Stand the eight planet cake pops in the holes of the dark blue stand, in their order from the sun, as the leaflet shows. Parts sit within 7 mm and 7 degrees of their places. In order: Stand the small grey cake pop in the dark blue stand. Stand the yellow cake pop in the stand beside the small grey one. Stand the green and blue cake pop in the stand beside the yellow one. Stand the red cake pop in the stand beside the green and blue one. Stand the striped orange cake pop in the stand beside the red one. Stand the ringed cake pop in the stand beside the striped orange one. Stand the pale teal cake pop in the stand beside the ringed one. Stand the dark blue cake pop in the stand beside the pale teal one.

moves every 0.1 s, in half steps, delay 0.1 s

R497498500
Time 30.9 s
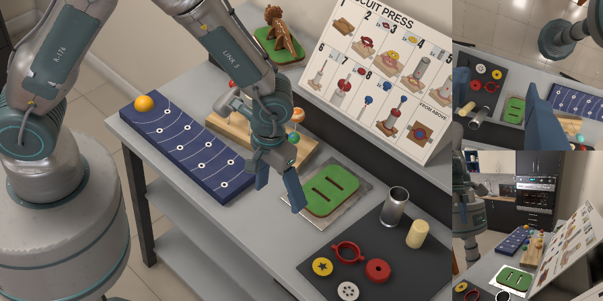C548 R523740439500600500430501571090e461603440

E509507
E533526
E567552
E601578
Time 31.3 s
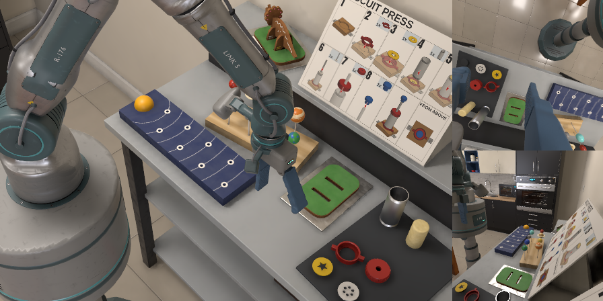C548 R524740439500600500430501571090e461603440

E626596
E636604
E630599
E607582
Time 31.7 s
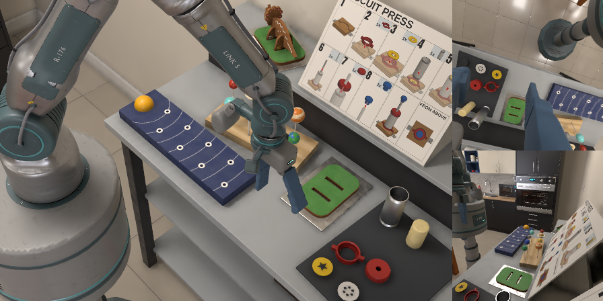C548 R524740439500600500430501571090e461603440

E572556
hold
hold
hold
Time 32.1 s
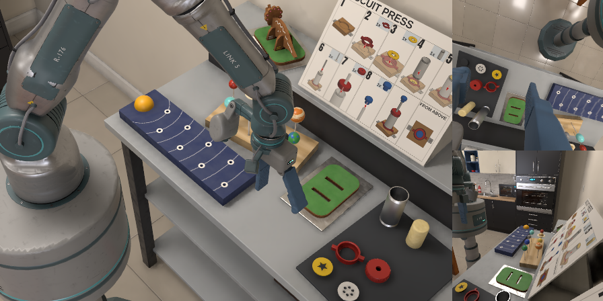C548 R524740439500600500430501571090e461603440

hold
hold
hold
R496490516501500499460
R493484535501500499460
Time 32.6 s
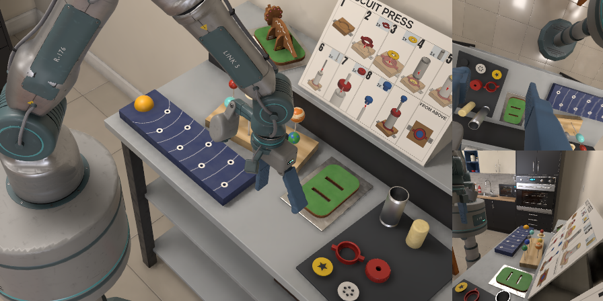C548 R524740440500600500430500571090e461603441

R492474562503500497460
R493468585504502496466
R491464598506502494500
R492462603507502493500
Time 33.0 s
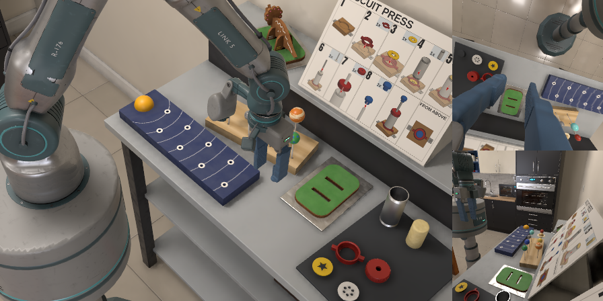C548 R523734456503600502431501572040e456600447

R492460603508502491500
R492460605510502493500
R492460605510502493500
R494460606511504491500
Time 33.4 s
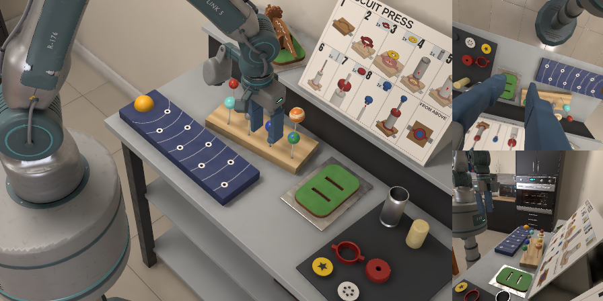C548 R522728475508599506432501573040e451598452

R491460606511504491500
R491460605511502491500
R493460607511502491500
R493460607511502491500
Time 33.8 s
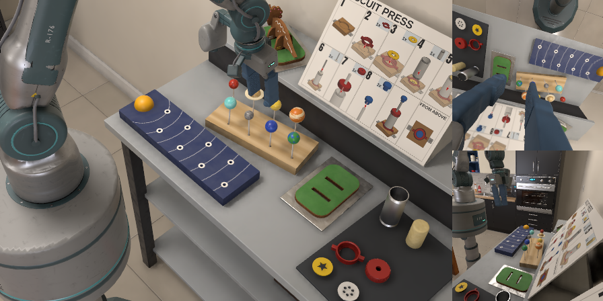C548 R521719499516598513434501575040e444596458

R492460605511502491500
R493460605509502489500
R492460604508502491500
R492462601508502494500
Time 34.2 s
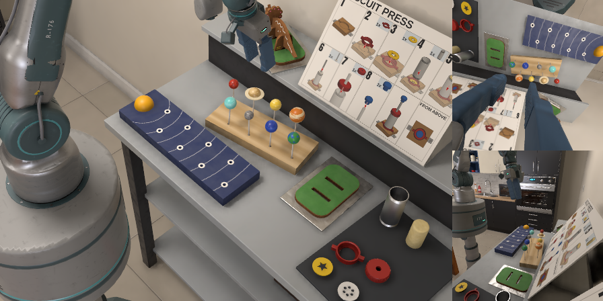C548 R520711521522596518435501576040e441596464

R493466589507502495500
R493470573505500497500
R495478550
R496486530504500498500
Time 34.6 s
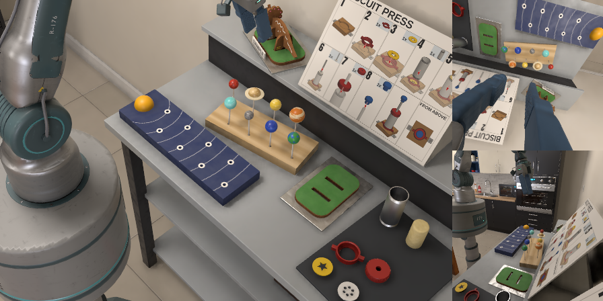C548 R519706536525595520436501577040e440597468

R498492514
R499494504501500498500
hold
hold
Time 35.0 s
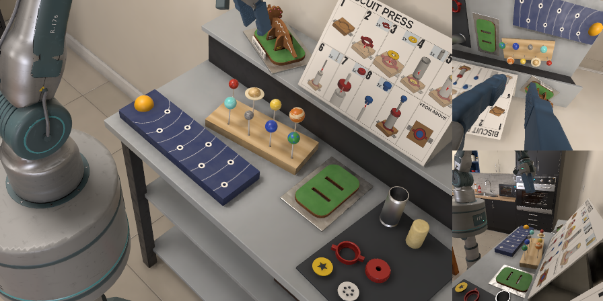C548 R519705539526594521436500577040e440598470

hold
hold
R497496497
R495496496
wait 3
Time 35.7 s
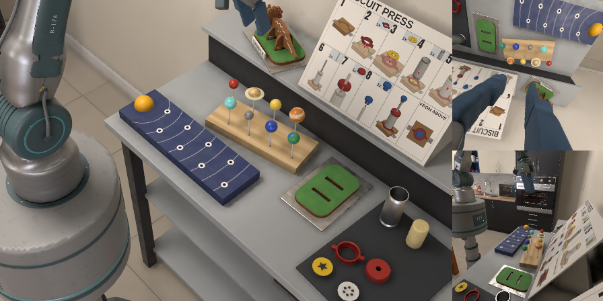C548 R518705539526594521436500577040e440598469

hold
R498502499
R498510499e505516504
R498522499e503528503
R497532497e503540503
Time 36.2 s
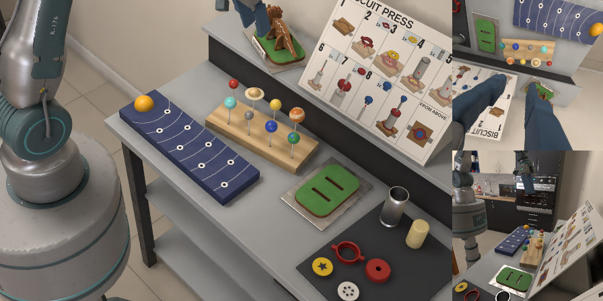C548 R518708539525594521436500577040e440600470

R498538499e503544503
R497546497e506548505
R498552499e508548506
R498550499e508548506
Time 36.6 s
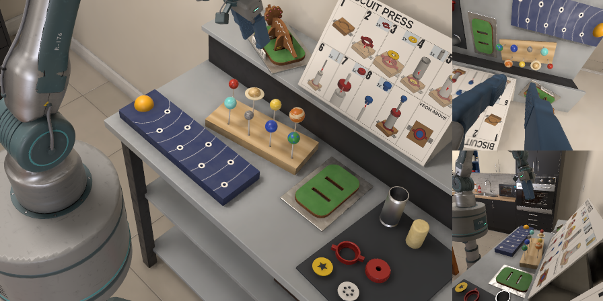C548 R518717539525594521436500577040e440609470

R498544499e505546504
R497540497e503546503
R497540497e503546503
R498540499e503546503
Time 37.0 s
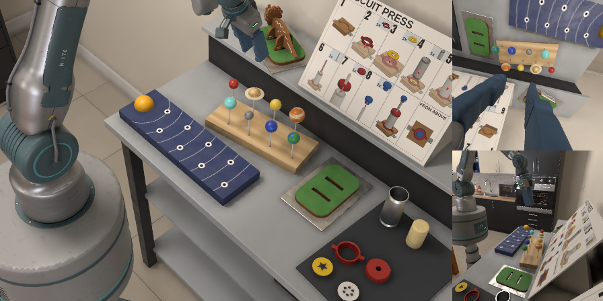C548 R518727539525594521436500577040e440618470

R498540499e505546504
R498540499e503546503
R497542497e503546503
R498540499e503546503
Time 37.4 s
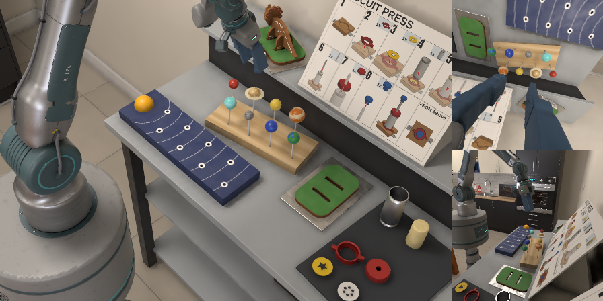C548 R518735539525594521436500577040e440625470

R498540499e505546504
R498540499e503546503
R498540499e503546503
R498540499e503546503
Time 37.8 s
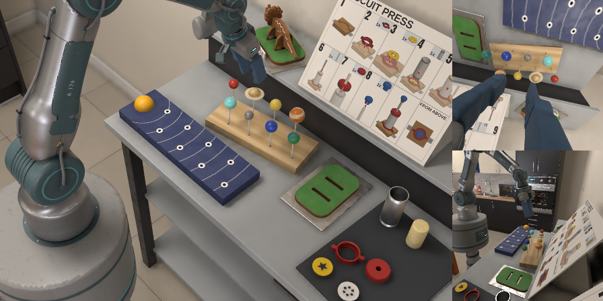C548 R518744539525594521436500577040e440634470

R498542499e503546503
R497542497e503546503
R497542497e503546503
R498540499e503546503
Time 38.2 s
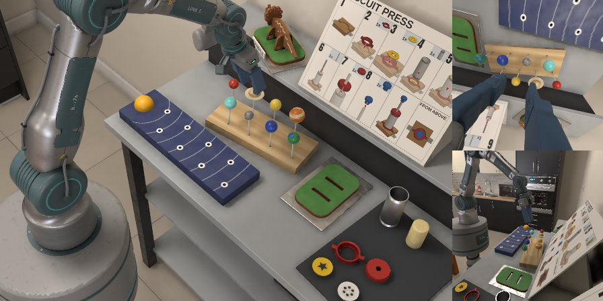C548 R518753539525594521436500577040e440643470

R498542499e505546504
R498540499e503546503
R498538499e503546503
R498534499e502544501
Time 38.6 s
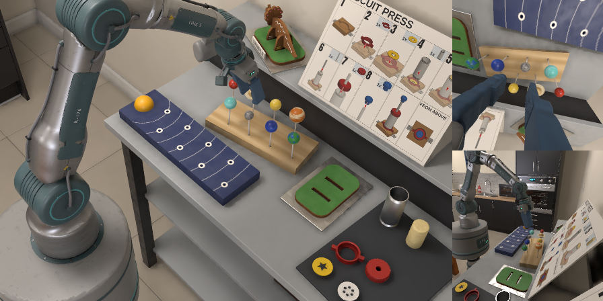C548 R518762539525594521436500577040e440652470

R498526499e500542500
R498518499e500530500
hold
hold
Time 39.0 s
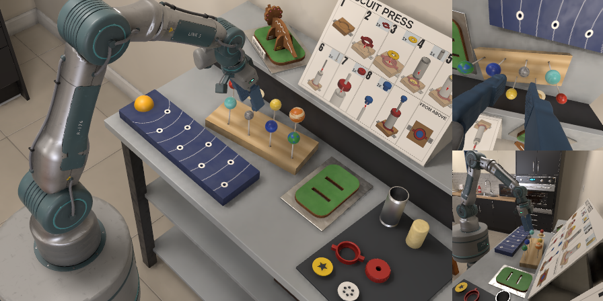C548 R518767539526594521436500577040e440660469

hold
hold
hold
R499516502
R501536506
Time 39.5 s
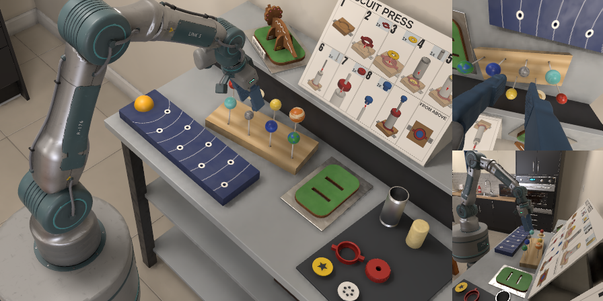C548 R518767539526594521436500577040e440660470

R501556508
R501564506
R500558500
R500542497
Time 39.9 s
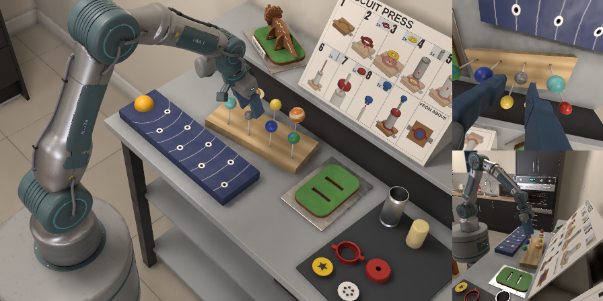C548 R519779540525594521436500577040e445664475

R502526494
R502520491
hold
hold
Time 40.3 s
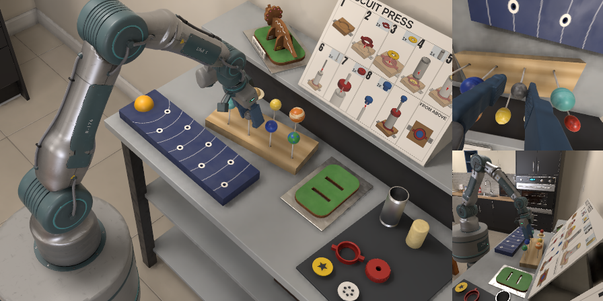C548 R520785539525594521436500577040e447665476

hold
R500498497500500500460
hold
R498498499
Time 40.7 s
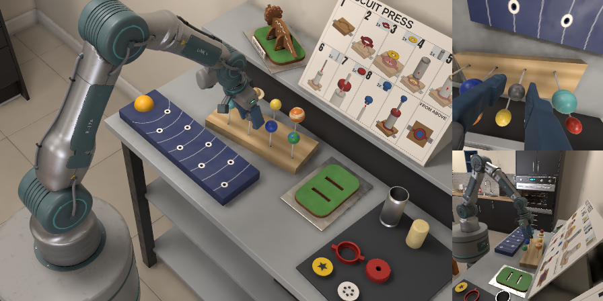C548 R520785539525594521436500577035e447665476

hold
hold
hold
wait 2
R498482499
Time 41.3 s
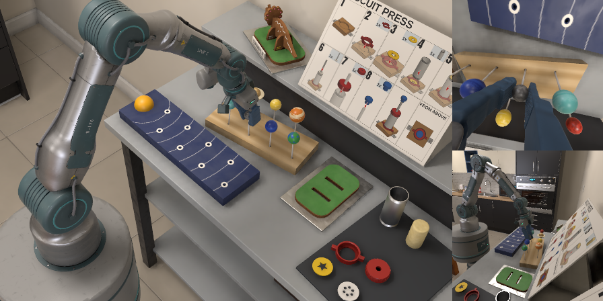C548 R520785539525594521436500577022e447665476

R498464499
R498446499
R498442499
R498450499
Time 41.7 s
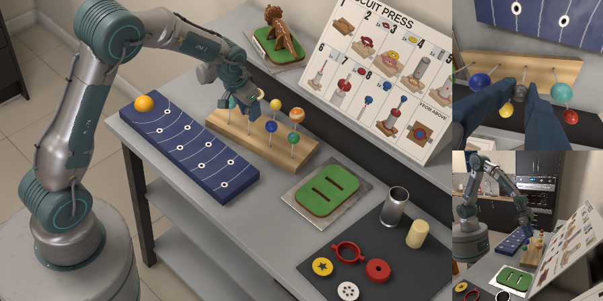C548 R520778539525594521436500577022e444663473

R498464499
R498480499
hold
hold
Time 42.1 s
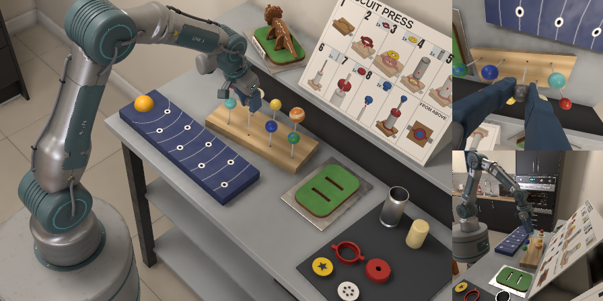C548 R520771539525594521436500577022e442662471

hold
R497482500
R494460501
R486430504500498500500
R472414508500494500500
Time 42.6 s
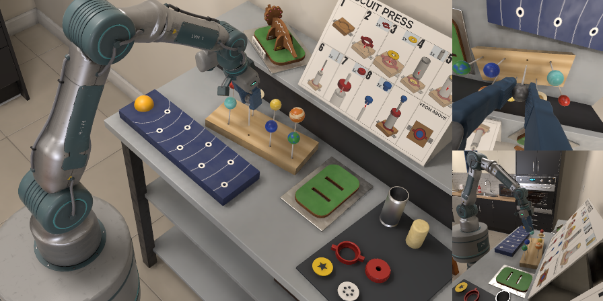C548 R519768539525594521436500577022e441661470

R450410518499490502500
R430420526499486502500
R414440533499482501500
R402458537500480503500
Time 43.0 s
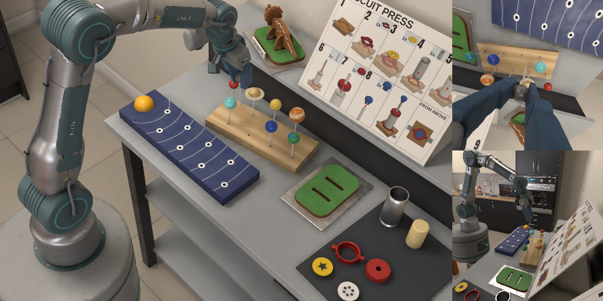C548 R508750544524595522430501572022e430656464

R395476539499478504500
R392488539498476504500
R393500541500476503500
R394512539500476503500
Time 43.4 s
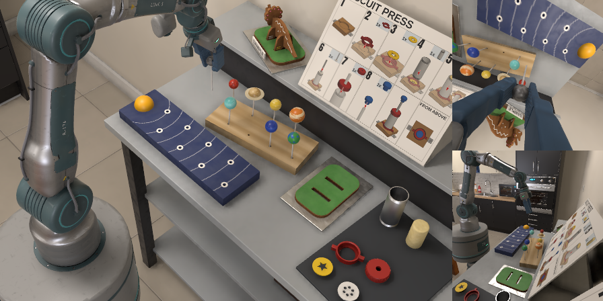C548 R487745552519595525420500560022e422654462

R396526537500478503500
R403542535499480503500
R417564529499482503500
R435580523499484503500
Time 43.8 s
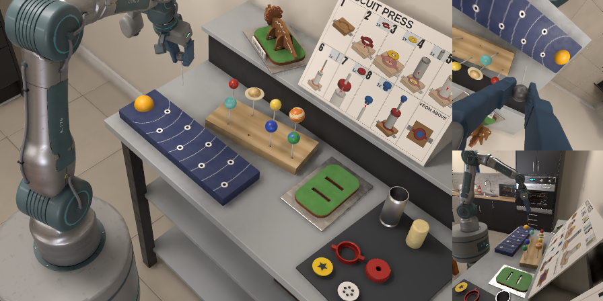C548 R467752560515595526412500547022e419654465

R457582513499488503500
R477574507
R489554501
R495536498
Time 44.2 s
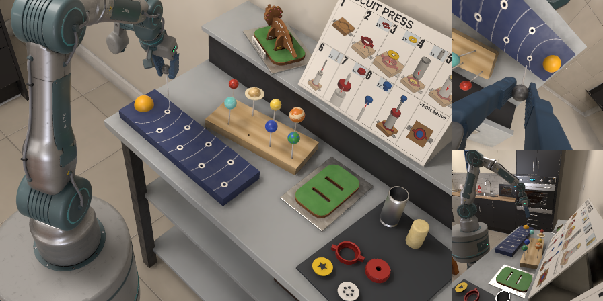C548 R459768563512596526409500541022e421656472

R498516496
hold
R500496496500498500500
hold
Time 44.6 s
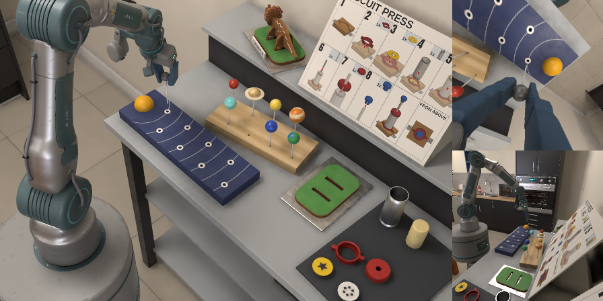C548 R459772563511596526409500541022e421657473

hold
R498514495
R495530493
R496538495
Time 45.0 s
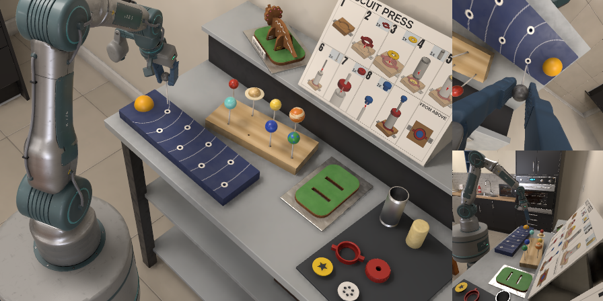C548 R459773563511596526408500540022e422657474

R498534496
R498534496
R498532496
R499528498
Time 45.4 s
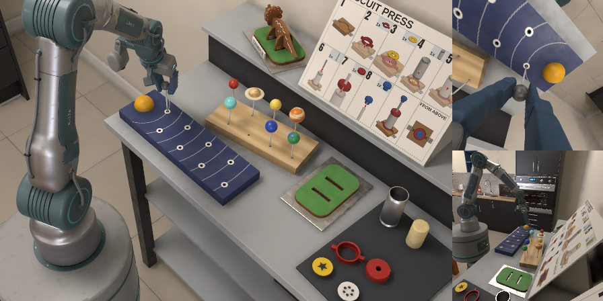C548 R458781562511596526408500540022e423659478

R501522497
hold
R500502496
hold
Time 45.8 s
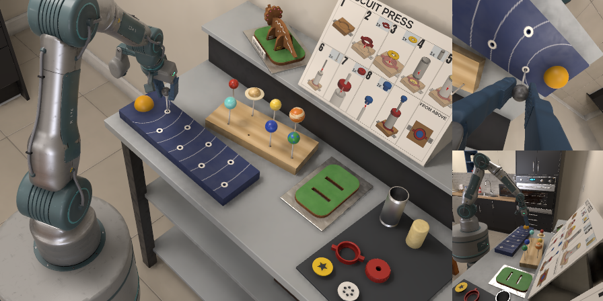C548 R458785562511596526408500540022e424660480

hold
R499500498497502499515
R499500498497502499514
R499500498500500500500
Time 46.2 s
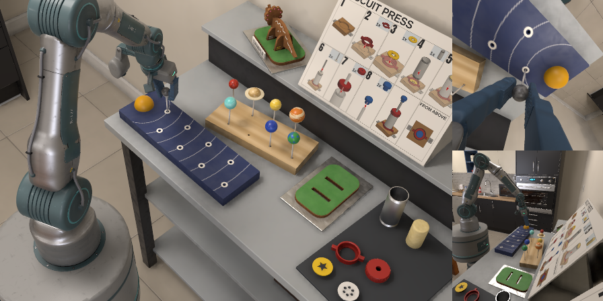C548 R458786562512596525409500541037e424660481

hold
hold
hold
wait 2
R497482499
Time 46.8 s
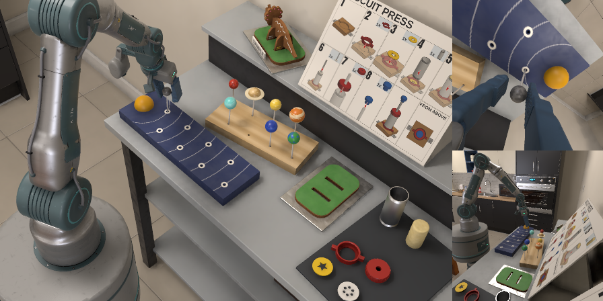C548 R458786562511596526409500541036e424660480

R494462501
R494434501
R501414497500500500510
R522406495500502500500
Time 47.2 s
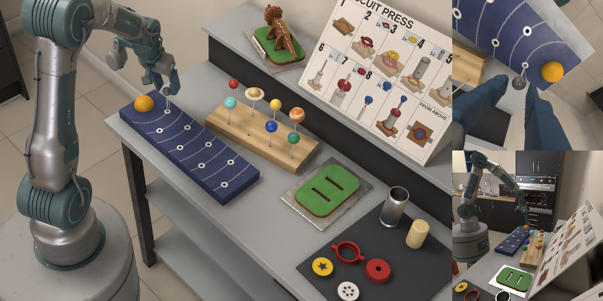C548 R457774563512596526409500541036e421657474

R546414490500504500500
R576438488500506500500
R596462484502508499500
R607484482502510499500
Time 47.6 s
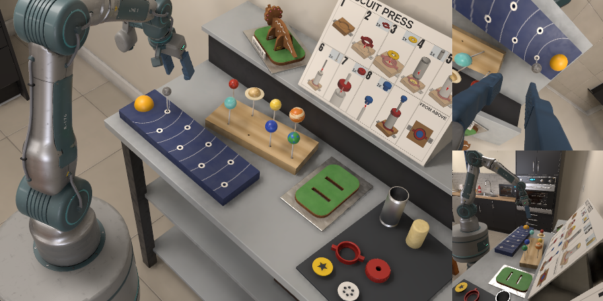C548 R471761561513596526410500544046e423656470

R609492482502512499500
R608496483501514497500
R609496482503514496500
R607498482502512496500
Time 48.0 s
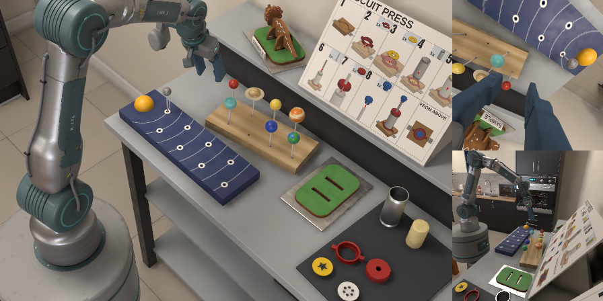C548 R494760558515595526415500552046e432659472

R609500483502512496500
R610500483502512496500
R609502483501512497500
R605508483501512497500
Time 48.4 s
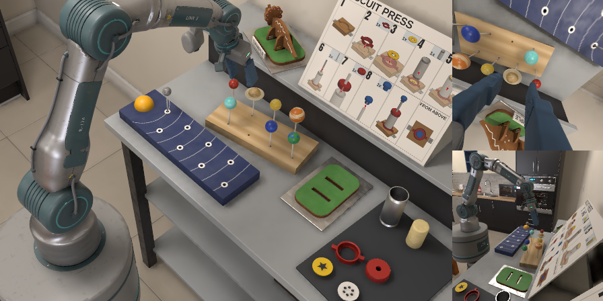C548 R516761554518595525419500559046e442663475

R600514484503510498500
R585522486503508498500
R567526488
R539526491500502497500
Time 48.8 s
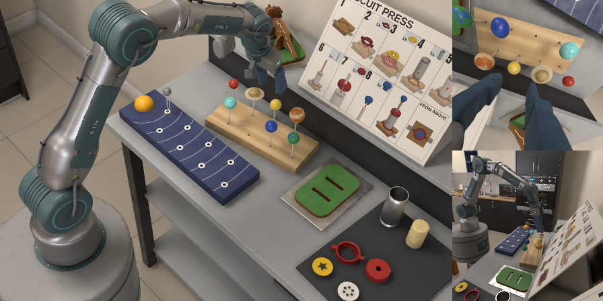C548 R535765551520595526422499563046e453669479

R517522496
R503512497
hold
hold
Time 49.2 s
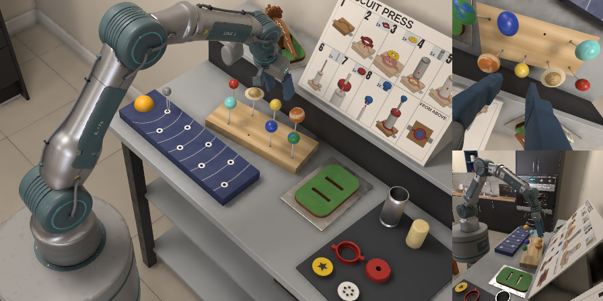C548 R537769551521594526423500563046e455671479

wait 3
R496496501
hold
hold
R499498498
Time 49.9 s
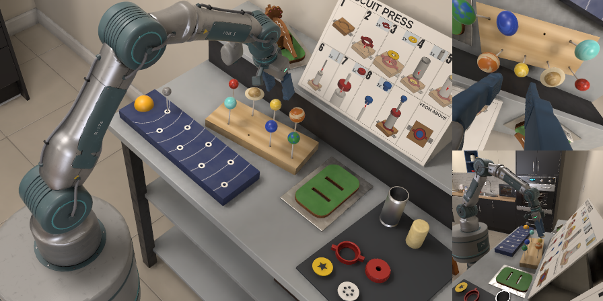C548 R537768551521594526423500563046e455671479

hold
R499500498
R497514497
R496530498
R497548497
R497556497
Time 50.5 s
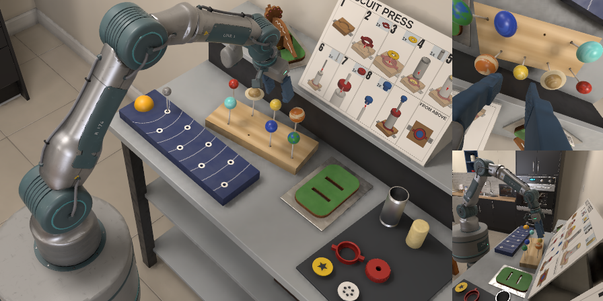C548 R537772551521594526423500563046e456671480

R499550496
R500536497
R501524494
R503516495
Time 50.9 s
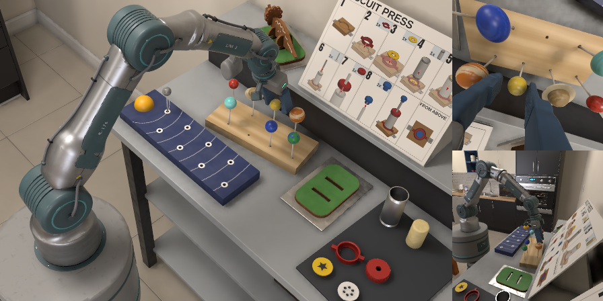C548 R537782551521594525423500563046e459674482

hold
R500500497
hold
R499498498500500500460
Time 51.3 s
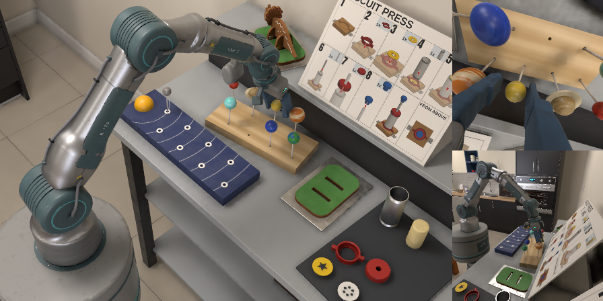C548 R538784550521594526423500563046e460675482

R497498500500500500460
R497498500500500500460
R497496500500500500470
hold
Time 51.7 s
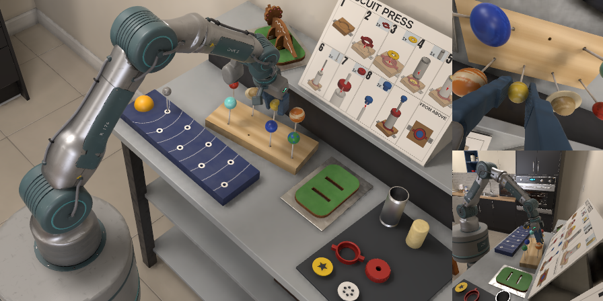C548 R538785550521594526423500563028e460675482

hold
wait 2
R499482498
R499464498
R497446500
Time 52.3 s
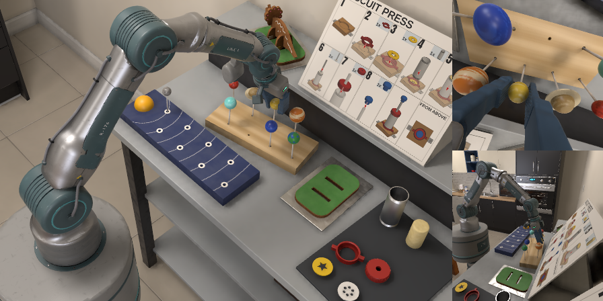C548 R538781550521594526423500563028e459674482

R497440500
R497448500
R499464498
R499480498
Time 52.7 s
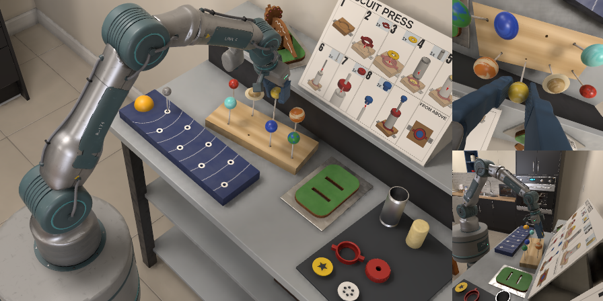C548 R538772550521594526423500564028e457672480

hold
hold
hold
R497482500
R494462499
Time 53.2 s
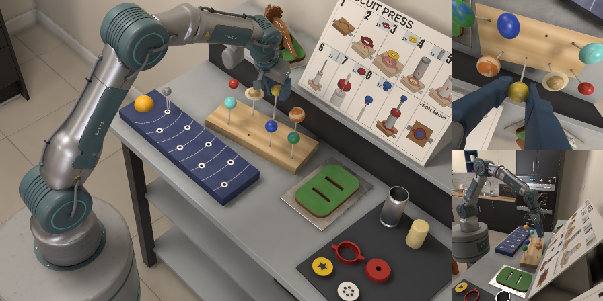C548 R538771550520595525423500563028e456671479

R486432499
R473414496500498500500
R452408495500496500500
R431418494500494500500
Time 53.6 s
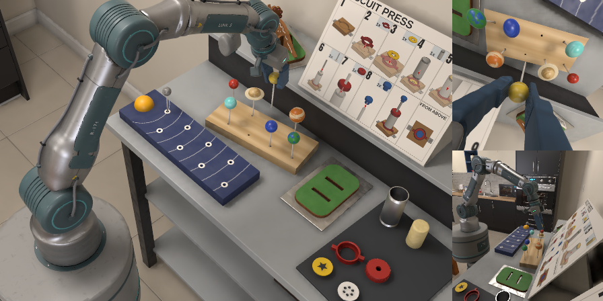C548 R533755550521594526422500563028e449666475

R411436491500494500500
R400454492500492500500
R394472490501492502500
R390484489501492502500
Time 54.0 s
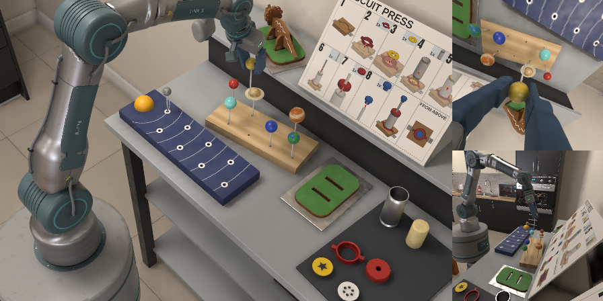C548 R516745548520594527419500559028e438659469

R389494489501490502500
R387496489501490502500
R388498488501490502500
R388500489501490502500
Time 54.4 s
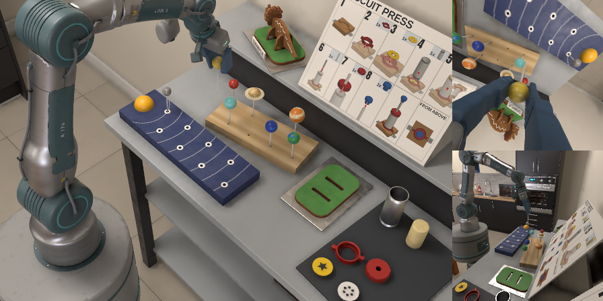C548 R494744546519594530416500554028e425654460

R389504489501490502500
R391512489501492502500
R394526490501492502500
R400544490501492502500
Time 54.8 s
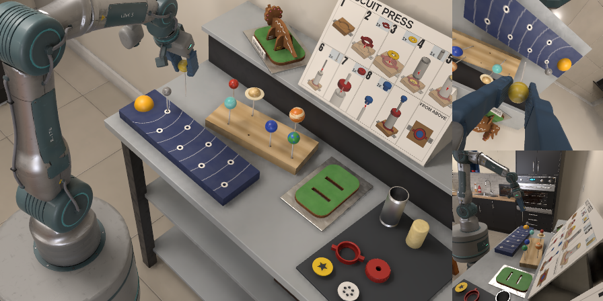C548 R469747544517593532412499548028e413651449

R416564492501492502500
R435578493501494502500
R459578494501496502500
R478570496
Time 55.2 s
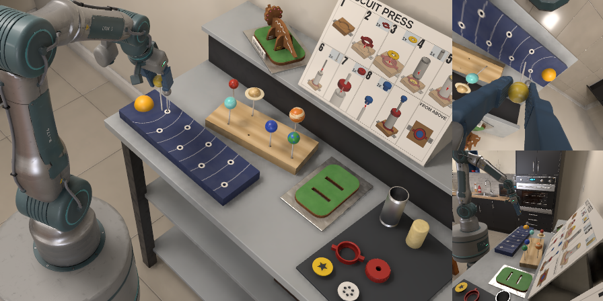C548 R455762544515593533410499544028e412651449

R489552496
R496532496
R498514496
hold
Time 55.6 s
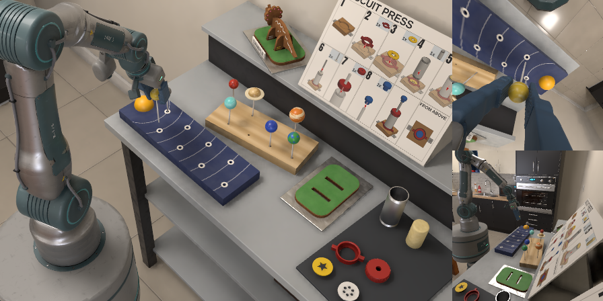C548 R453770543514593533410498544028e414652454

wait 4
R501498497
hold
hold
hold
R499514498
R499530498
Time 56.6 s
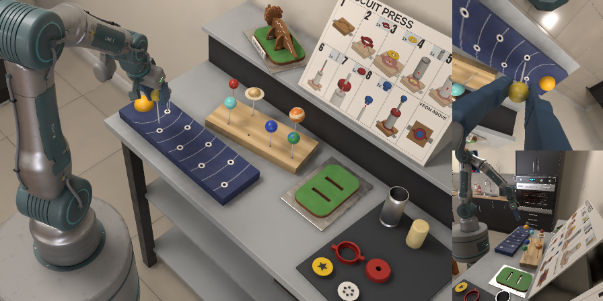C548 R454771543514593533410498544028e414652454

R499540498
R499536498
R498534496
R500532496
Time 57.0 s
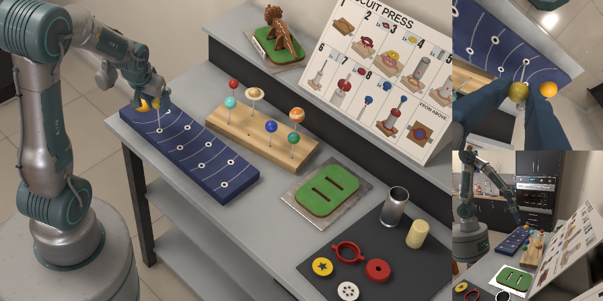C548 R453779543514593533410498544028e417653460

R501530497
R501524497
R501512497
hold
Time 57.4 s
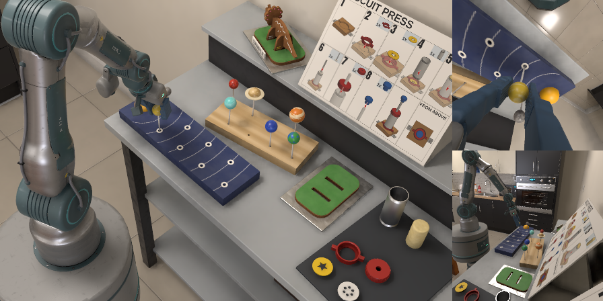C548 R453785543514593533410498544028e418654464

hold
R500500496500500500514
hold
hold
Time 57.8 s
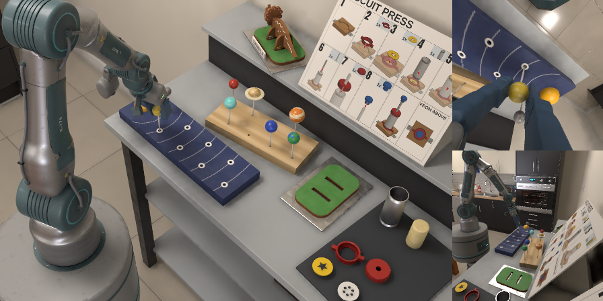C548 R454785543514593533410498544028e418654464

hold
hold
hold
hold
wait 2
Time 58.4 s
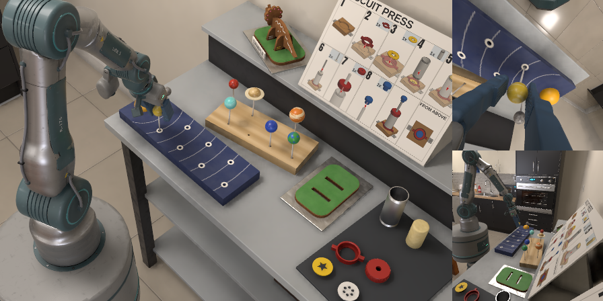C548 R454785543514593533410498544042e419654464

hold
hold
hold
R496480502
R493460504
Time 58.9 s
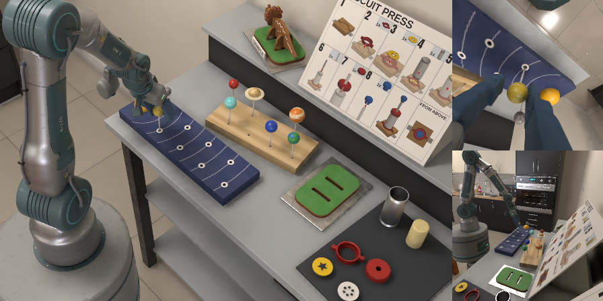C548 R454785543514593533410498544042e418654463

R494430501
R501410497500500500505
R529404490500502500500
R556416483500506500500
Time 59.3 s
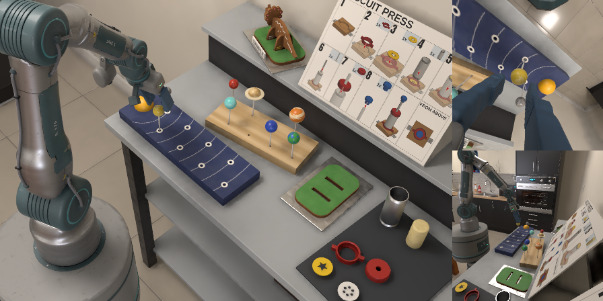C548 R453773544514593533410498544042e414652455

R587444477498510501500
R603470474498512501500
R612488472497514499500
R611496469499516498500
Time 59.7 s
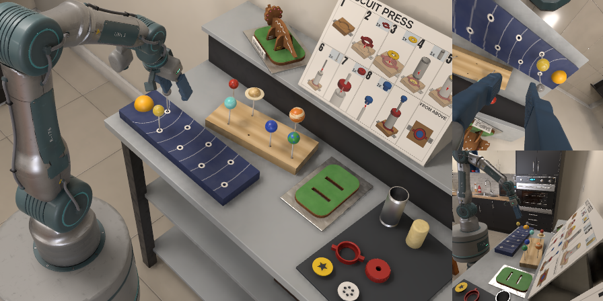C548 R471760539516594532413497550047e416652452

R611498467499518498500
R613500466499518498500
R614500469498518497500
R614500470496518498500
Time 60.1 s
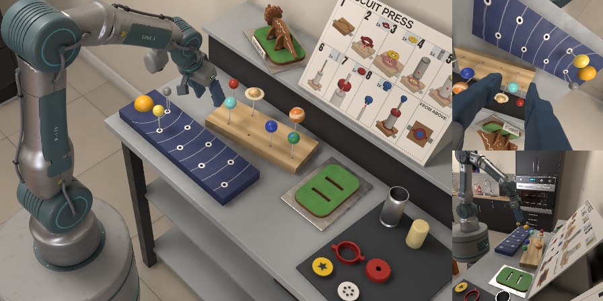C548 R494760533519594529420498560047e424653456

R612500469496518498500
R614500469499518498500
R613502468499518498500
R612504470499518499500
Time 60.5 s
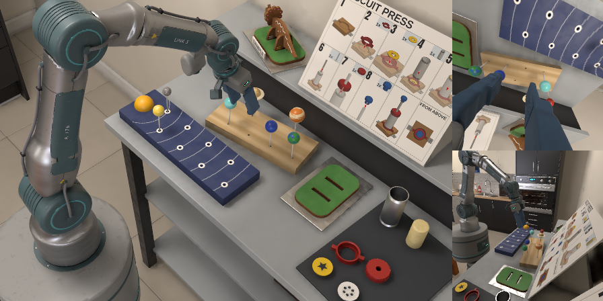C548 R518760527522594525428499569047e436657461

R609510471499516499500
R605514471500512497500
R592522473500510497500
R572528478498508499500
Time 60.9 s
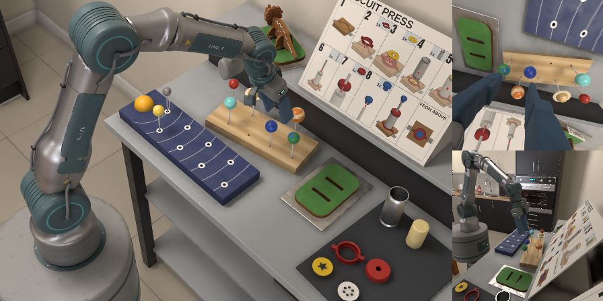C548 R540762521524594522435499576047e450663464

R544530488
R521526494500502497500
R504514498
hold
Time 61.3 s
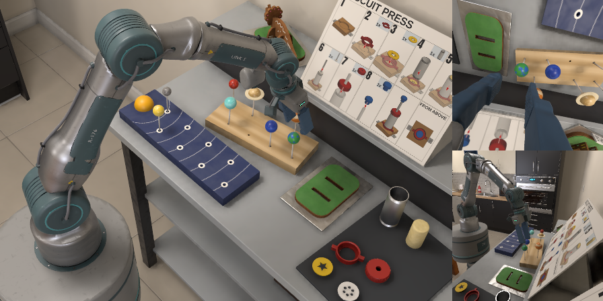C548 R548768518525595521437499578047e456666465

hold
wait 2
R496498502
hold
R496498502
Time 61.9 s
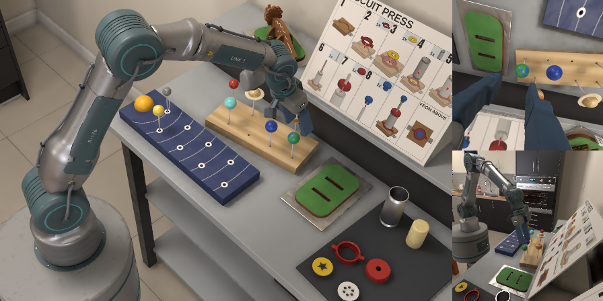C548 R548768519525594521437500578047e456666466

hold
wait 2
R497514500
R497532500
R497550500
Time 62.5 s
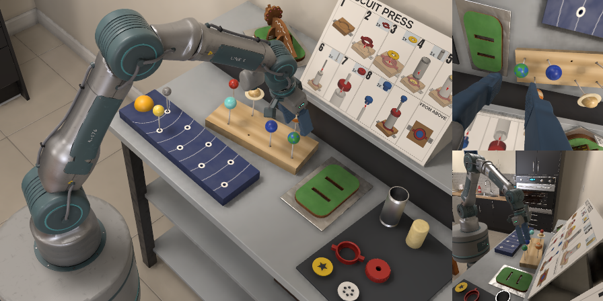C548 R548770519525594521437500578047e457667466

R497554500
R496550499
R497538497
R501522496
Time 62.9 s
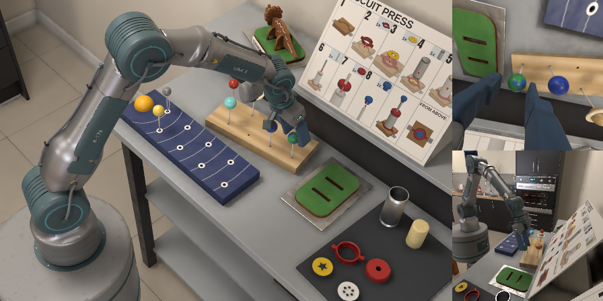C548 R548781519525594521437500578047e460670468

R503516493
hold
hold
hold
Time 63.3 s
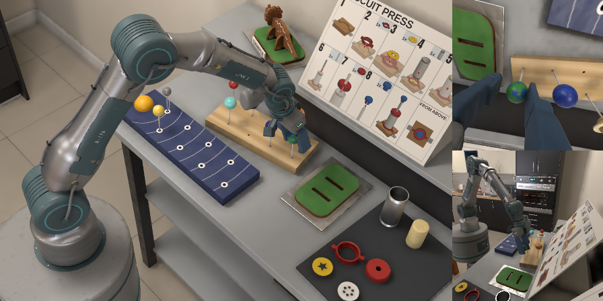C548 R549785518525594521437500578047e462670468

R498498499498500499460
R498498499498500499460
R497498500500500500460
hold
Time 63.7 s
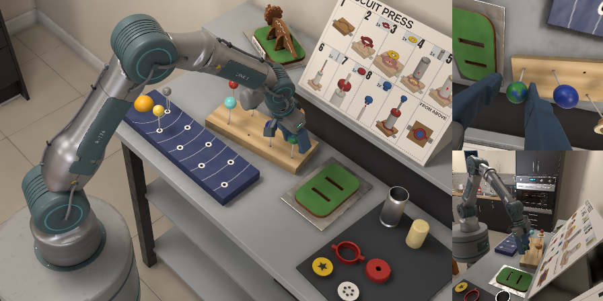C548 R549785518526594520437500578039e462671469

R497496500500500500469
hold
hold
hold
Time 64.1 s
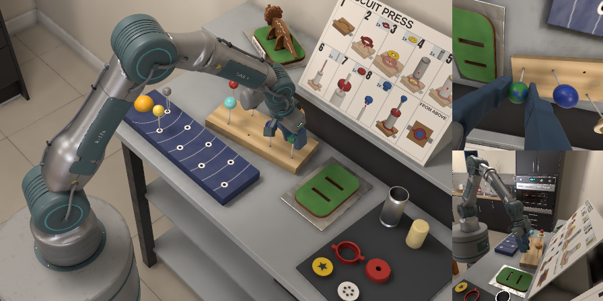C548 R549785518526594521437500578029e462671469

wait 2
R496482499
R496464499
R496446499
R497440500
R500448500
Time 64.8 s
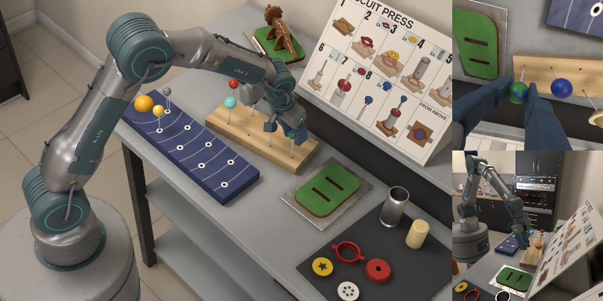C548 R549779518526594521437500578029e459669467

R498464499
R498482499
R497490500
hold
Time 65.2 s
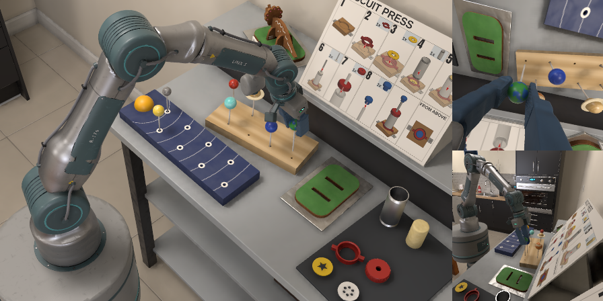C548 R549771518525595520437500578029e457667466

hold
R497478500
R494456501
R483428505500498500500
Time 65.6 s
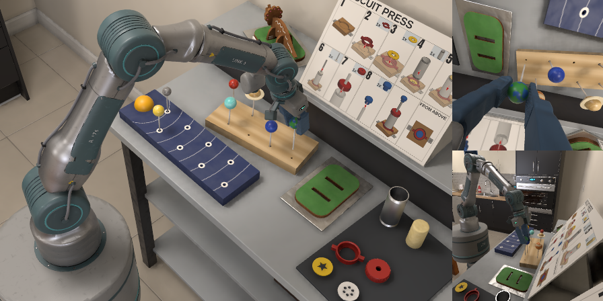C548 R549767518526594521437500578029e455666465

R468412510500496500500
R447408521500494500500
R426418530499492502500
R408440534499490502500
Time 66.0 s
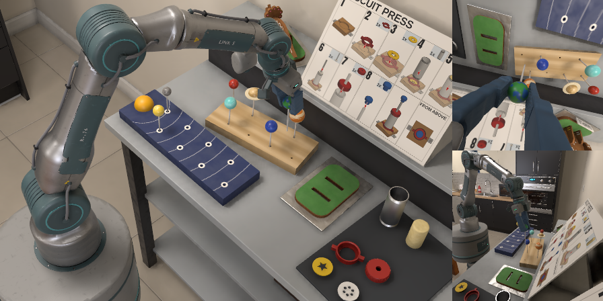C548 R539750522525594521434500575029e445660462

R398458538500488503500
R390478541499488504500
R389488541499488504500
R389496542499486504500
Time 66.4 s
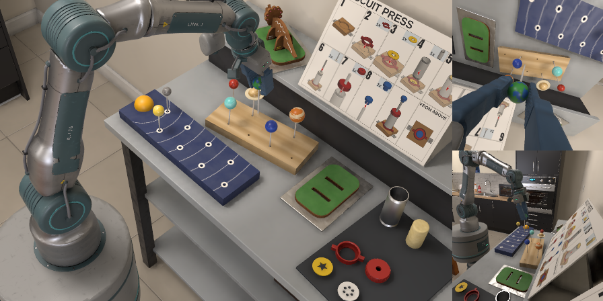C548 R521745529522595522429500571029e435656460

R388498540500486503500
R388504541500486503500
R388510540500486503500
R392524539498488504500
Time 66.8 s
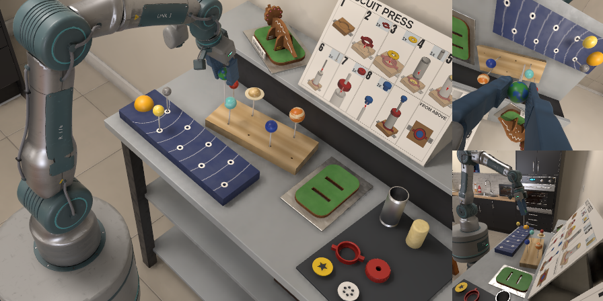C548 R495745538519595523422500563029e423653457

R399538537501488504500
R413562532501490504500
R429578525500490503500
R453584516
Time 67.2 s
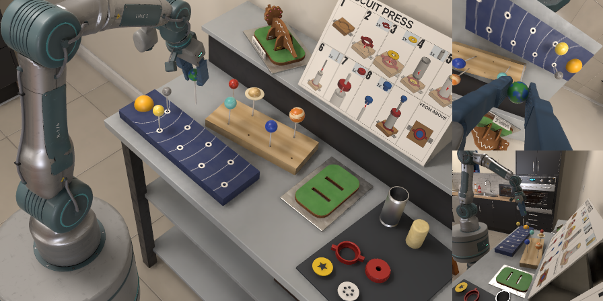C548 R477757545516596524418499557029e420653459

R474576508501496502500
R488556501
R493536497
R498516497
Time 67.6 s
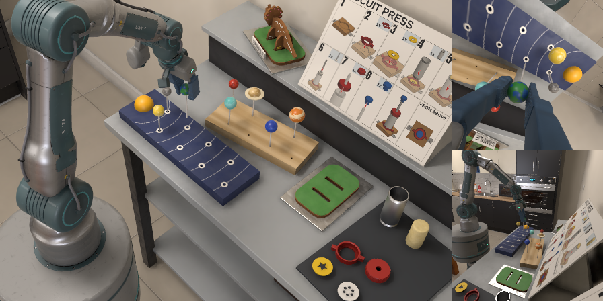C548 R474770547515596525417498555029e423654464

R499504498
hold
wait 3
R502498496
hold
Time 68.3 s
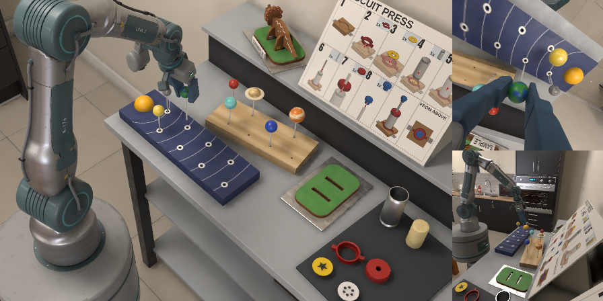C548 R474771547515596525417498555029e423655465

hold
hold
R501514497
R501530497
R501540497
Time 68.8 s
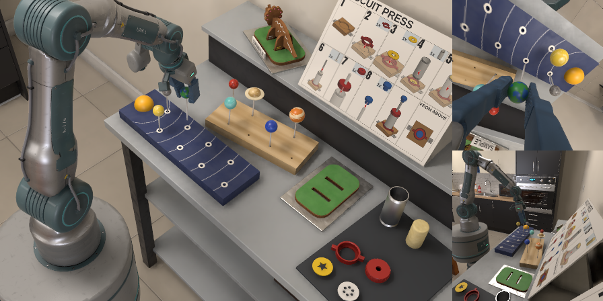C548 R474773547515596525417498555029e424655466

R501536497
R499534496
R498532497
R501530497
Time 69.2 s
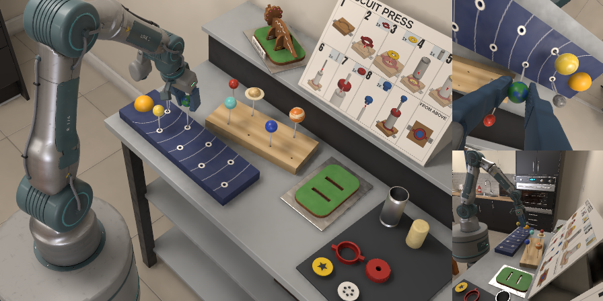C548 R474781547514596525417498555029e427657470

R501522497
R501512497
hold
hold
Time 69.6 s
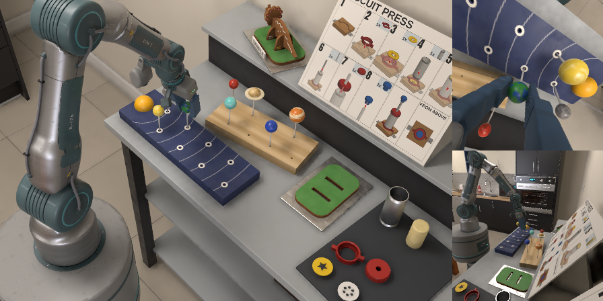C548 R474785547514596525417498555029e428658472

R499500496499500498514
hold
hold
hold
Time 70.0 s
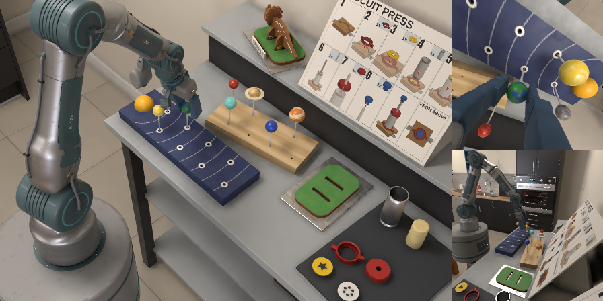C548 R474785546515596524417499555043e428658472

hold
hold
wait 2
R497482502
R495464503
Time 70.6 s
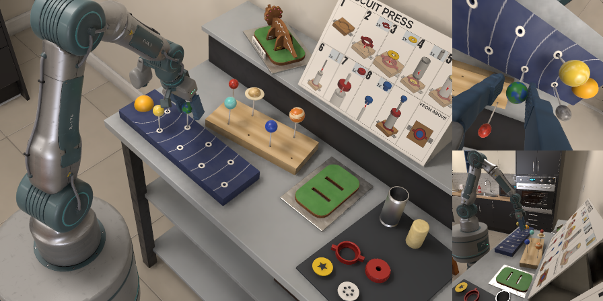C548 R474785546515596524417499555043e428658472

R494434502
R498416501500498500500
R510410508500488500500
R527420518501476502500
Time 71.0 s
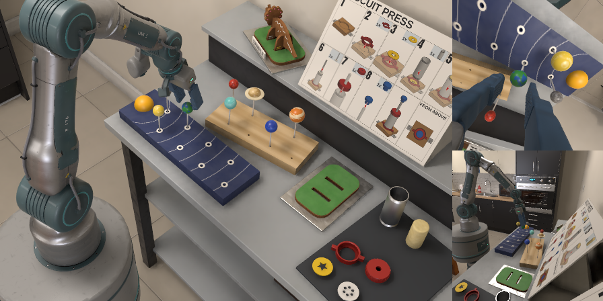C548 R474774547515596525416499555043e424655466

R540442527503468501500
R546466529502464499500
R546482531501464497500
R544490530502464499500
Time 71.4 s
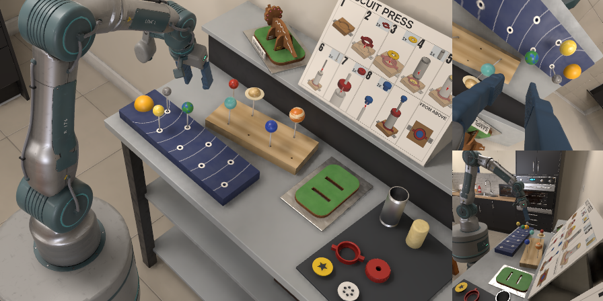C548 R481761552510596528407499537043e426655466

R543494528504464499500
R542496529504462499500
R542498529504462497500
R541502530502464498500
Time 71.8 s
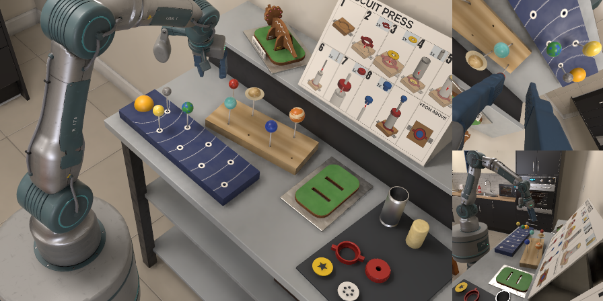C548 R491760559501595531400499507043e436660474

R545506530502464498500
R545510531504466500500
R544520528504470500500
R537528524502476500500
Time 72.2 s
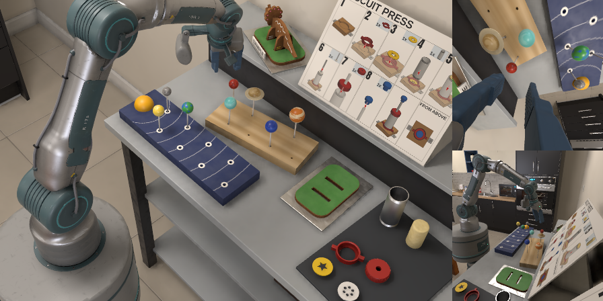C548 R499762565495595531401500485043e443665480

R523530515502486498500
R511524507
R501512498501500498500
hold
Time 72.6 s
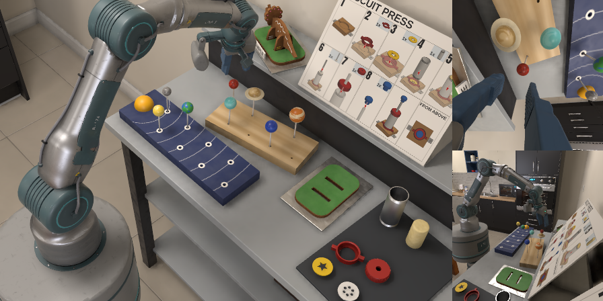C548 R505768569491595531404500473043e450671485

hold
hold
R499514498
R498532493
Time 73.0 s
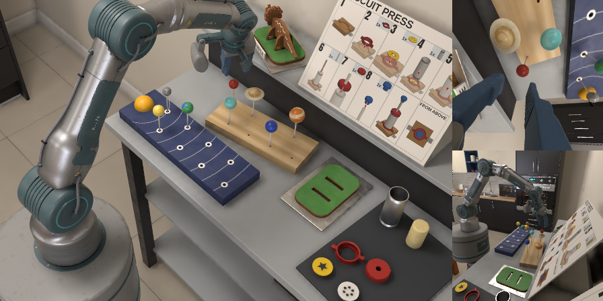C548 R505769569492595531404500474043e450671485

R498550493
R500558494
R501550498
R501536498
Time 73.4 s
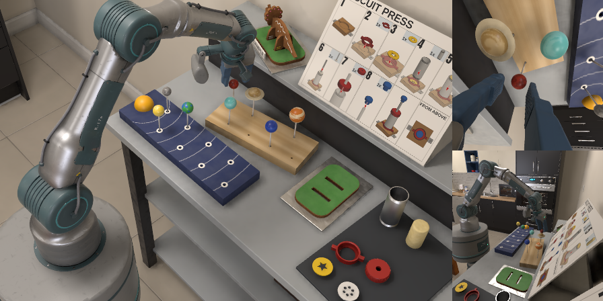C548 R505781568491595531404500474043e453674488

R502524499
R506516500
R504508501
hold
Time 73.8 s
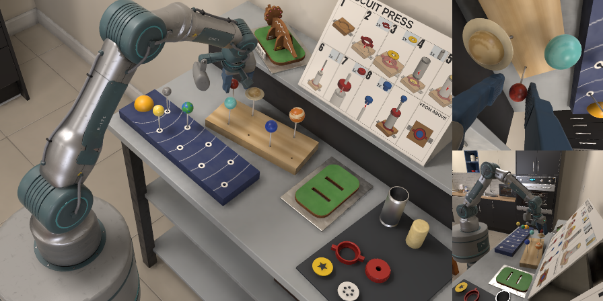C548 R506785568491595531404500473043e454675489

hold
R499496498500500500460
R501498498500500500460
R501498498500500500460
R499498498500500500469
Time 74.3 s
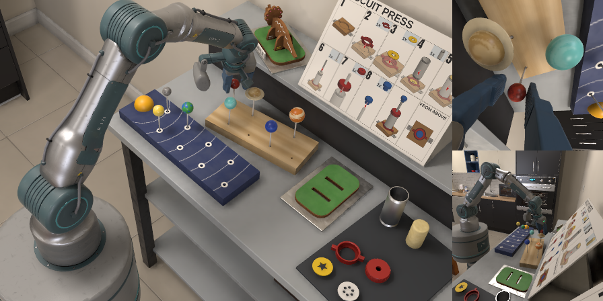C548 R506785568491595531404500473027e454676489

hold
hold
hold
hold
R496498499
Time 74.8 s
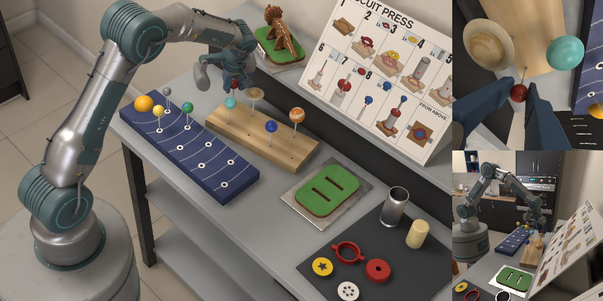C548 R506785568492595531404500473026e454675489

hold
hold
hold
R497482497
R497464497
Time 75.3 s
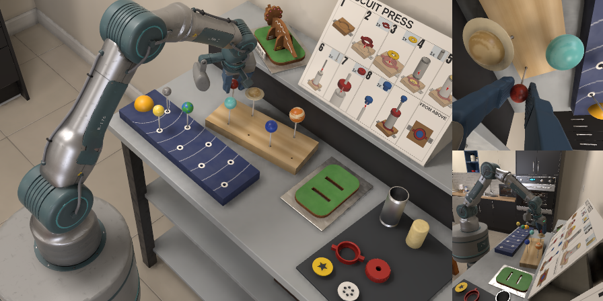C548 R506785568492595531404501473026e454675489

R499444498
R499440498
R499448498
R500464500
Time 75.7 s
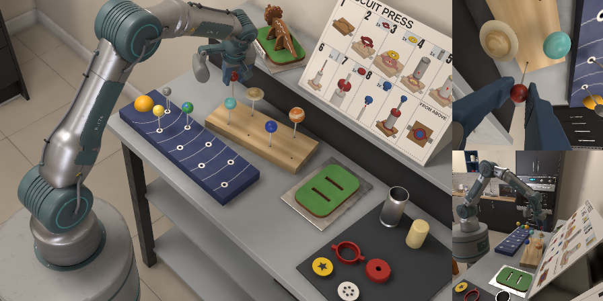C548 R506776568492595531404500474026e452673487

R500480500
hold
hold
hold
R499480498
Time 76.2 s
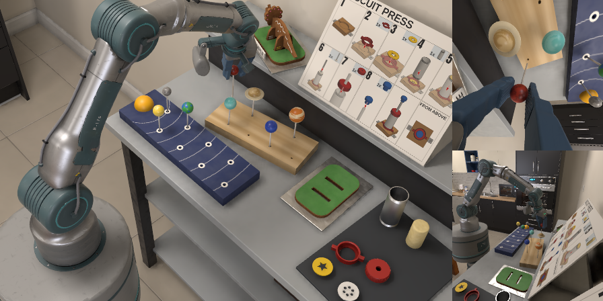C548 R506771568491595531404500474026e451672486

R495456495
R489426489500506500500
R481408478500514500500
R466406462502524501500
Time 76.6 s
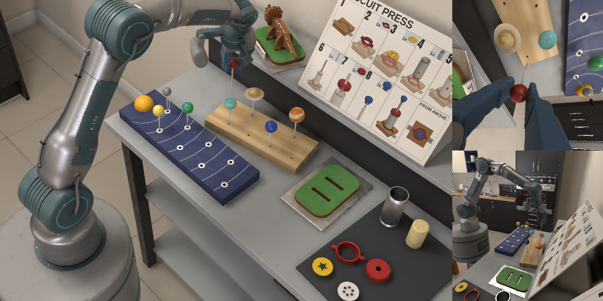C548 R504759566493595531402500478026e446667481

R455418447502532500500
R446440436500538500500
R445462434500538500500
R444480434500538500500
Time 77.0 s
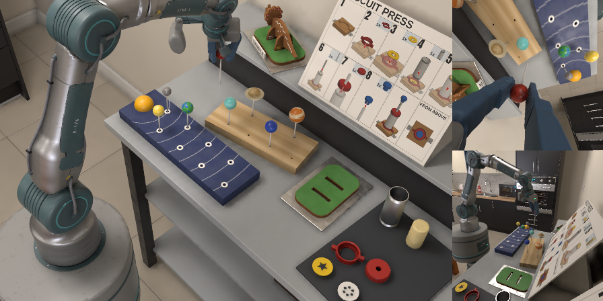C548 R494746554502594534400501504026e431657466

R444490432500538500500
R443498431500540500500
R444508433500540500500
R444520434498540499500
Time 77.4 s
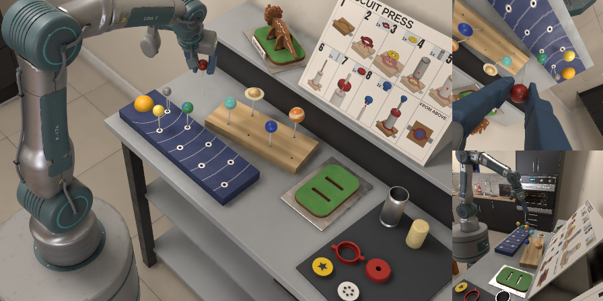C548 R483746541512594533405501532026e417652452

R445536434497538499500
R451558438500538500500
R457576445500534500500
R472582463500526500500
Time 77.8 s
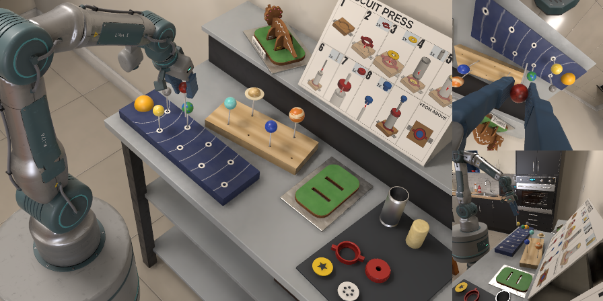C548 R473755530520594529415501553026e411651444

R483576478500516500500
R492558489500508500500
R495536494
R498514497
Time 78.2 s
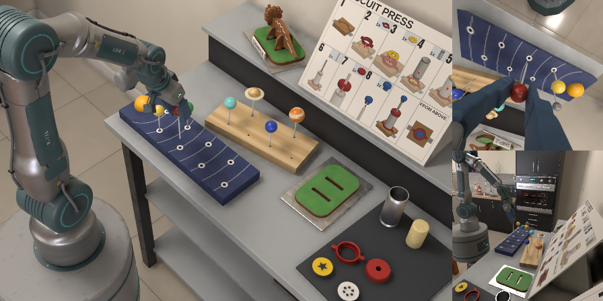C548 R470770526523593527421502562026e413651447

hold
hold
R499498498
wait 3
R500498500
hold
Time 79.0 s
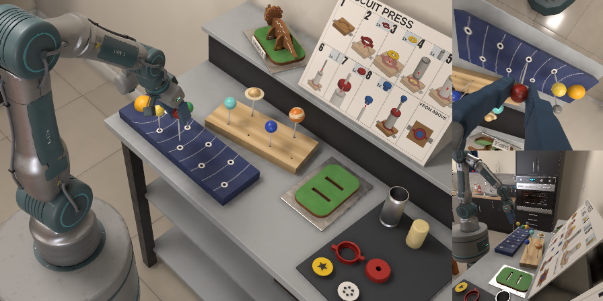C548 R470771526523593527421502561026e413651448

hold
hold
R499514498
R497530500
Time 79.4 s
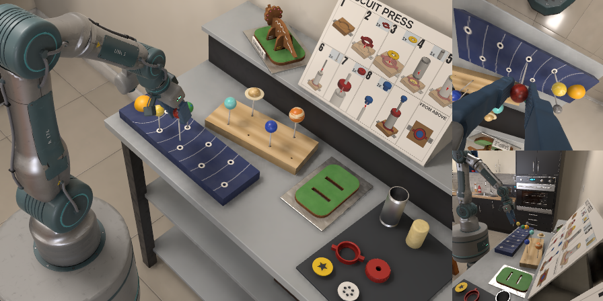C548 R470771526523593527421502561026e413651448

R497538500
R499536498500500500500
R498534497
R499532498
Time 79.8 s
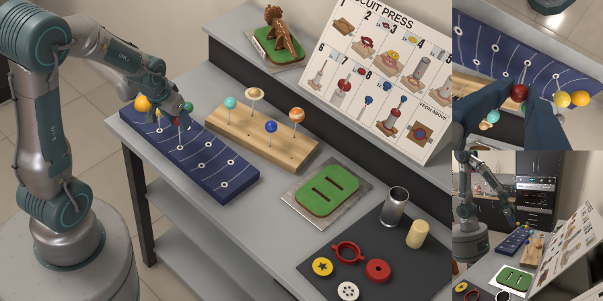C548 R470780526523594527421502561026e417652454

R499526498
R500522497
R499512496
R499504498
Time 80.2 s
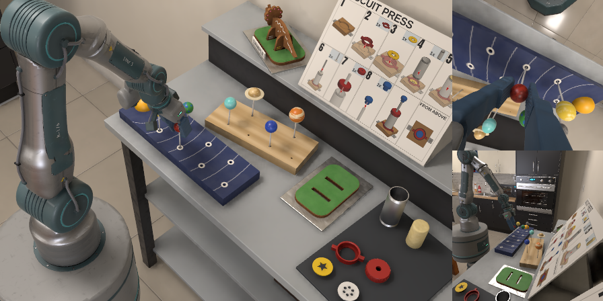C548 R470785526523594527421502561026e420653458

hold
hold
R499500498500500500514
R499500498500500500513
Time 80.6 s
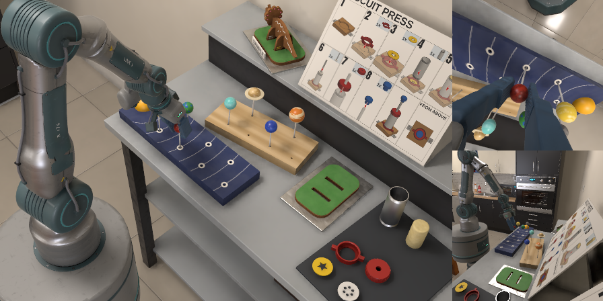C548 R470785526523594527421502561026e420653458

hold
hold
hold
hold
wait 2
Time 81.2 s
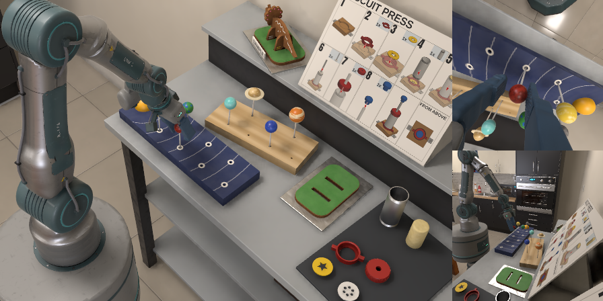C548 R470785526523594527421502561039e420653458

R496480501
R494460502
R494432502
R500412500500500500518
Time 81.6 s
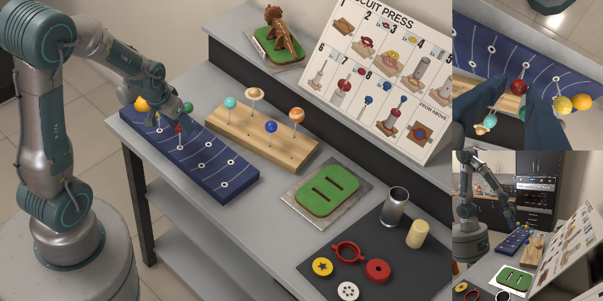C548 R469778527523594527421502561039e416652453

R524404504501502502500
R550414509500506503500
R580440514498510501500
R599466518500512500500
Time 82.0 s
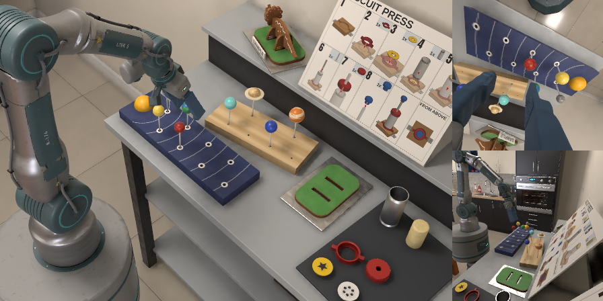C548 R479761529523594526423501564057e414651448

R609486518500512500500
R611494517500514500500
R610496516500516500500
R610498516501516499500
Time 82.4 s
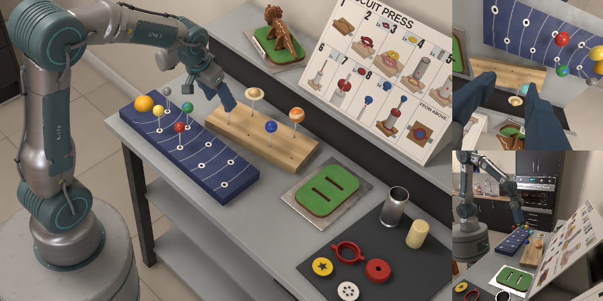C548 R498760532524594524429500570057e423653456

R612498517500516497500
R612500517499516499500
R610500517500514500500
R610504518501514498500
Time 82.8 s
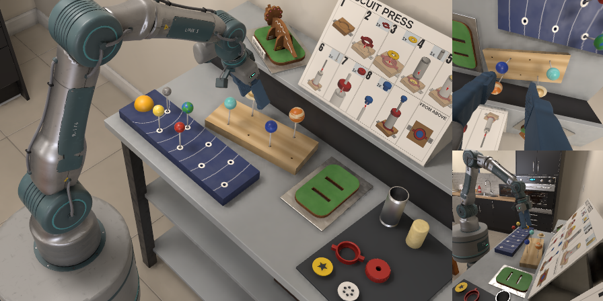C548 R524760536526595520438500578057e441660468

R609506517501514498500
R604512518501512498500
R590522515501508498500
R570528511501506498500
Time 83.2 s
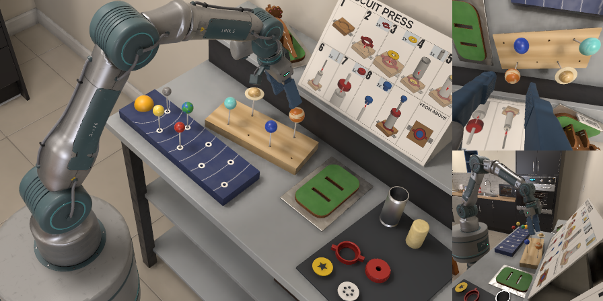C548 R546763540527595518445499583057e456669476

R542528506
R518522502
R502512501
hold
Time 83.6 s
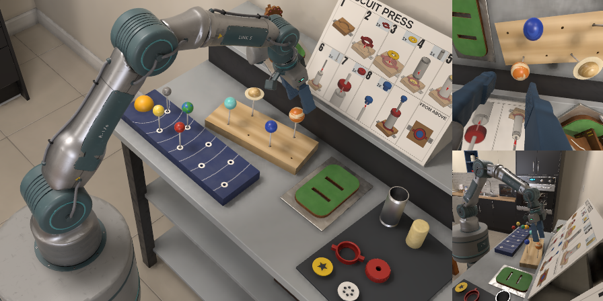C548 R552767541527595518446499584057e461673478

hold
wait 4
R496496500
hold
hold
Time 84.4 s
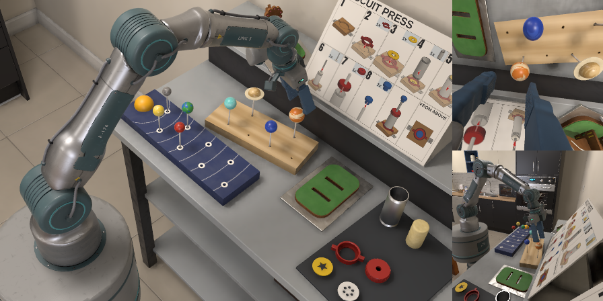C548 R552768541528594518446500584057e461673478

hold
R498514503
R498530506
R500550504
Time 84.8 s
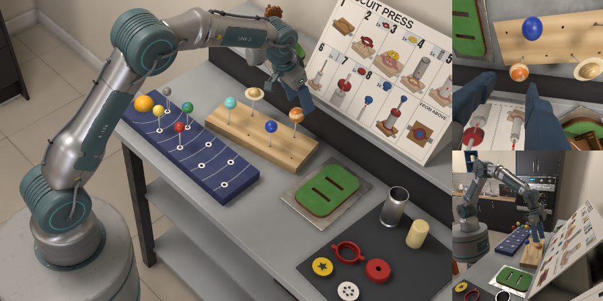C548 R552771542527594518446500584057e462674479

R500554500
R499550497
R498534496
R499522494
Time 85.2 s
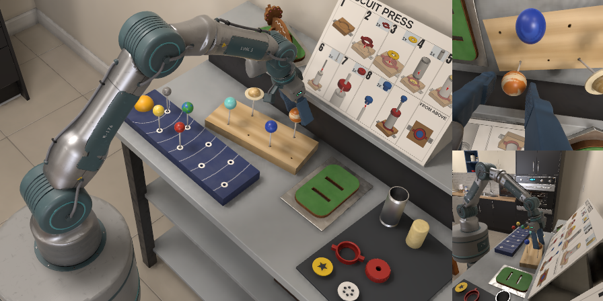C548 R552781542527594518446500584057e464677481

R502516494
R502508494
hold
hold
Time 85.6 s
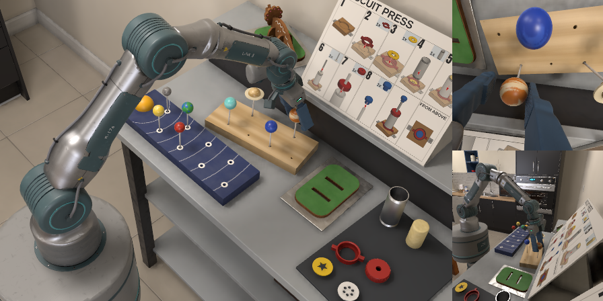C548 R553784541528594518446499584057e465678481

R497496501499502497460
R497498501498502499460
R497498501500500500460
R498498499500498500460
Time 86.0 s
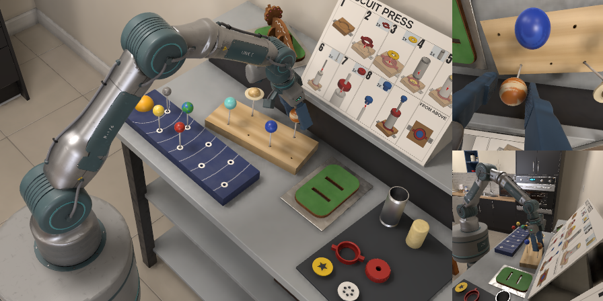C548 R552784541528594518446500584041e465678481

R498496499500500500490
R498498499500500500490
R498498499500500500490
hold
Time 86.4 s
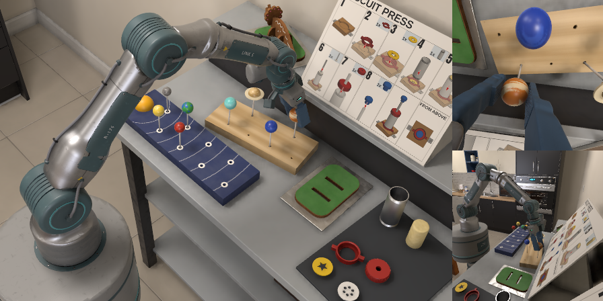C548 R552784541528594518446500584040e465678481

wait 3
R498480499
R497464501
R497446501
R497442501
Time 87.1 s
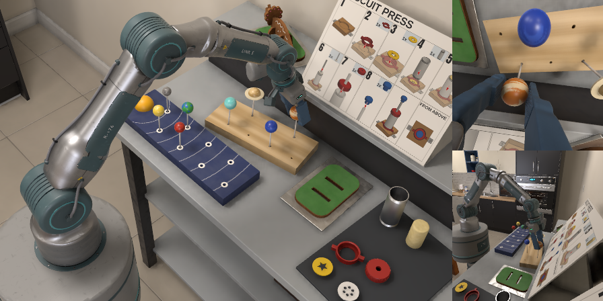C548 R553780541528594518446500584040e464677480

R498446499
R497462498
R498480499
hold
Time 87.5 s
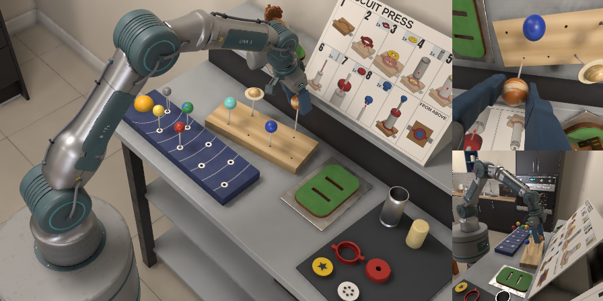C548 R552770541528594518446500584040e462674478

hold
hold
R496480500
R494458498
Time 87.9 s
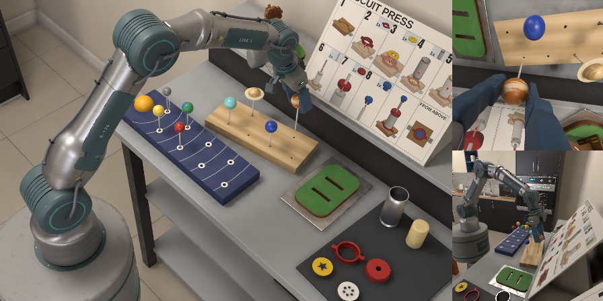C548 R552769541528594518446500584040e461674478

R485430497
R472414496500498500500
R449408494502494501500
R428416489502492501500
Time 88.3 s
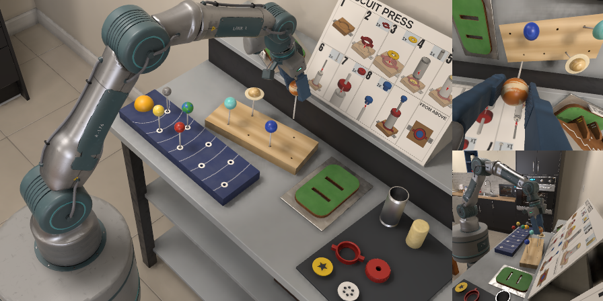C548 R547754540528594519445500583040e454668474

R409436485502490501500
R398456483502490501500
R391474484502490501500
R388486484502490504500
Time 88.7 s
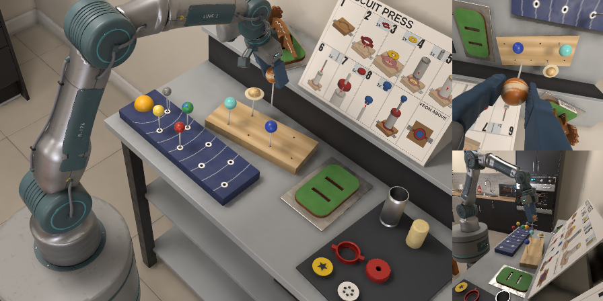C548 R530744537527594522440499580040e443660468

R387500483502488504500
R388510483502488504500
R392526483502488501500
R398540483502490501500
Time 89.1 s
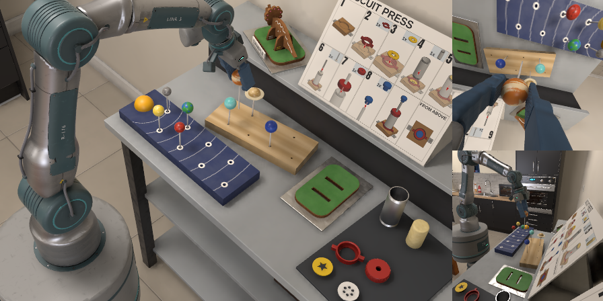C548 R508745534524594525434497575040e427654458

R413562486500492503500
R432576488502492504500
R457582492
R475572494501496501500
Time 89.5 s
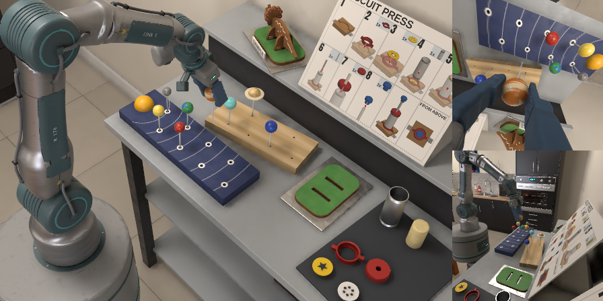C548 R491761532521594528429495570040e421652454

R487552496
R493532496
R497514497
hold
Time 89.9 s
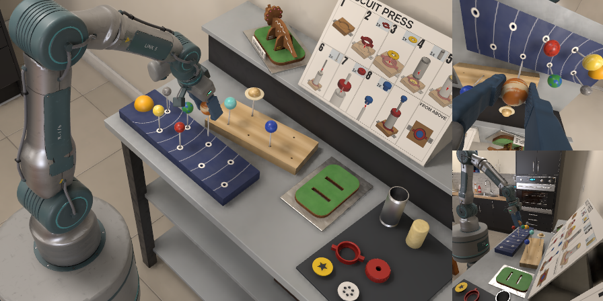C548 R489769532521594528428495570040e423653457

hold
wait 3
R501498499
hold
R500498497
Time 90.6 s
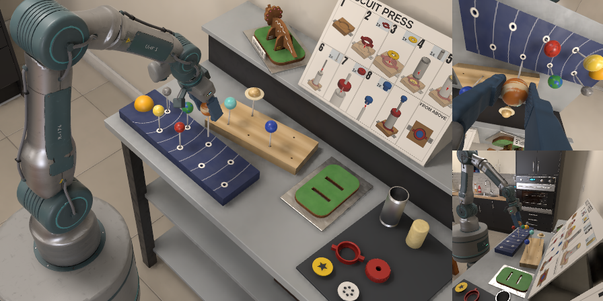C548 R490769532521594528428495570040e423653457

hold
hold
R499514496
R499530496
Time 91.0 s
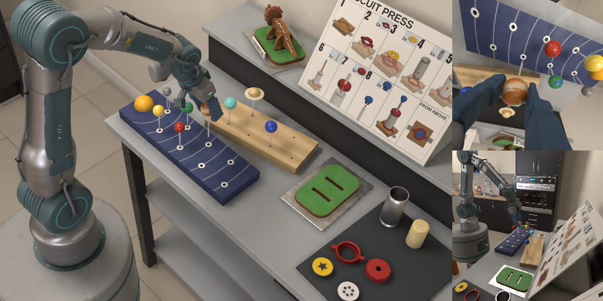C548 R489770531521594528428495570040e424653458

R499538496501500499500
R497536497
R497534497
R499532499
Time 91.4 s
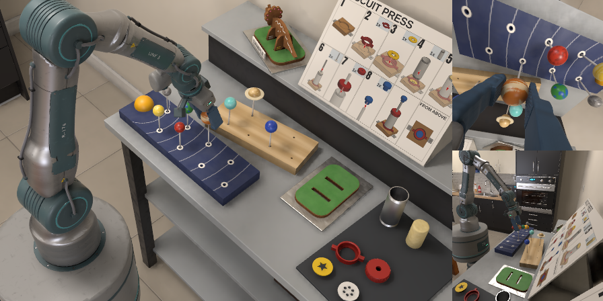C548 R489778531521593529428495570040e426654460

R499528499
R500522497
R500512497
hold
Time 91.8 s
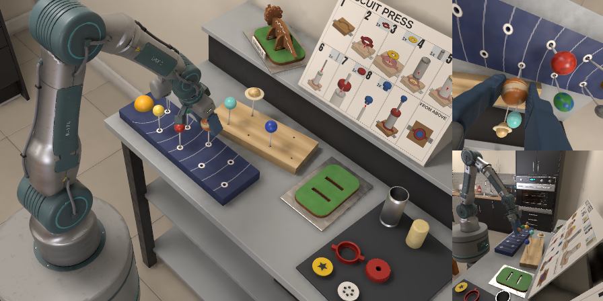C548 R489783531521593529428495570040e429656464

R499500499
hold
R499500499499500499514
R499500499500500500512
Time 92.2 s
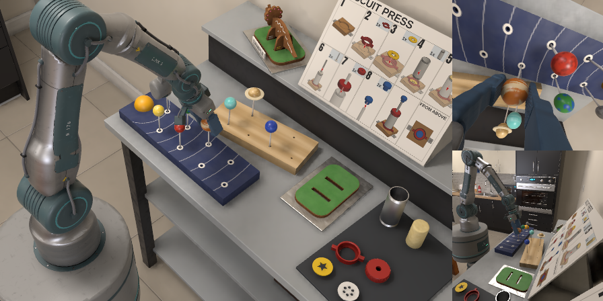C548 R489783531521593529428495570040e430656464

hold
R500498497
hold
hold
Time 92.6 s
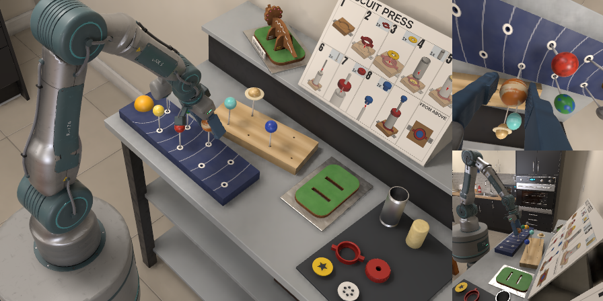C548 R489784531521593529428495570052e430656464

hold
R496482501
R493464504
R494436503
R500416503500500500517
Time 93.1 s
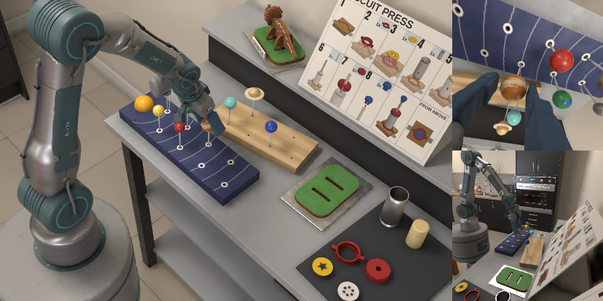C548 R489781531521593529428495570052e428655462

R517410517
R534418537497500500500
R553444557
R566468570496500499500
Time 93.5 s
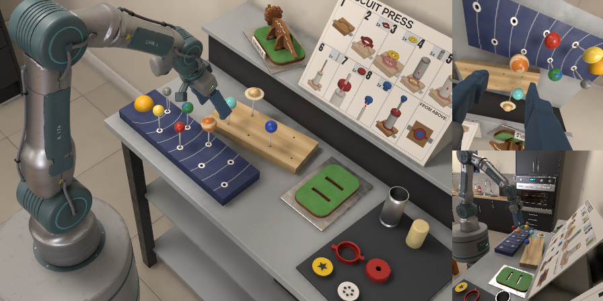C548 R493762537522594528429496570069e425654460

R573488574496502499500
R573496577496502499500
R570504574
R568512571497500497500
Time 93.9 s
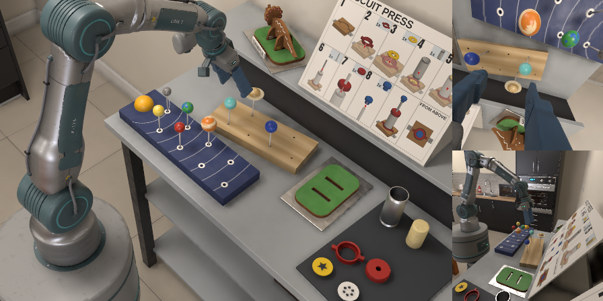C548 R507760550522594524429498571069e435659470

R558522558
R544530544
R524528524
R510522510
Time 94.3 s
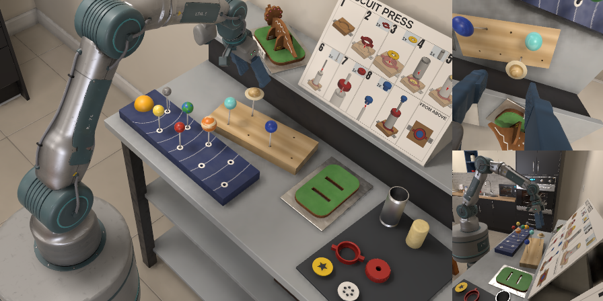C548 R520765564522595522429500571069e446668484

R501512501
hold
hold
hold
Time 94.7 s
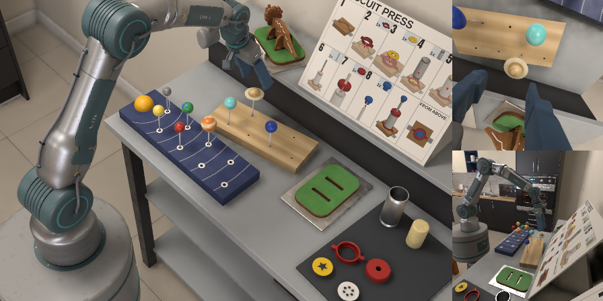C548 R520768564523595523429500571069e447669484

R500514497
R500532497
R500552497
R499558496
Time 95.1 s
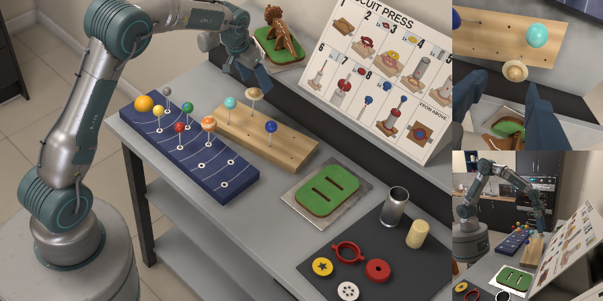C548 R520772564523595523429500571069e448670485

R499550496
R500538494
R503524494
R504516493
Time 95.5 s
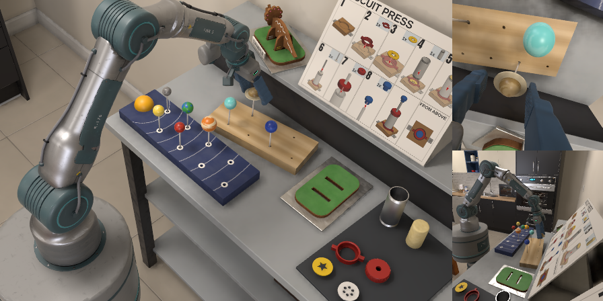C548 R521783564523595523429500571069e451673488

R503508494
hold
hold
R499496499500500500460
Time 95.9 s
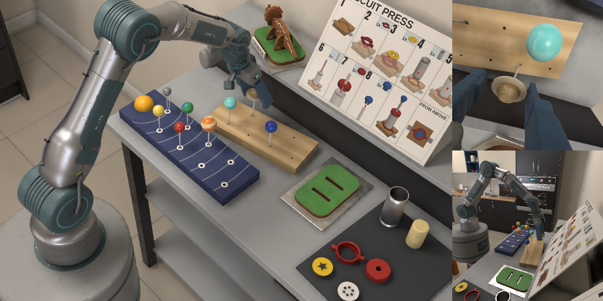C548 R521784563523595523429500571069e452674488

R499496499500500500460
R499496499500500500460
R497498497500500500460
R499498499500500500490
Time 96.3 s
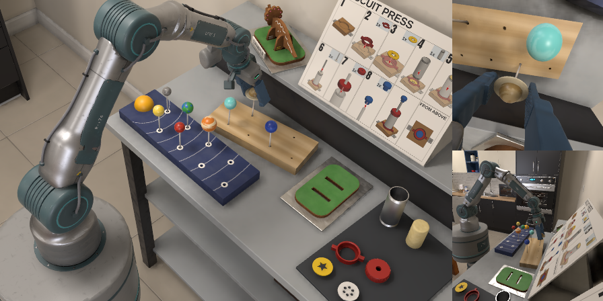C548 R522784563523595523429500571054e452673488

R499498499500500500490
R499498499500500500490
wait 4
R499482499
R499464499
R499446499
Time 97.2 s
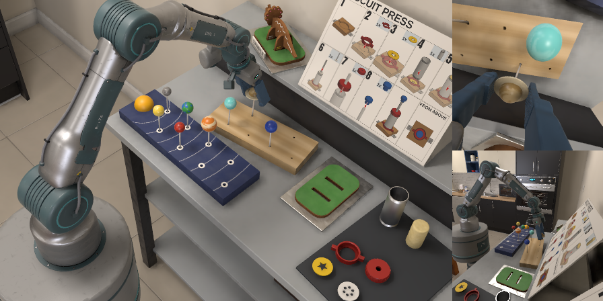C548 R522783563523595523429500571054e451672487

R499440499
R499448499
R499462499
R499480499
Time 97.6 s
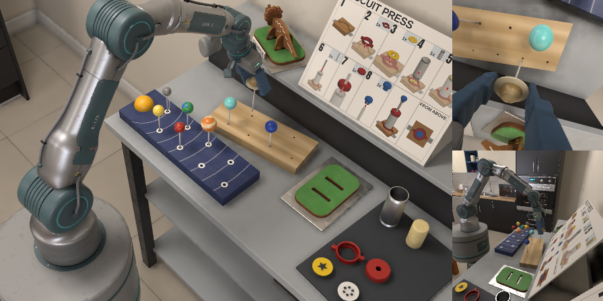C548 R521772563523595523429500571054e448670485

hold
hold
hold
R499480499
R496460496
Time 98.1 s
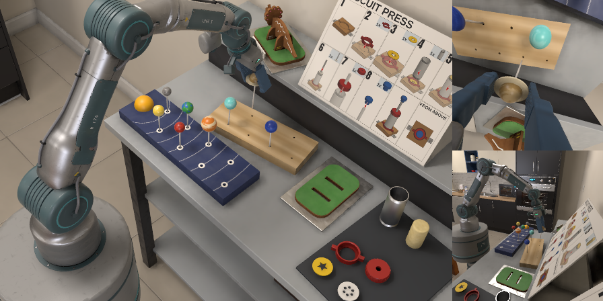C548 R521770563523595523429500571054e448669484

R490432487
R483414477500502500500
R472408460
R460416444500504500500
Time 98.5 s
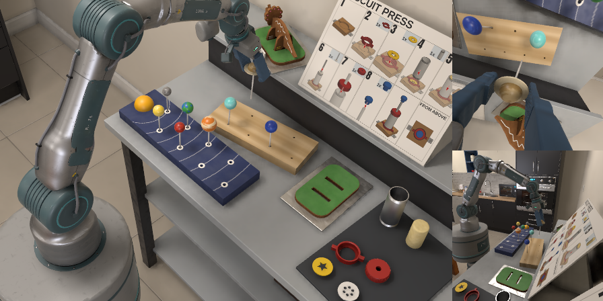C548 R518754559524594523430500571054e442664477

R449436427501504499500
R441454417501504499500
R437472412500504500500
R437486410500506500500
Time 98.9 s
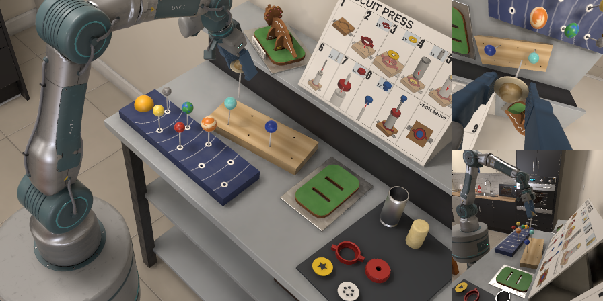C548 R508745545525594524432500573054e432657466

R435500409500506500500
R435510408500504500500
R437526412500504500500
R441542419500504500500
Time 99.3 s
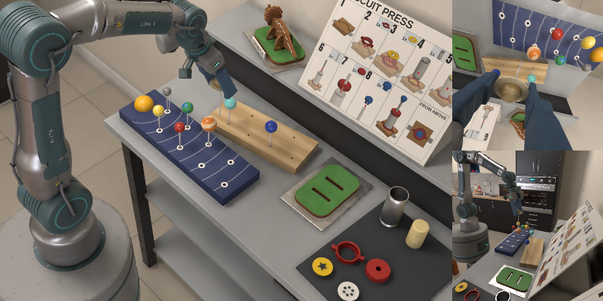C548 R494747525527593524434499575054e414651447

R451562431500504500500
R460576445500504500500
R474580462
R484572479498502499500
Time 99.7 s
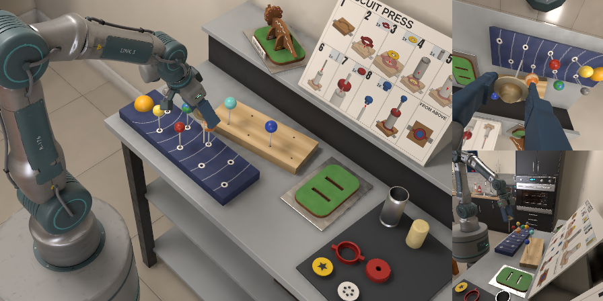C548 R486761514528593524436499577054e410651443

R492552491
R495532496
R497514497
hold
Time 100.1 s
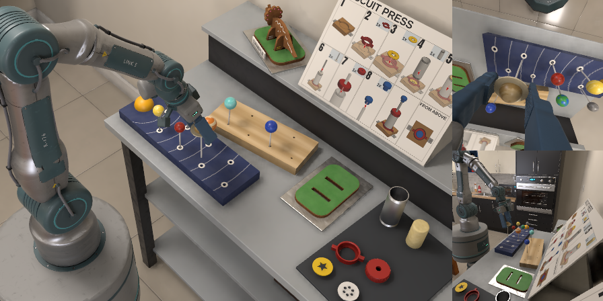C548 R485770513528593523437500577054e413651445

hold
hold
R498514499501500498500
R498532499
R498542499501500498500
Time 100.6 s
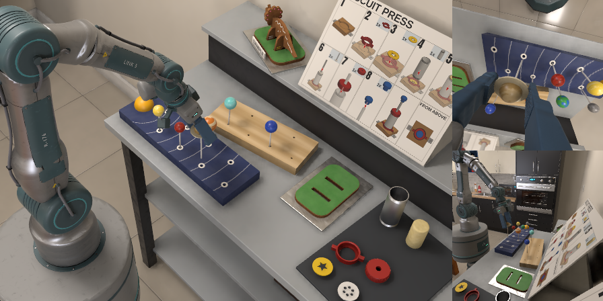C548 R485771513528593524437500577054e414651446

R497540497
R498536496
R498534496500500497500
R498530499
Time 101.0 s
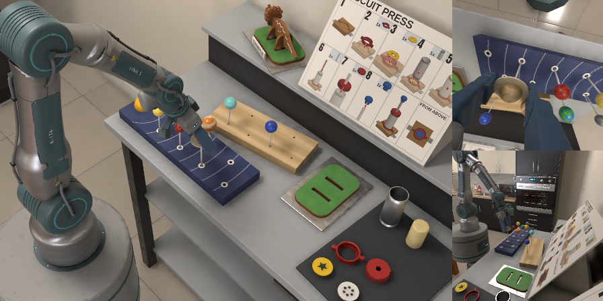C548 R485781513529593524436499577054e420652452

R498524499
R500514497500500500500
hold
hold
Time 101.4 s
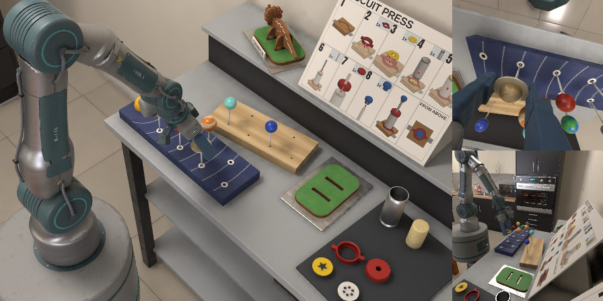C548 R485784513530592525436500577054e421652454

hold
R498506496499500502515
R498504496499500502511
hold
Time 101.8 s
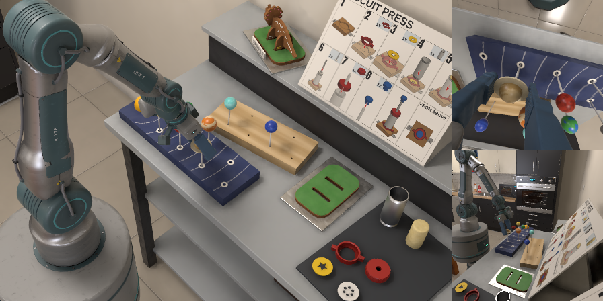C548 R485785512529593524436500577069e422653455

hold
hold
R498498499
hold
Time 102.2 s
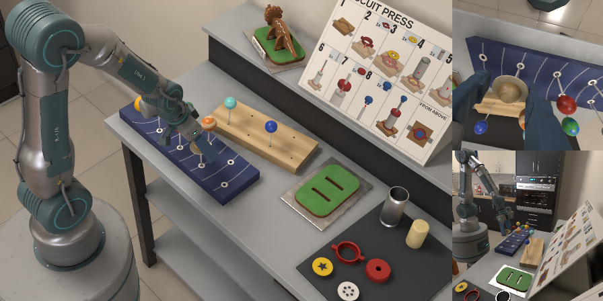C548 R485785512529593524436500577065e422653455

hold
hold
R496482502
R493464505
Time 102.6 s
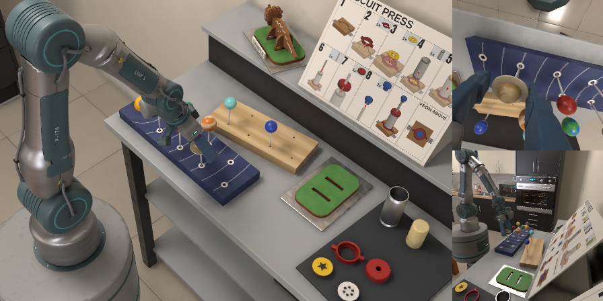C548 R485784513529593524436500577065e421652454

R495436503
R499416504500500500484
R509406518500498500500
R518414538499496502500
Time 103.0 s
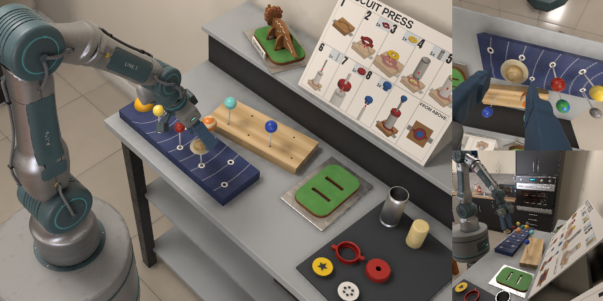C548 R485769514530592524436500577059e413651446

R533438564497494503500
R543462583497492503500
R547484593497490503500
R548494593499490504500
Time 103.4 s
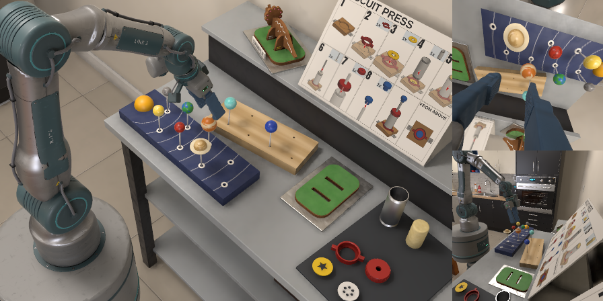C548 R493760530526594523432501574049e420652454

R546504591499490504500
R545512587499490501500
R537522573500492500500
R528530554500494500500
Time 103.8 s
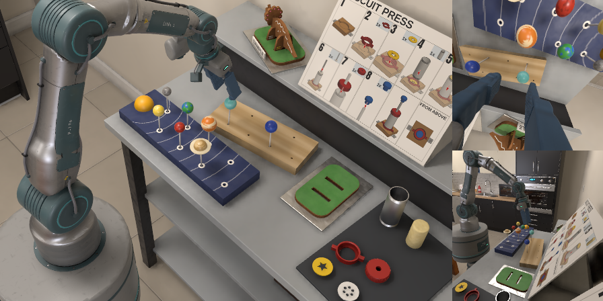C548 R501762546523595523428500569049e430656466

R515530530
R507524513
R501512501
R499502499
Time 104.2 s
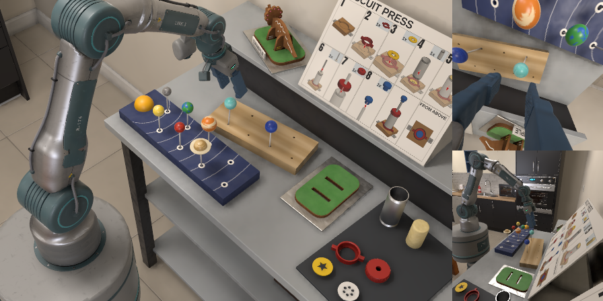C548 R505768552522595523427500568049e436660474

hold
hold
R499514499
R499532499
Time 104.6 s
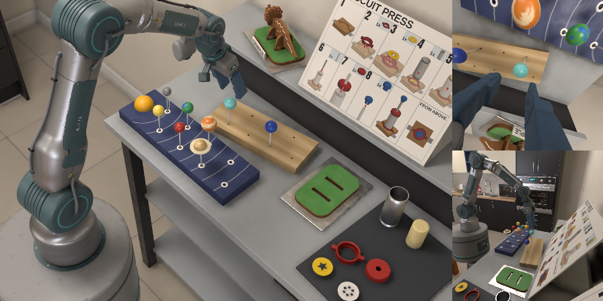C548 R504769552522595524427500568049e436661474

R500552497
R500558497
R500550497
R500536497
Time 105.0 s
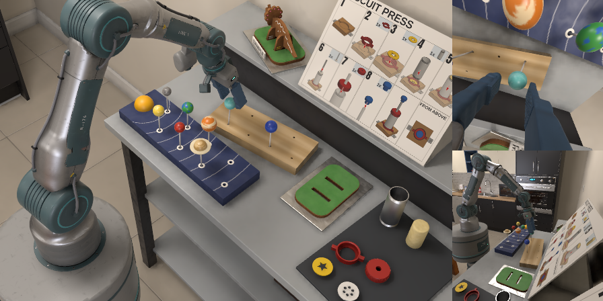C548 R505780553522595523427500568049e440663479

R502522493
R503516492
R503508494
hold
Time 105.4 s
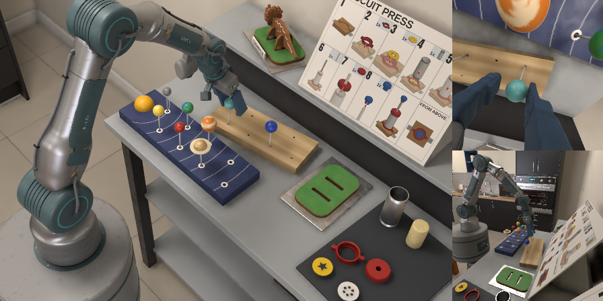C548 R505784552522595524427500568049e442665480

hold
R500496497500500500460
R500496497500500500460
R499496499500500500460
hold
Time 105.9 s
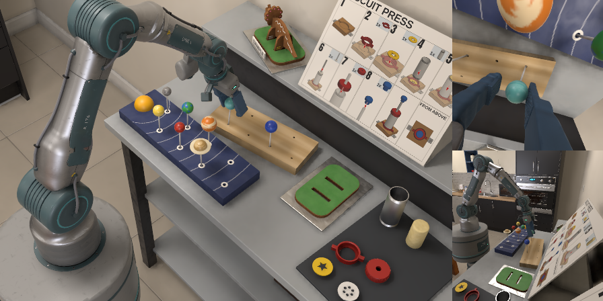C548 R506784551522595523427500568033e442665480

R499498499500500500467
hold
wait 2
R499482499
R499464499
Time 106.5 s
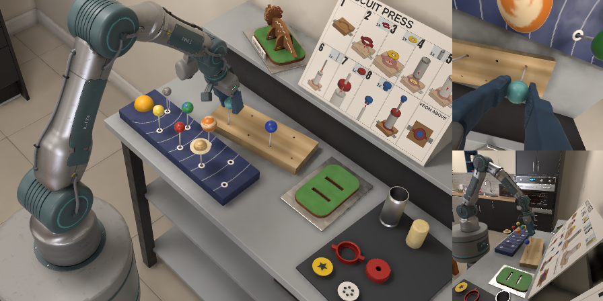C548 R506784551522595523427500568032e442665480

R499446499
R499442499
R499448499
R499462499
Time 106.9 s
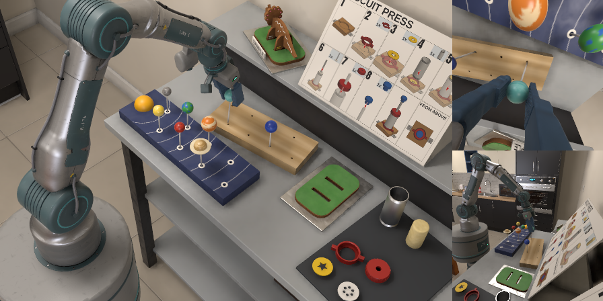C548 R506775551522595524427500568031e439662476

R499480499
hold
hold
R499480499
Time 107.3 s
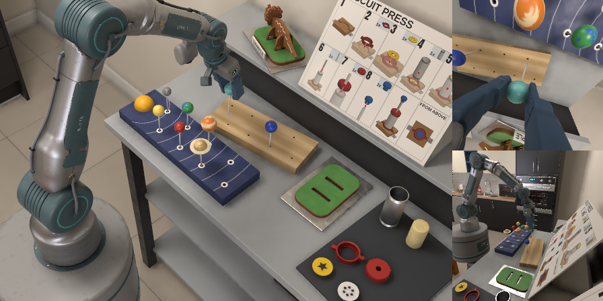C548 R505771551522595523427500568031e437661475

R499458496
R499428490501502499500
R499410479501504499500
R500404456499508499500
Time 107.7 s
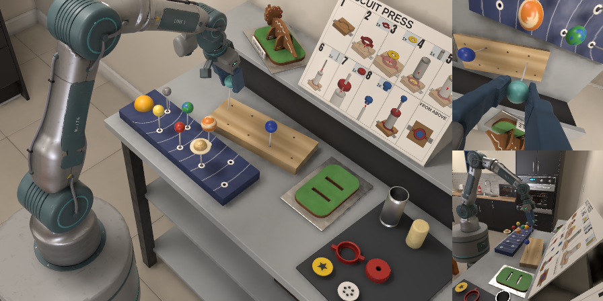C548 R505758550523594524428500569031e433658469

R503412434499512499500
R503438412499514499500
R504468398499514499500
R504506392497514497500
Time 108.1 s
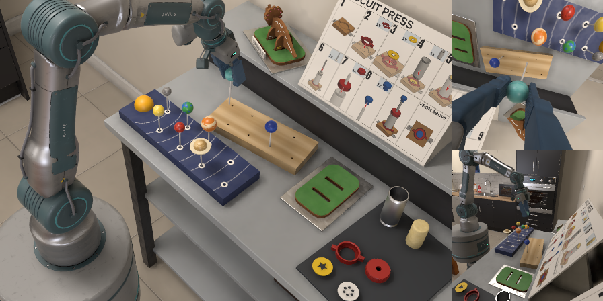C548 R506746533526594521434501575031e425653457

R505534398498514496500
R502566416498514496500
R501586437497514498500
R501590463
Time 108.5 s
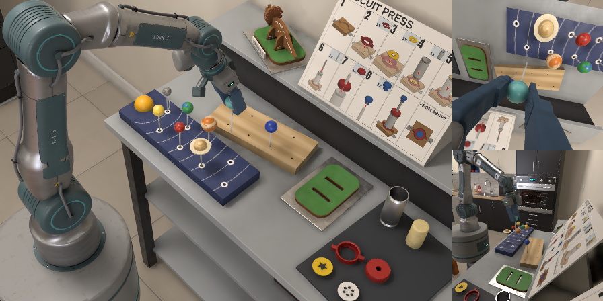C548 R507757516530594518442503581031e422652452

R498578482498504499500
R497554490
R496534495
R498514499
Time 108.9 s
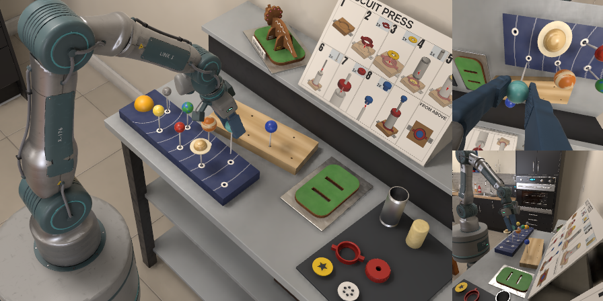C548 R507770514530594517443504582031e426653455

hold
hold
hold
R498514499500502500500
R500530500
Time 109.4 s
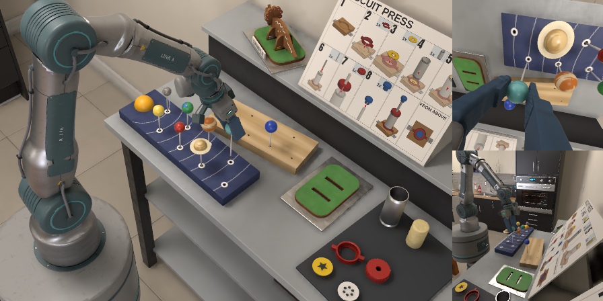C548 R507772514531594517443504582031e428654456

R500540500
R500536500
R497534498
R497532498
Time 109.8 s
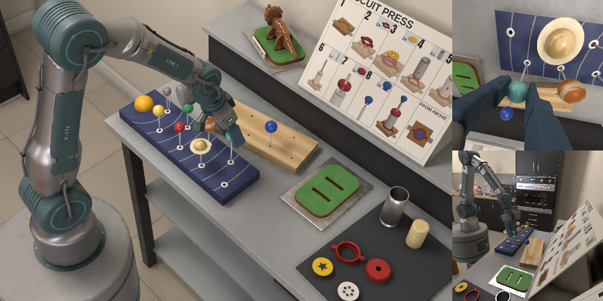C548 R508779514530594517444504583031e431655459

R498528499
R498522499
R498512499
hold
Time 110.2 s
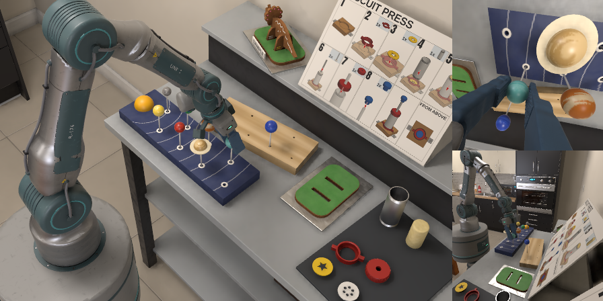C548 R507784514531594517444504583031e435657462

hold
R497504498501500503515
R497504498501500503513
R498504499500500500500
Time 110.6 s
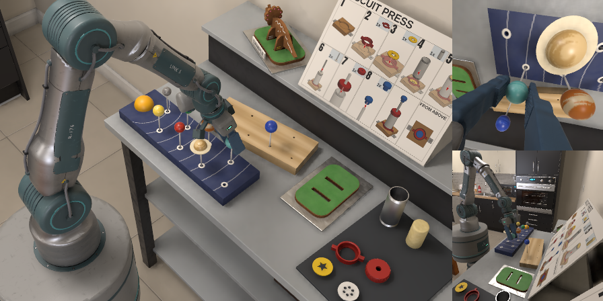C548 R507785514530594517444503583047e435657462

hold
R498496499
hold
hold
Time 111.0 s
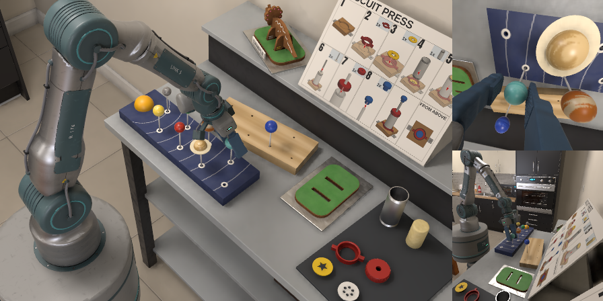C548 R507785514530594517444504583045e435657462

hold
R496482502
R494464505
R495436504
R499418502500500500503
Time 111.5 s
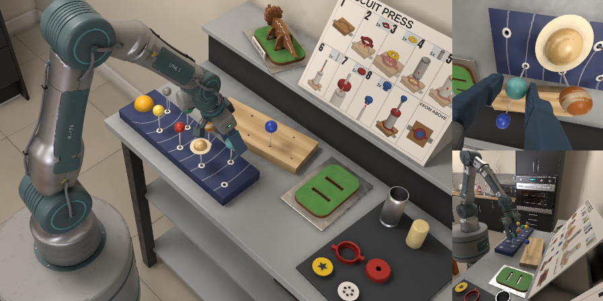C548 R507781515531594517444504583045e431655460

R512406508502500501500
R529410517501500503500
R555434533501500503500
R577462543501502506500
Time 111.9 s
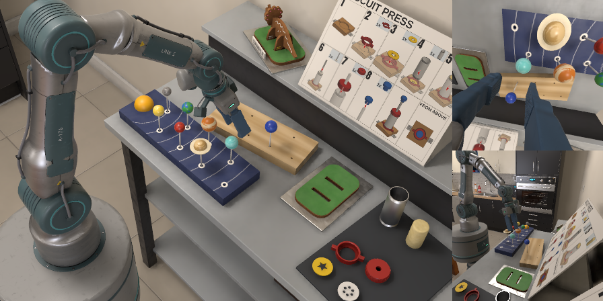C548 R510765516530594517444503583048e427654456

R588490548
R586506548502502504500
R568522538
R550532526
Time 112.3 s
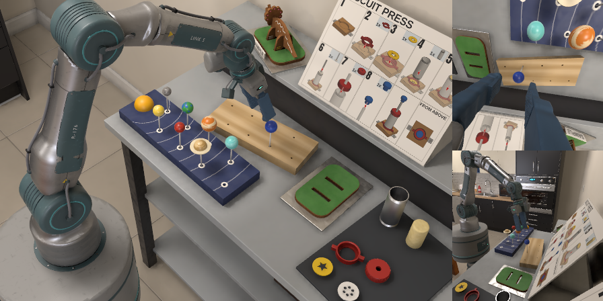C548 R526761526527595517445501583048e440659464

R527532513
R510526507
R499512502
hold
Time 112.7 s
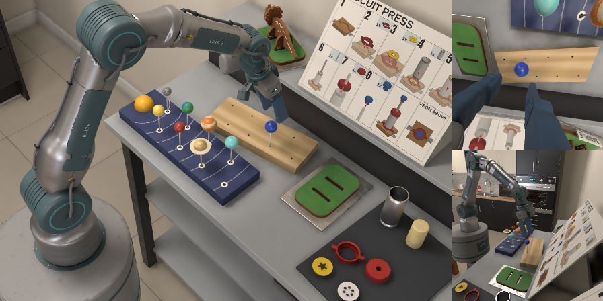C548 R534767530527595518445500583048e447663469

hold
R498498499
R498500499
R498514499
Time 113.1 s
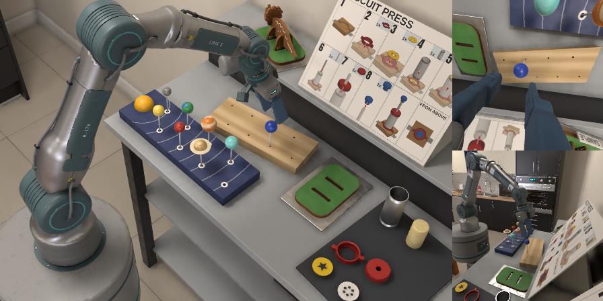C548 R534768530527595518445500583048e448663469

R498530499500502500500
R498550499
R498556499
R498550496
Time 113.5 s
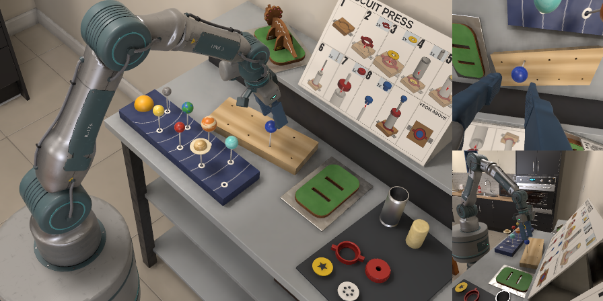C548 R534776530527595517446500584048e451665472

R498536496
R500524493
R503516492
hold
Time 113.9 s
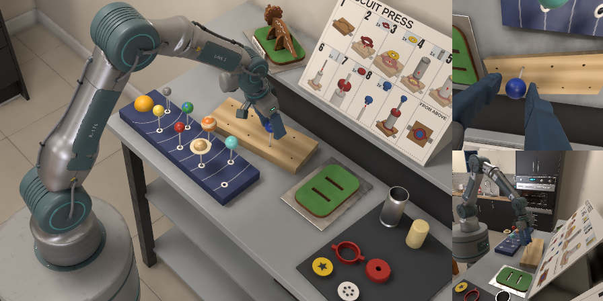C548 R534783529527595517446500584048e453667473

hold
hold
R498498499500500500460
R498498499500500500460
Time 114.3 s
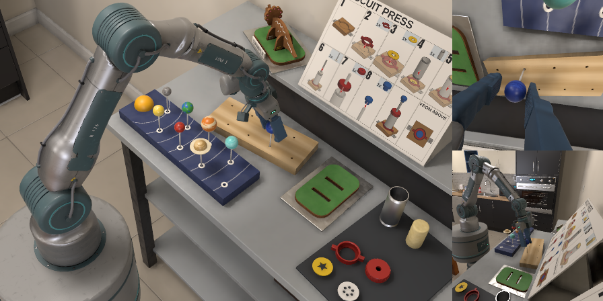C548 R534784529527595518446500584048e454667473

R498498499500500500460
R497498501500500500460
hold
hold
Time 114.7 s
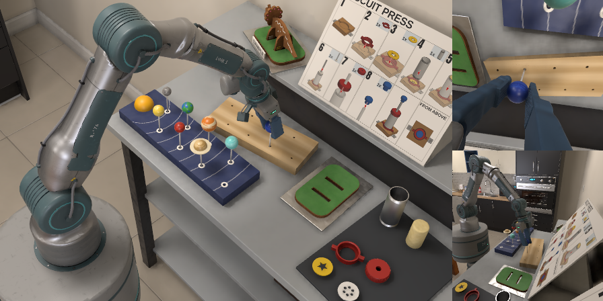C548 R535784528527595517446500584031e454667473

hold
hold
R497482501
R497464501
R497444501
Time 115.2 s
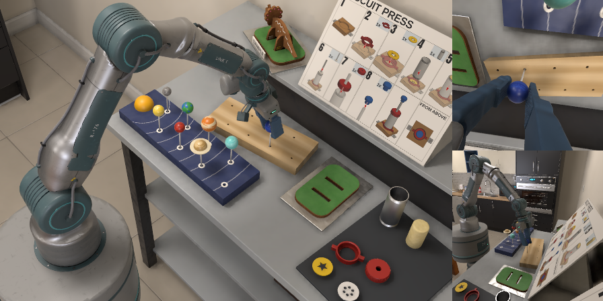C548 R535783529527595517446500584031e453666472

R497440501
R497448501
R498464499
R499480497
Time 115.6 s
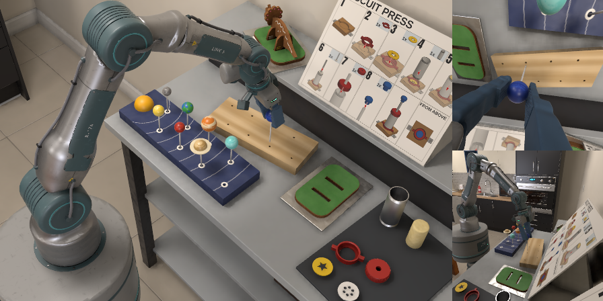C548 R534772529527595518446500584031e449664470

R498492499
hold
hold
hold
R498480499
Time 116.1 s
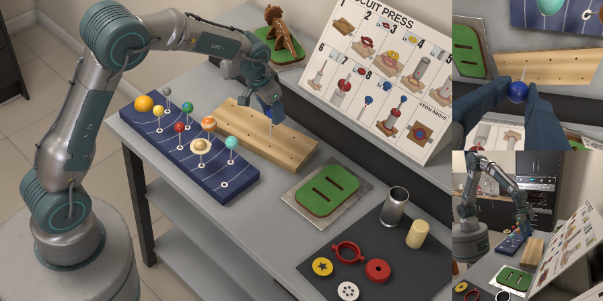C548 R534771529527595517446500584031e449664470

R498460496
R491432492
R484416485
R470408469
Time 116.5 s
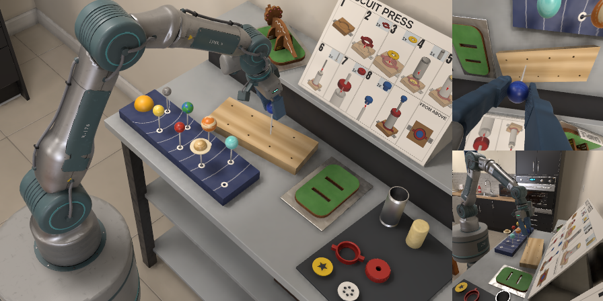C548 R534762528527595518446500584031e444660466

R457416453497502501500
R443436437
R434458429496504502500
R429482422
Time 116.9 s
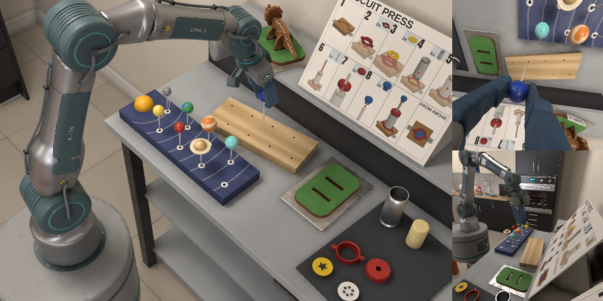C548 R524747517527595517446501584031e430654455

R428500419496504502500
R429524421496504502500
R435544427
R446568442496502502500
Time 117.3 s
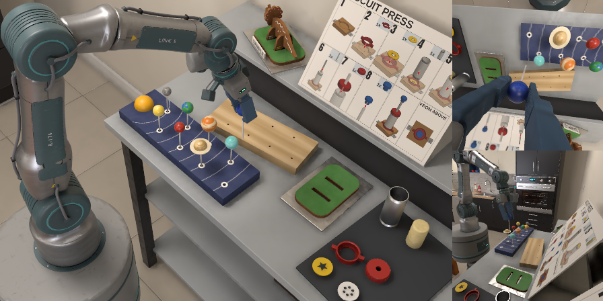C548 R510748502527595514449502586031e417651446

R460582458496502502500
R476582474
R486570485499502502500
R492550493
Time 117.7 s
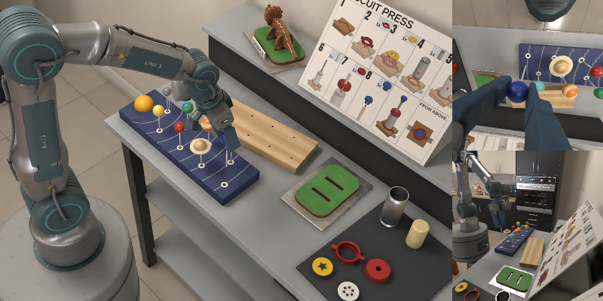C548 R503765494526596513449502586031e418651447

R495532497
R497512498
R498502499
hold
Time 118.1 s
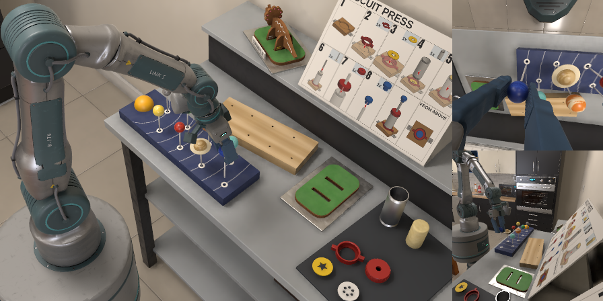C548 R503771493525596512450502587031e420652448

hold
R498514499
R498530496
R498538496
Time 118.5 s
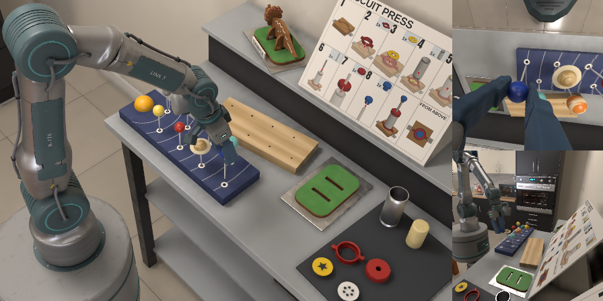C548 R503773493525596512450502587031e421652449

R499536497
R498534499
R498532499
R498528499498500499500
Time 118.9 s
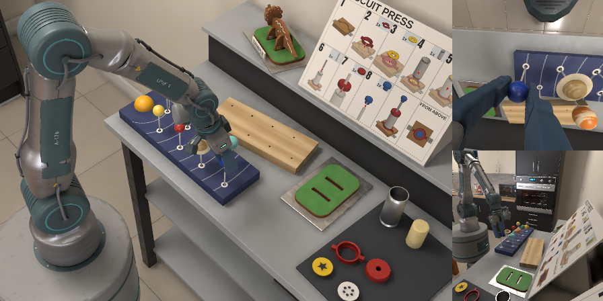C548 R503782493525596512450502587031e428653452

R498522499
R498512499
hold
hold
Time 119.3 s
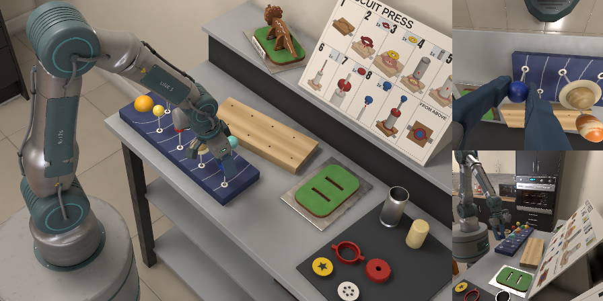C548 R503785493526596512450503586031e430654453

R497502498499500502515
R497502498499500502513
hold
hold
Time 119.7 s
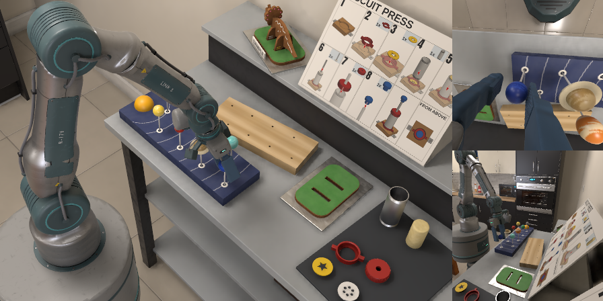C548 R503785493525596512450503586044e430654454

hold
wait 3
R496482502
R495462504
R495432504
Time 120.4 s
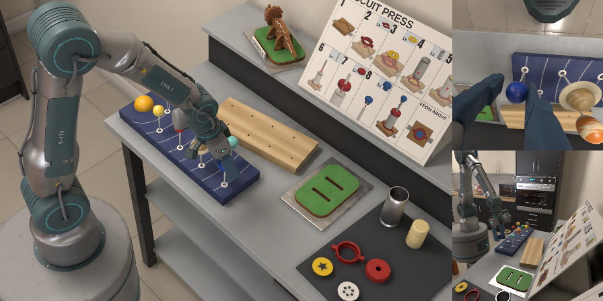C548 R503783494525596512450503586044e428653452

R496410502
R499392502
R496388502
R491388511
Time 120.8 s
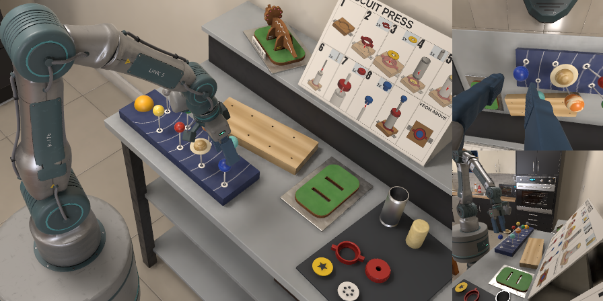C548 R502767494526596512450503587044e419651447

R483392522
R473404540
R462420554
R458446561
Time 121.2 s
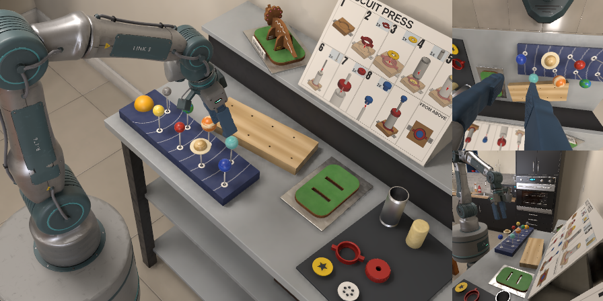C548 R498744500526596511450503587044e408651441

R459468559
R467486546
R477494528
R489496512
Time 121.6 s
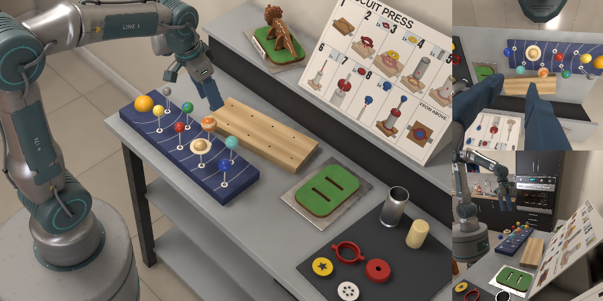C548 R491738511526596511450503587044e408651441

hold
hold
hold
hold
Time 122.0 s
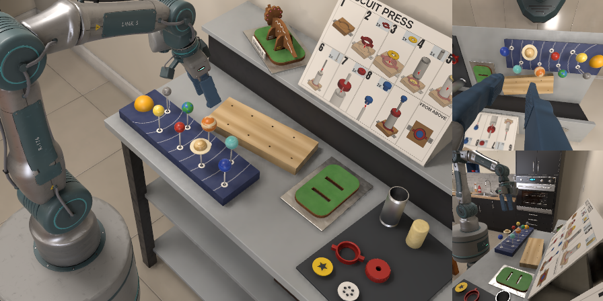C548 R490738512525596511450503587044e408651441

hold
hold
hold
hold
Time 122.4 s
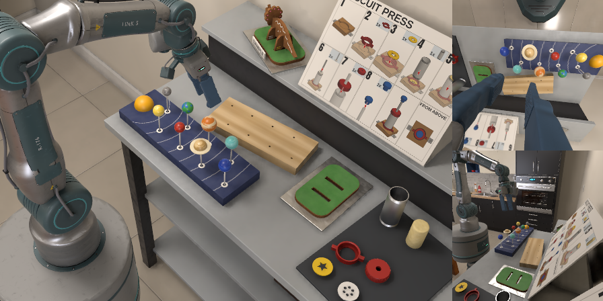C548 R490738512525596511450503587044e408651441

hold
hold
hold
hold
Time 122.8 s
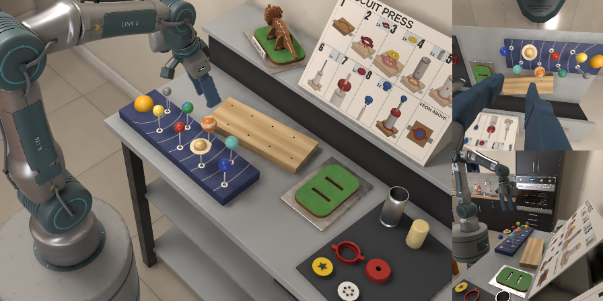C548 R490738512525596511450503587044e408651441

done
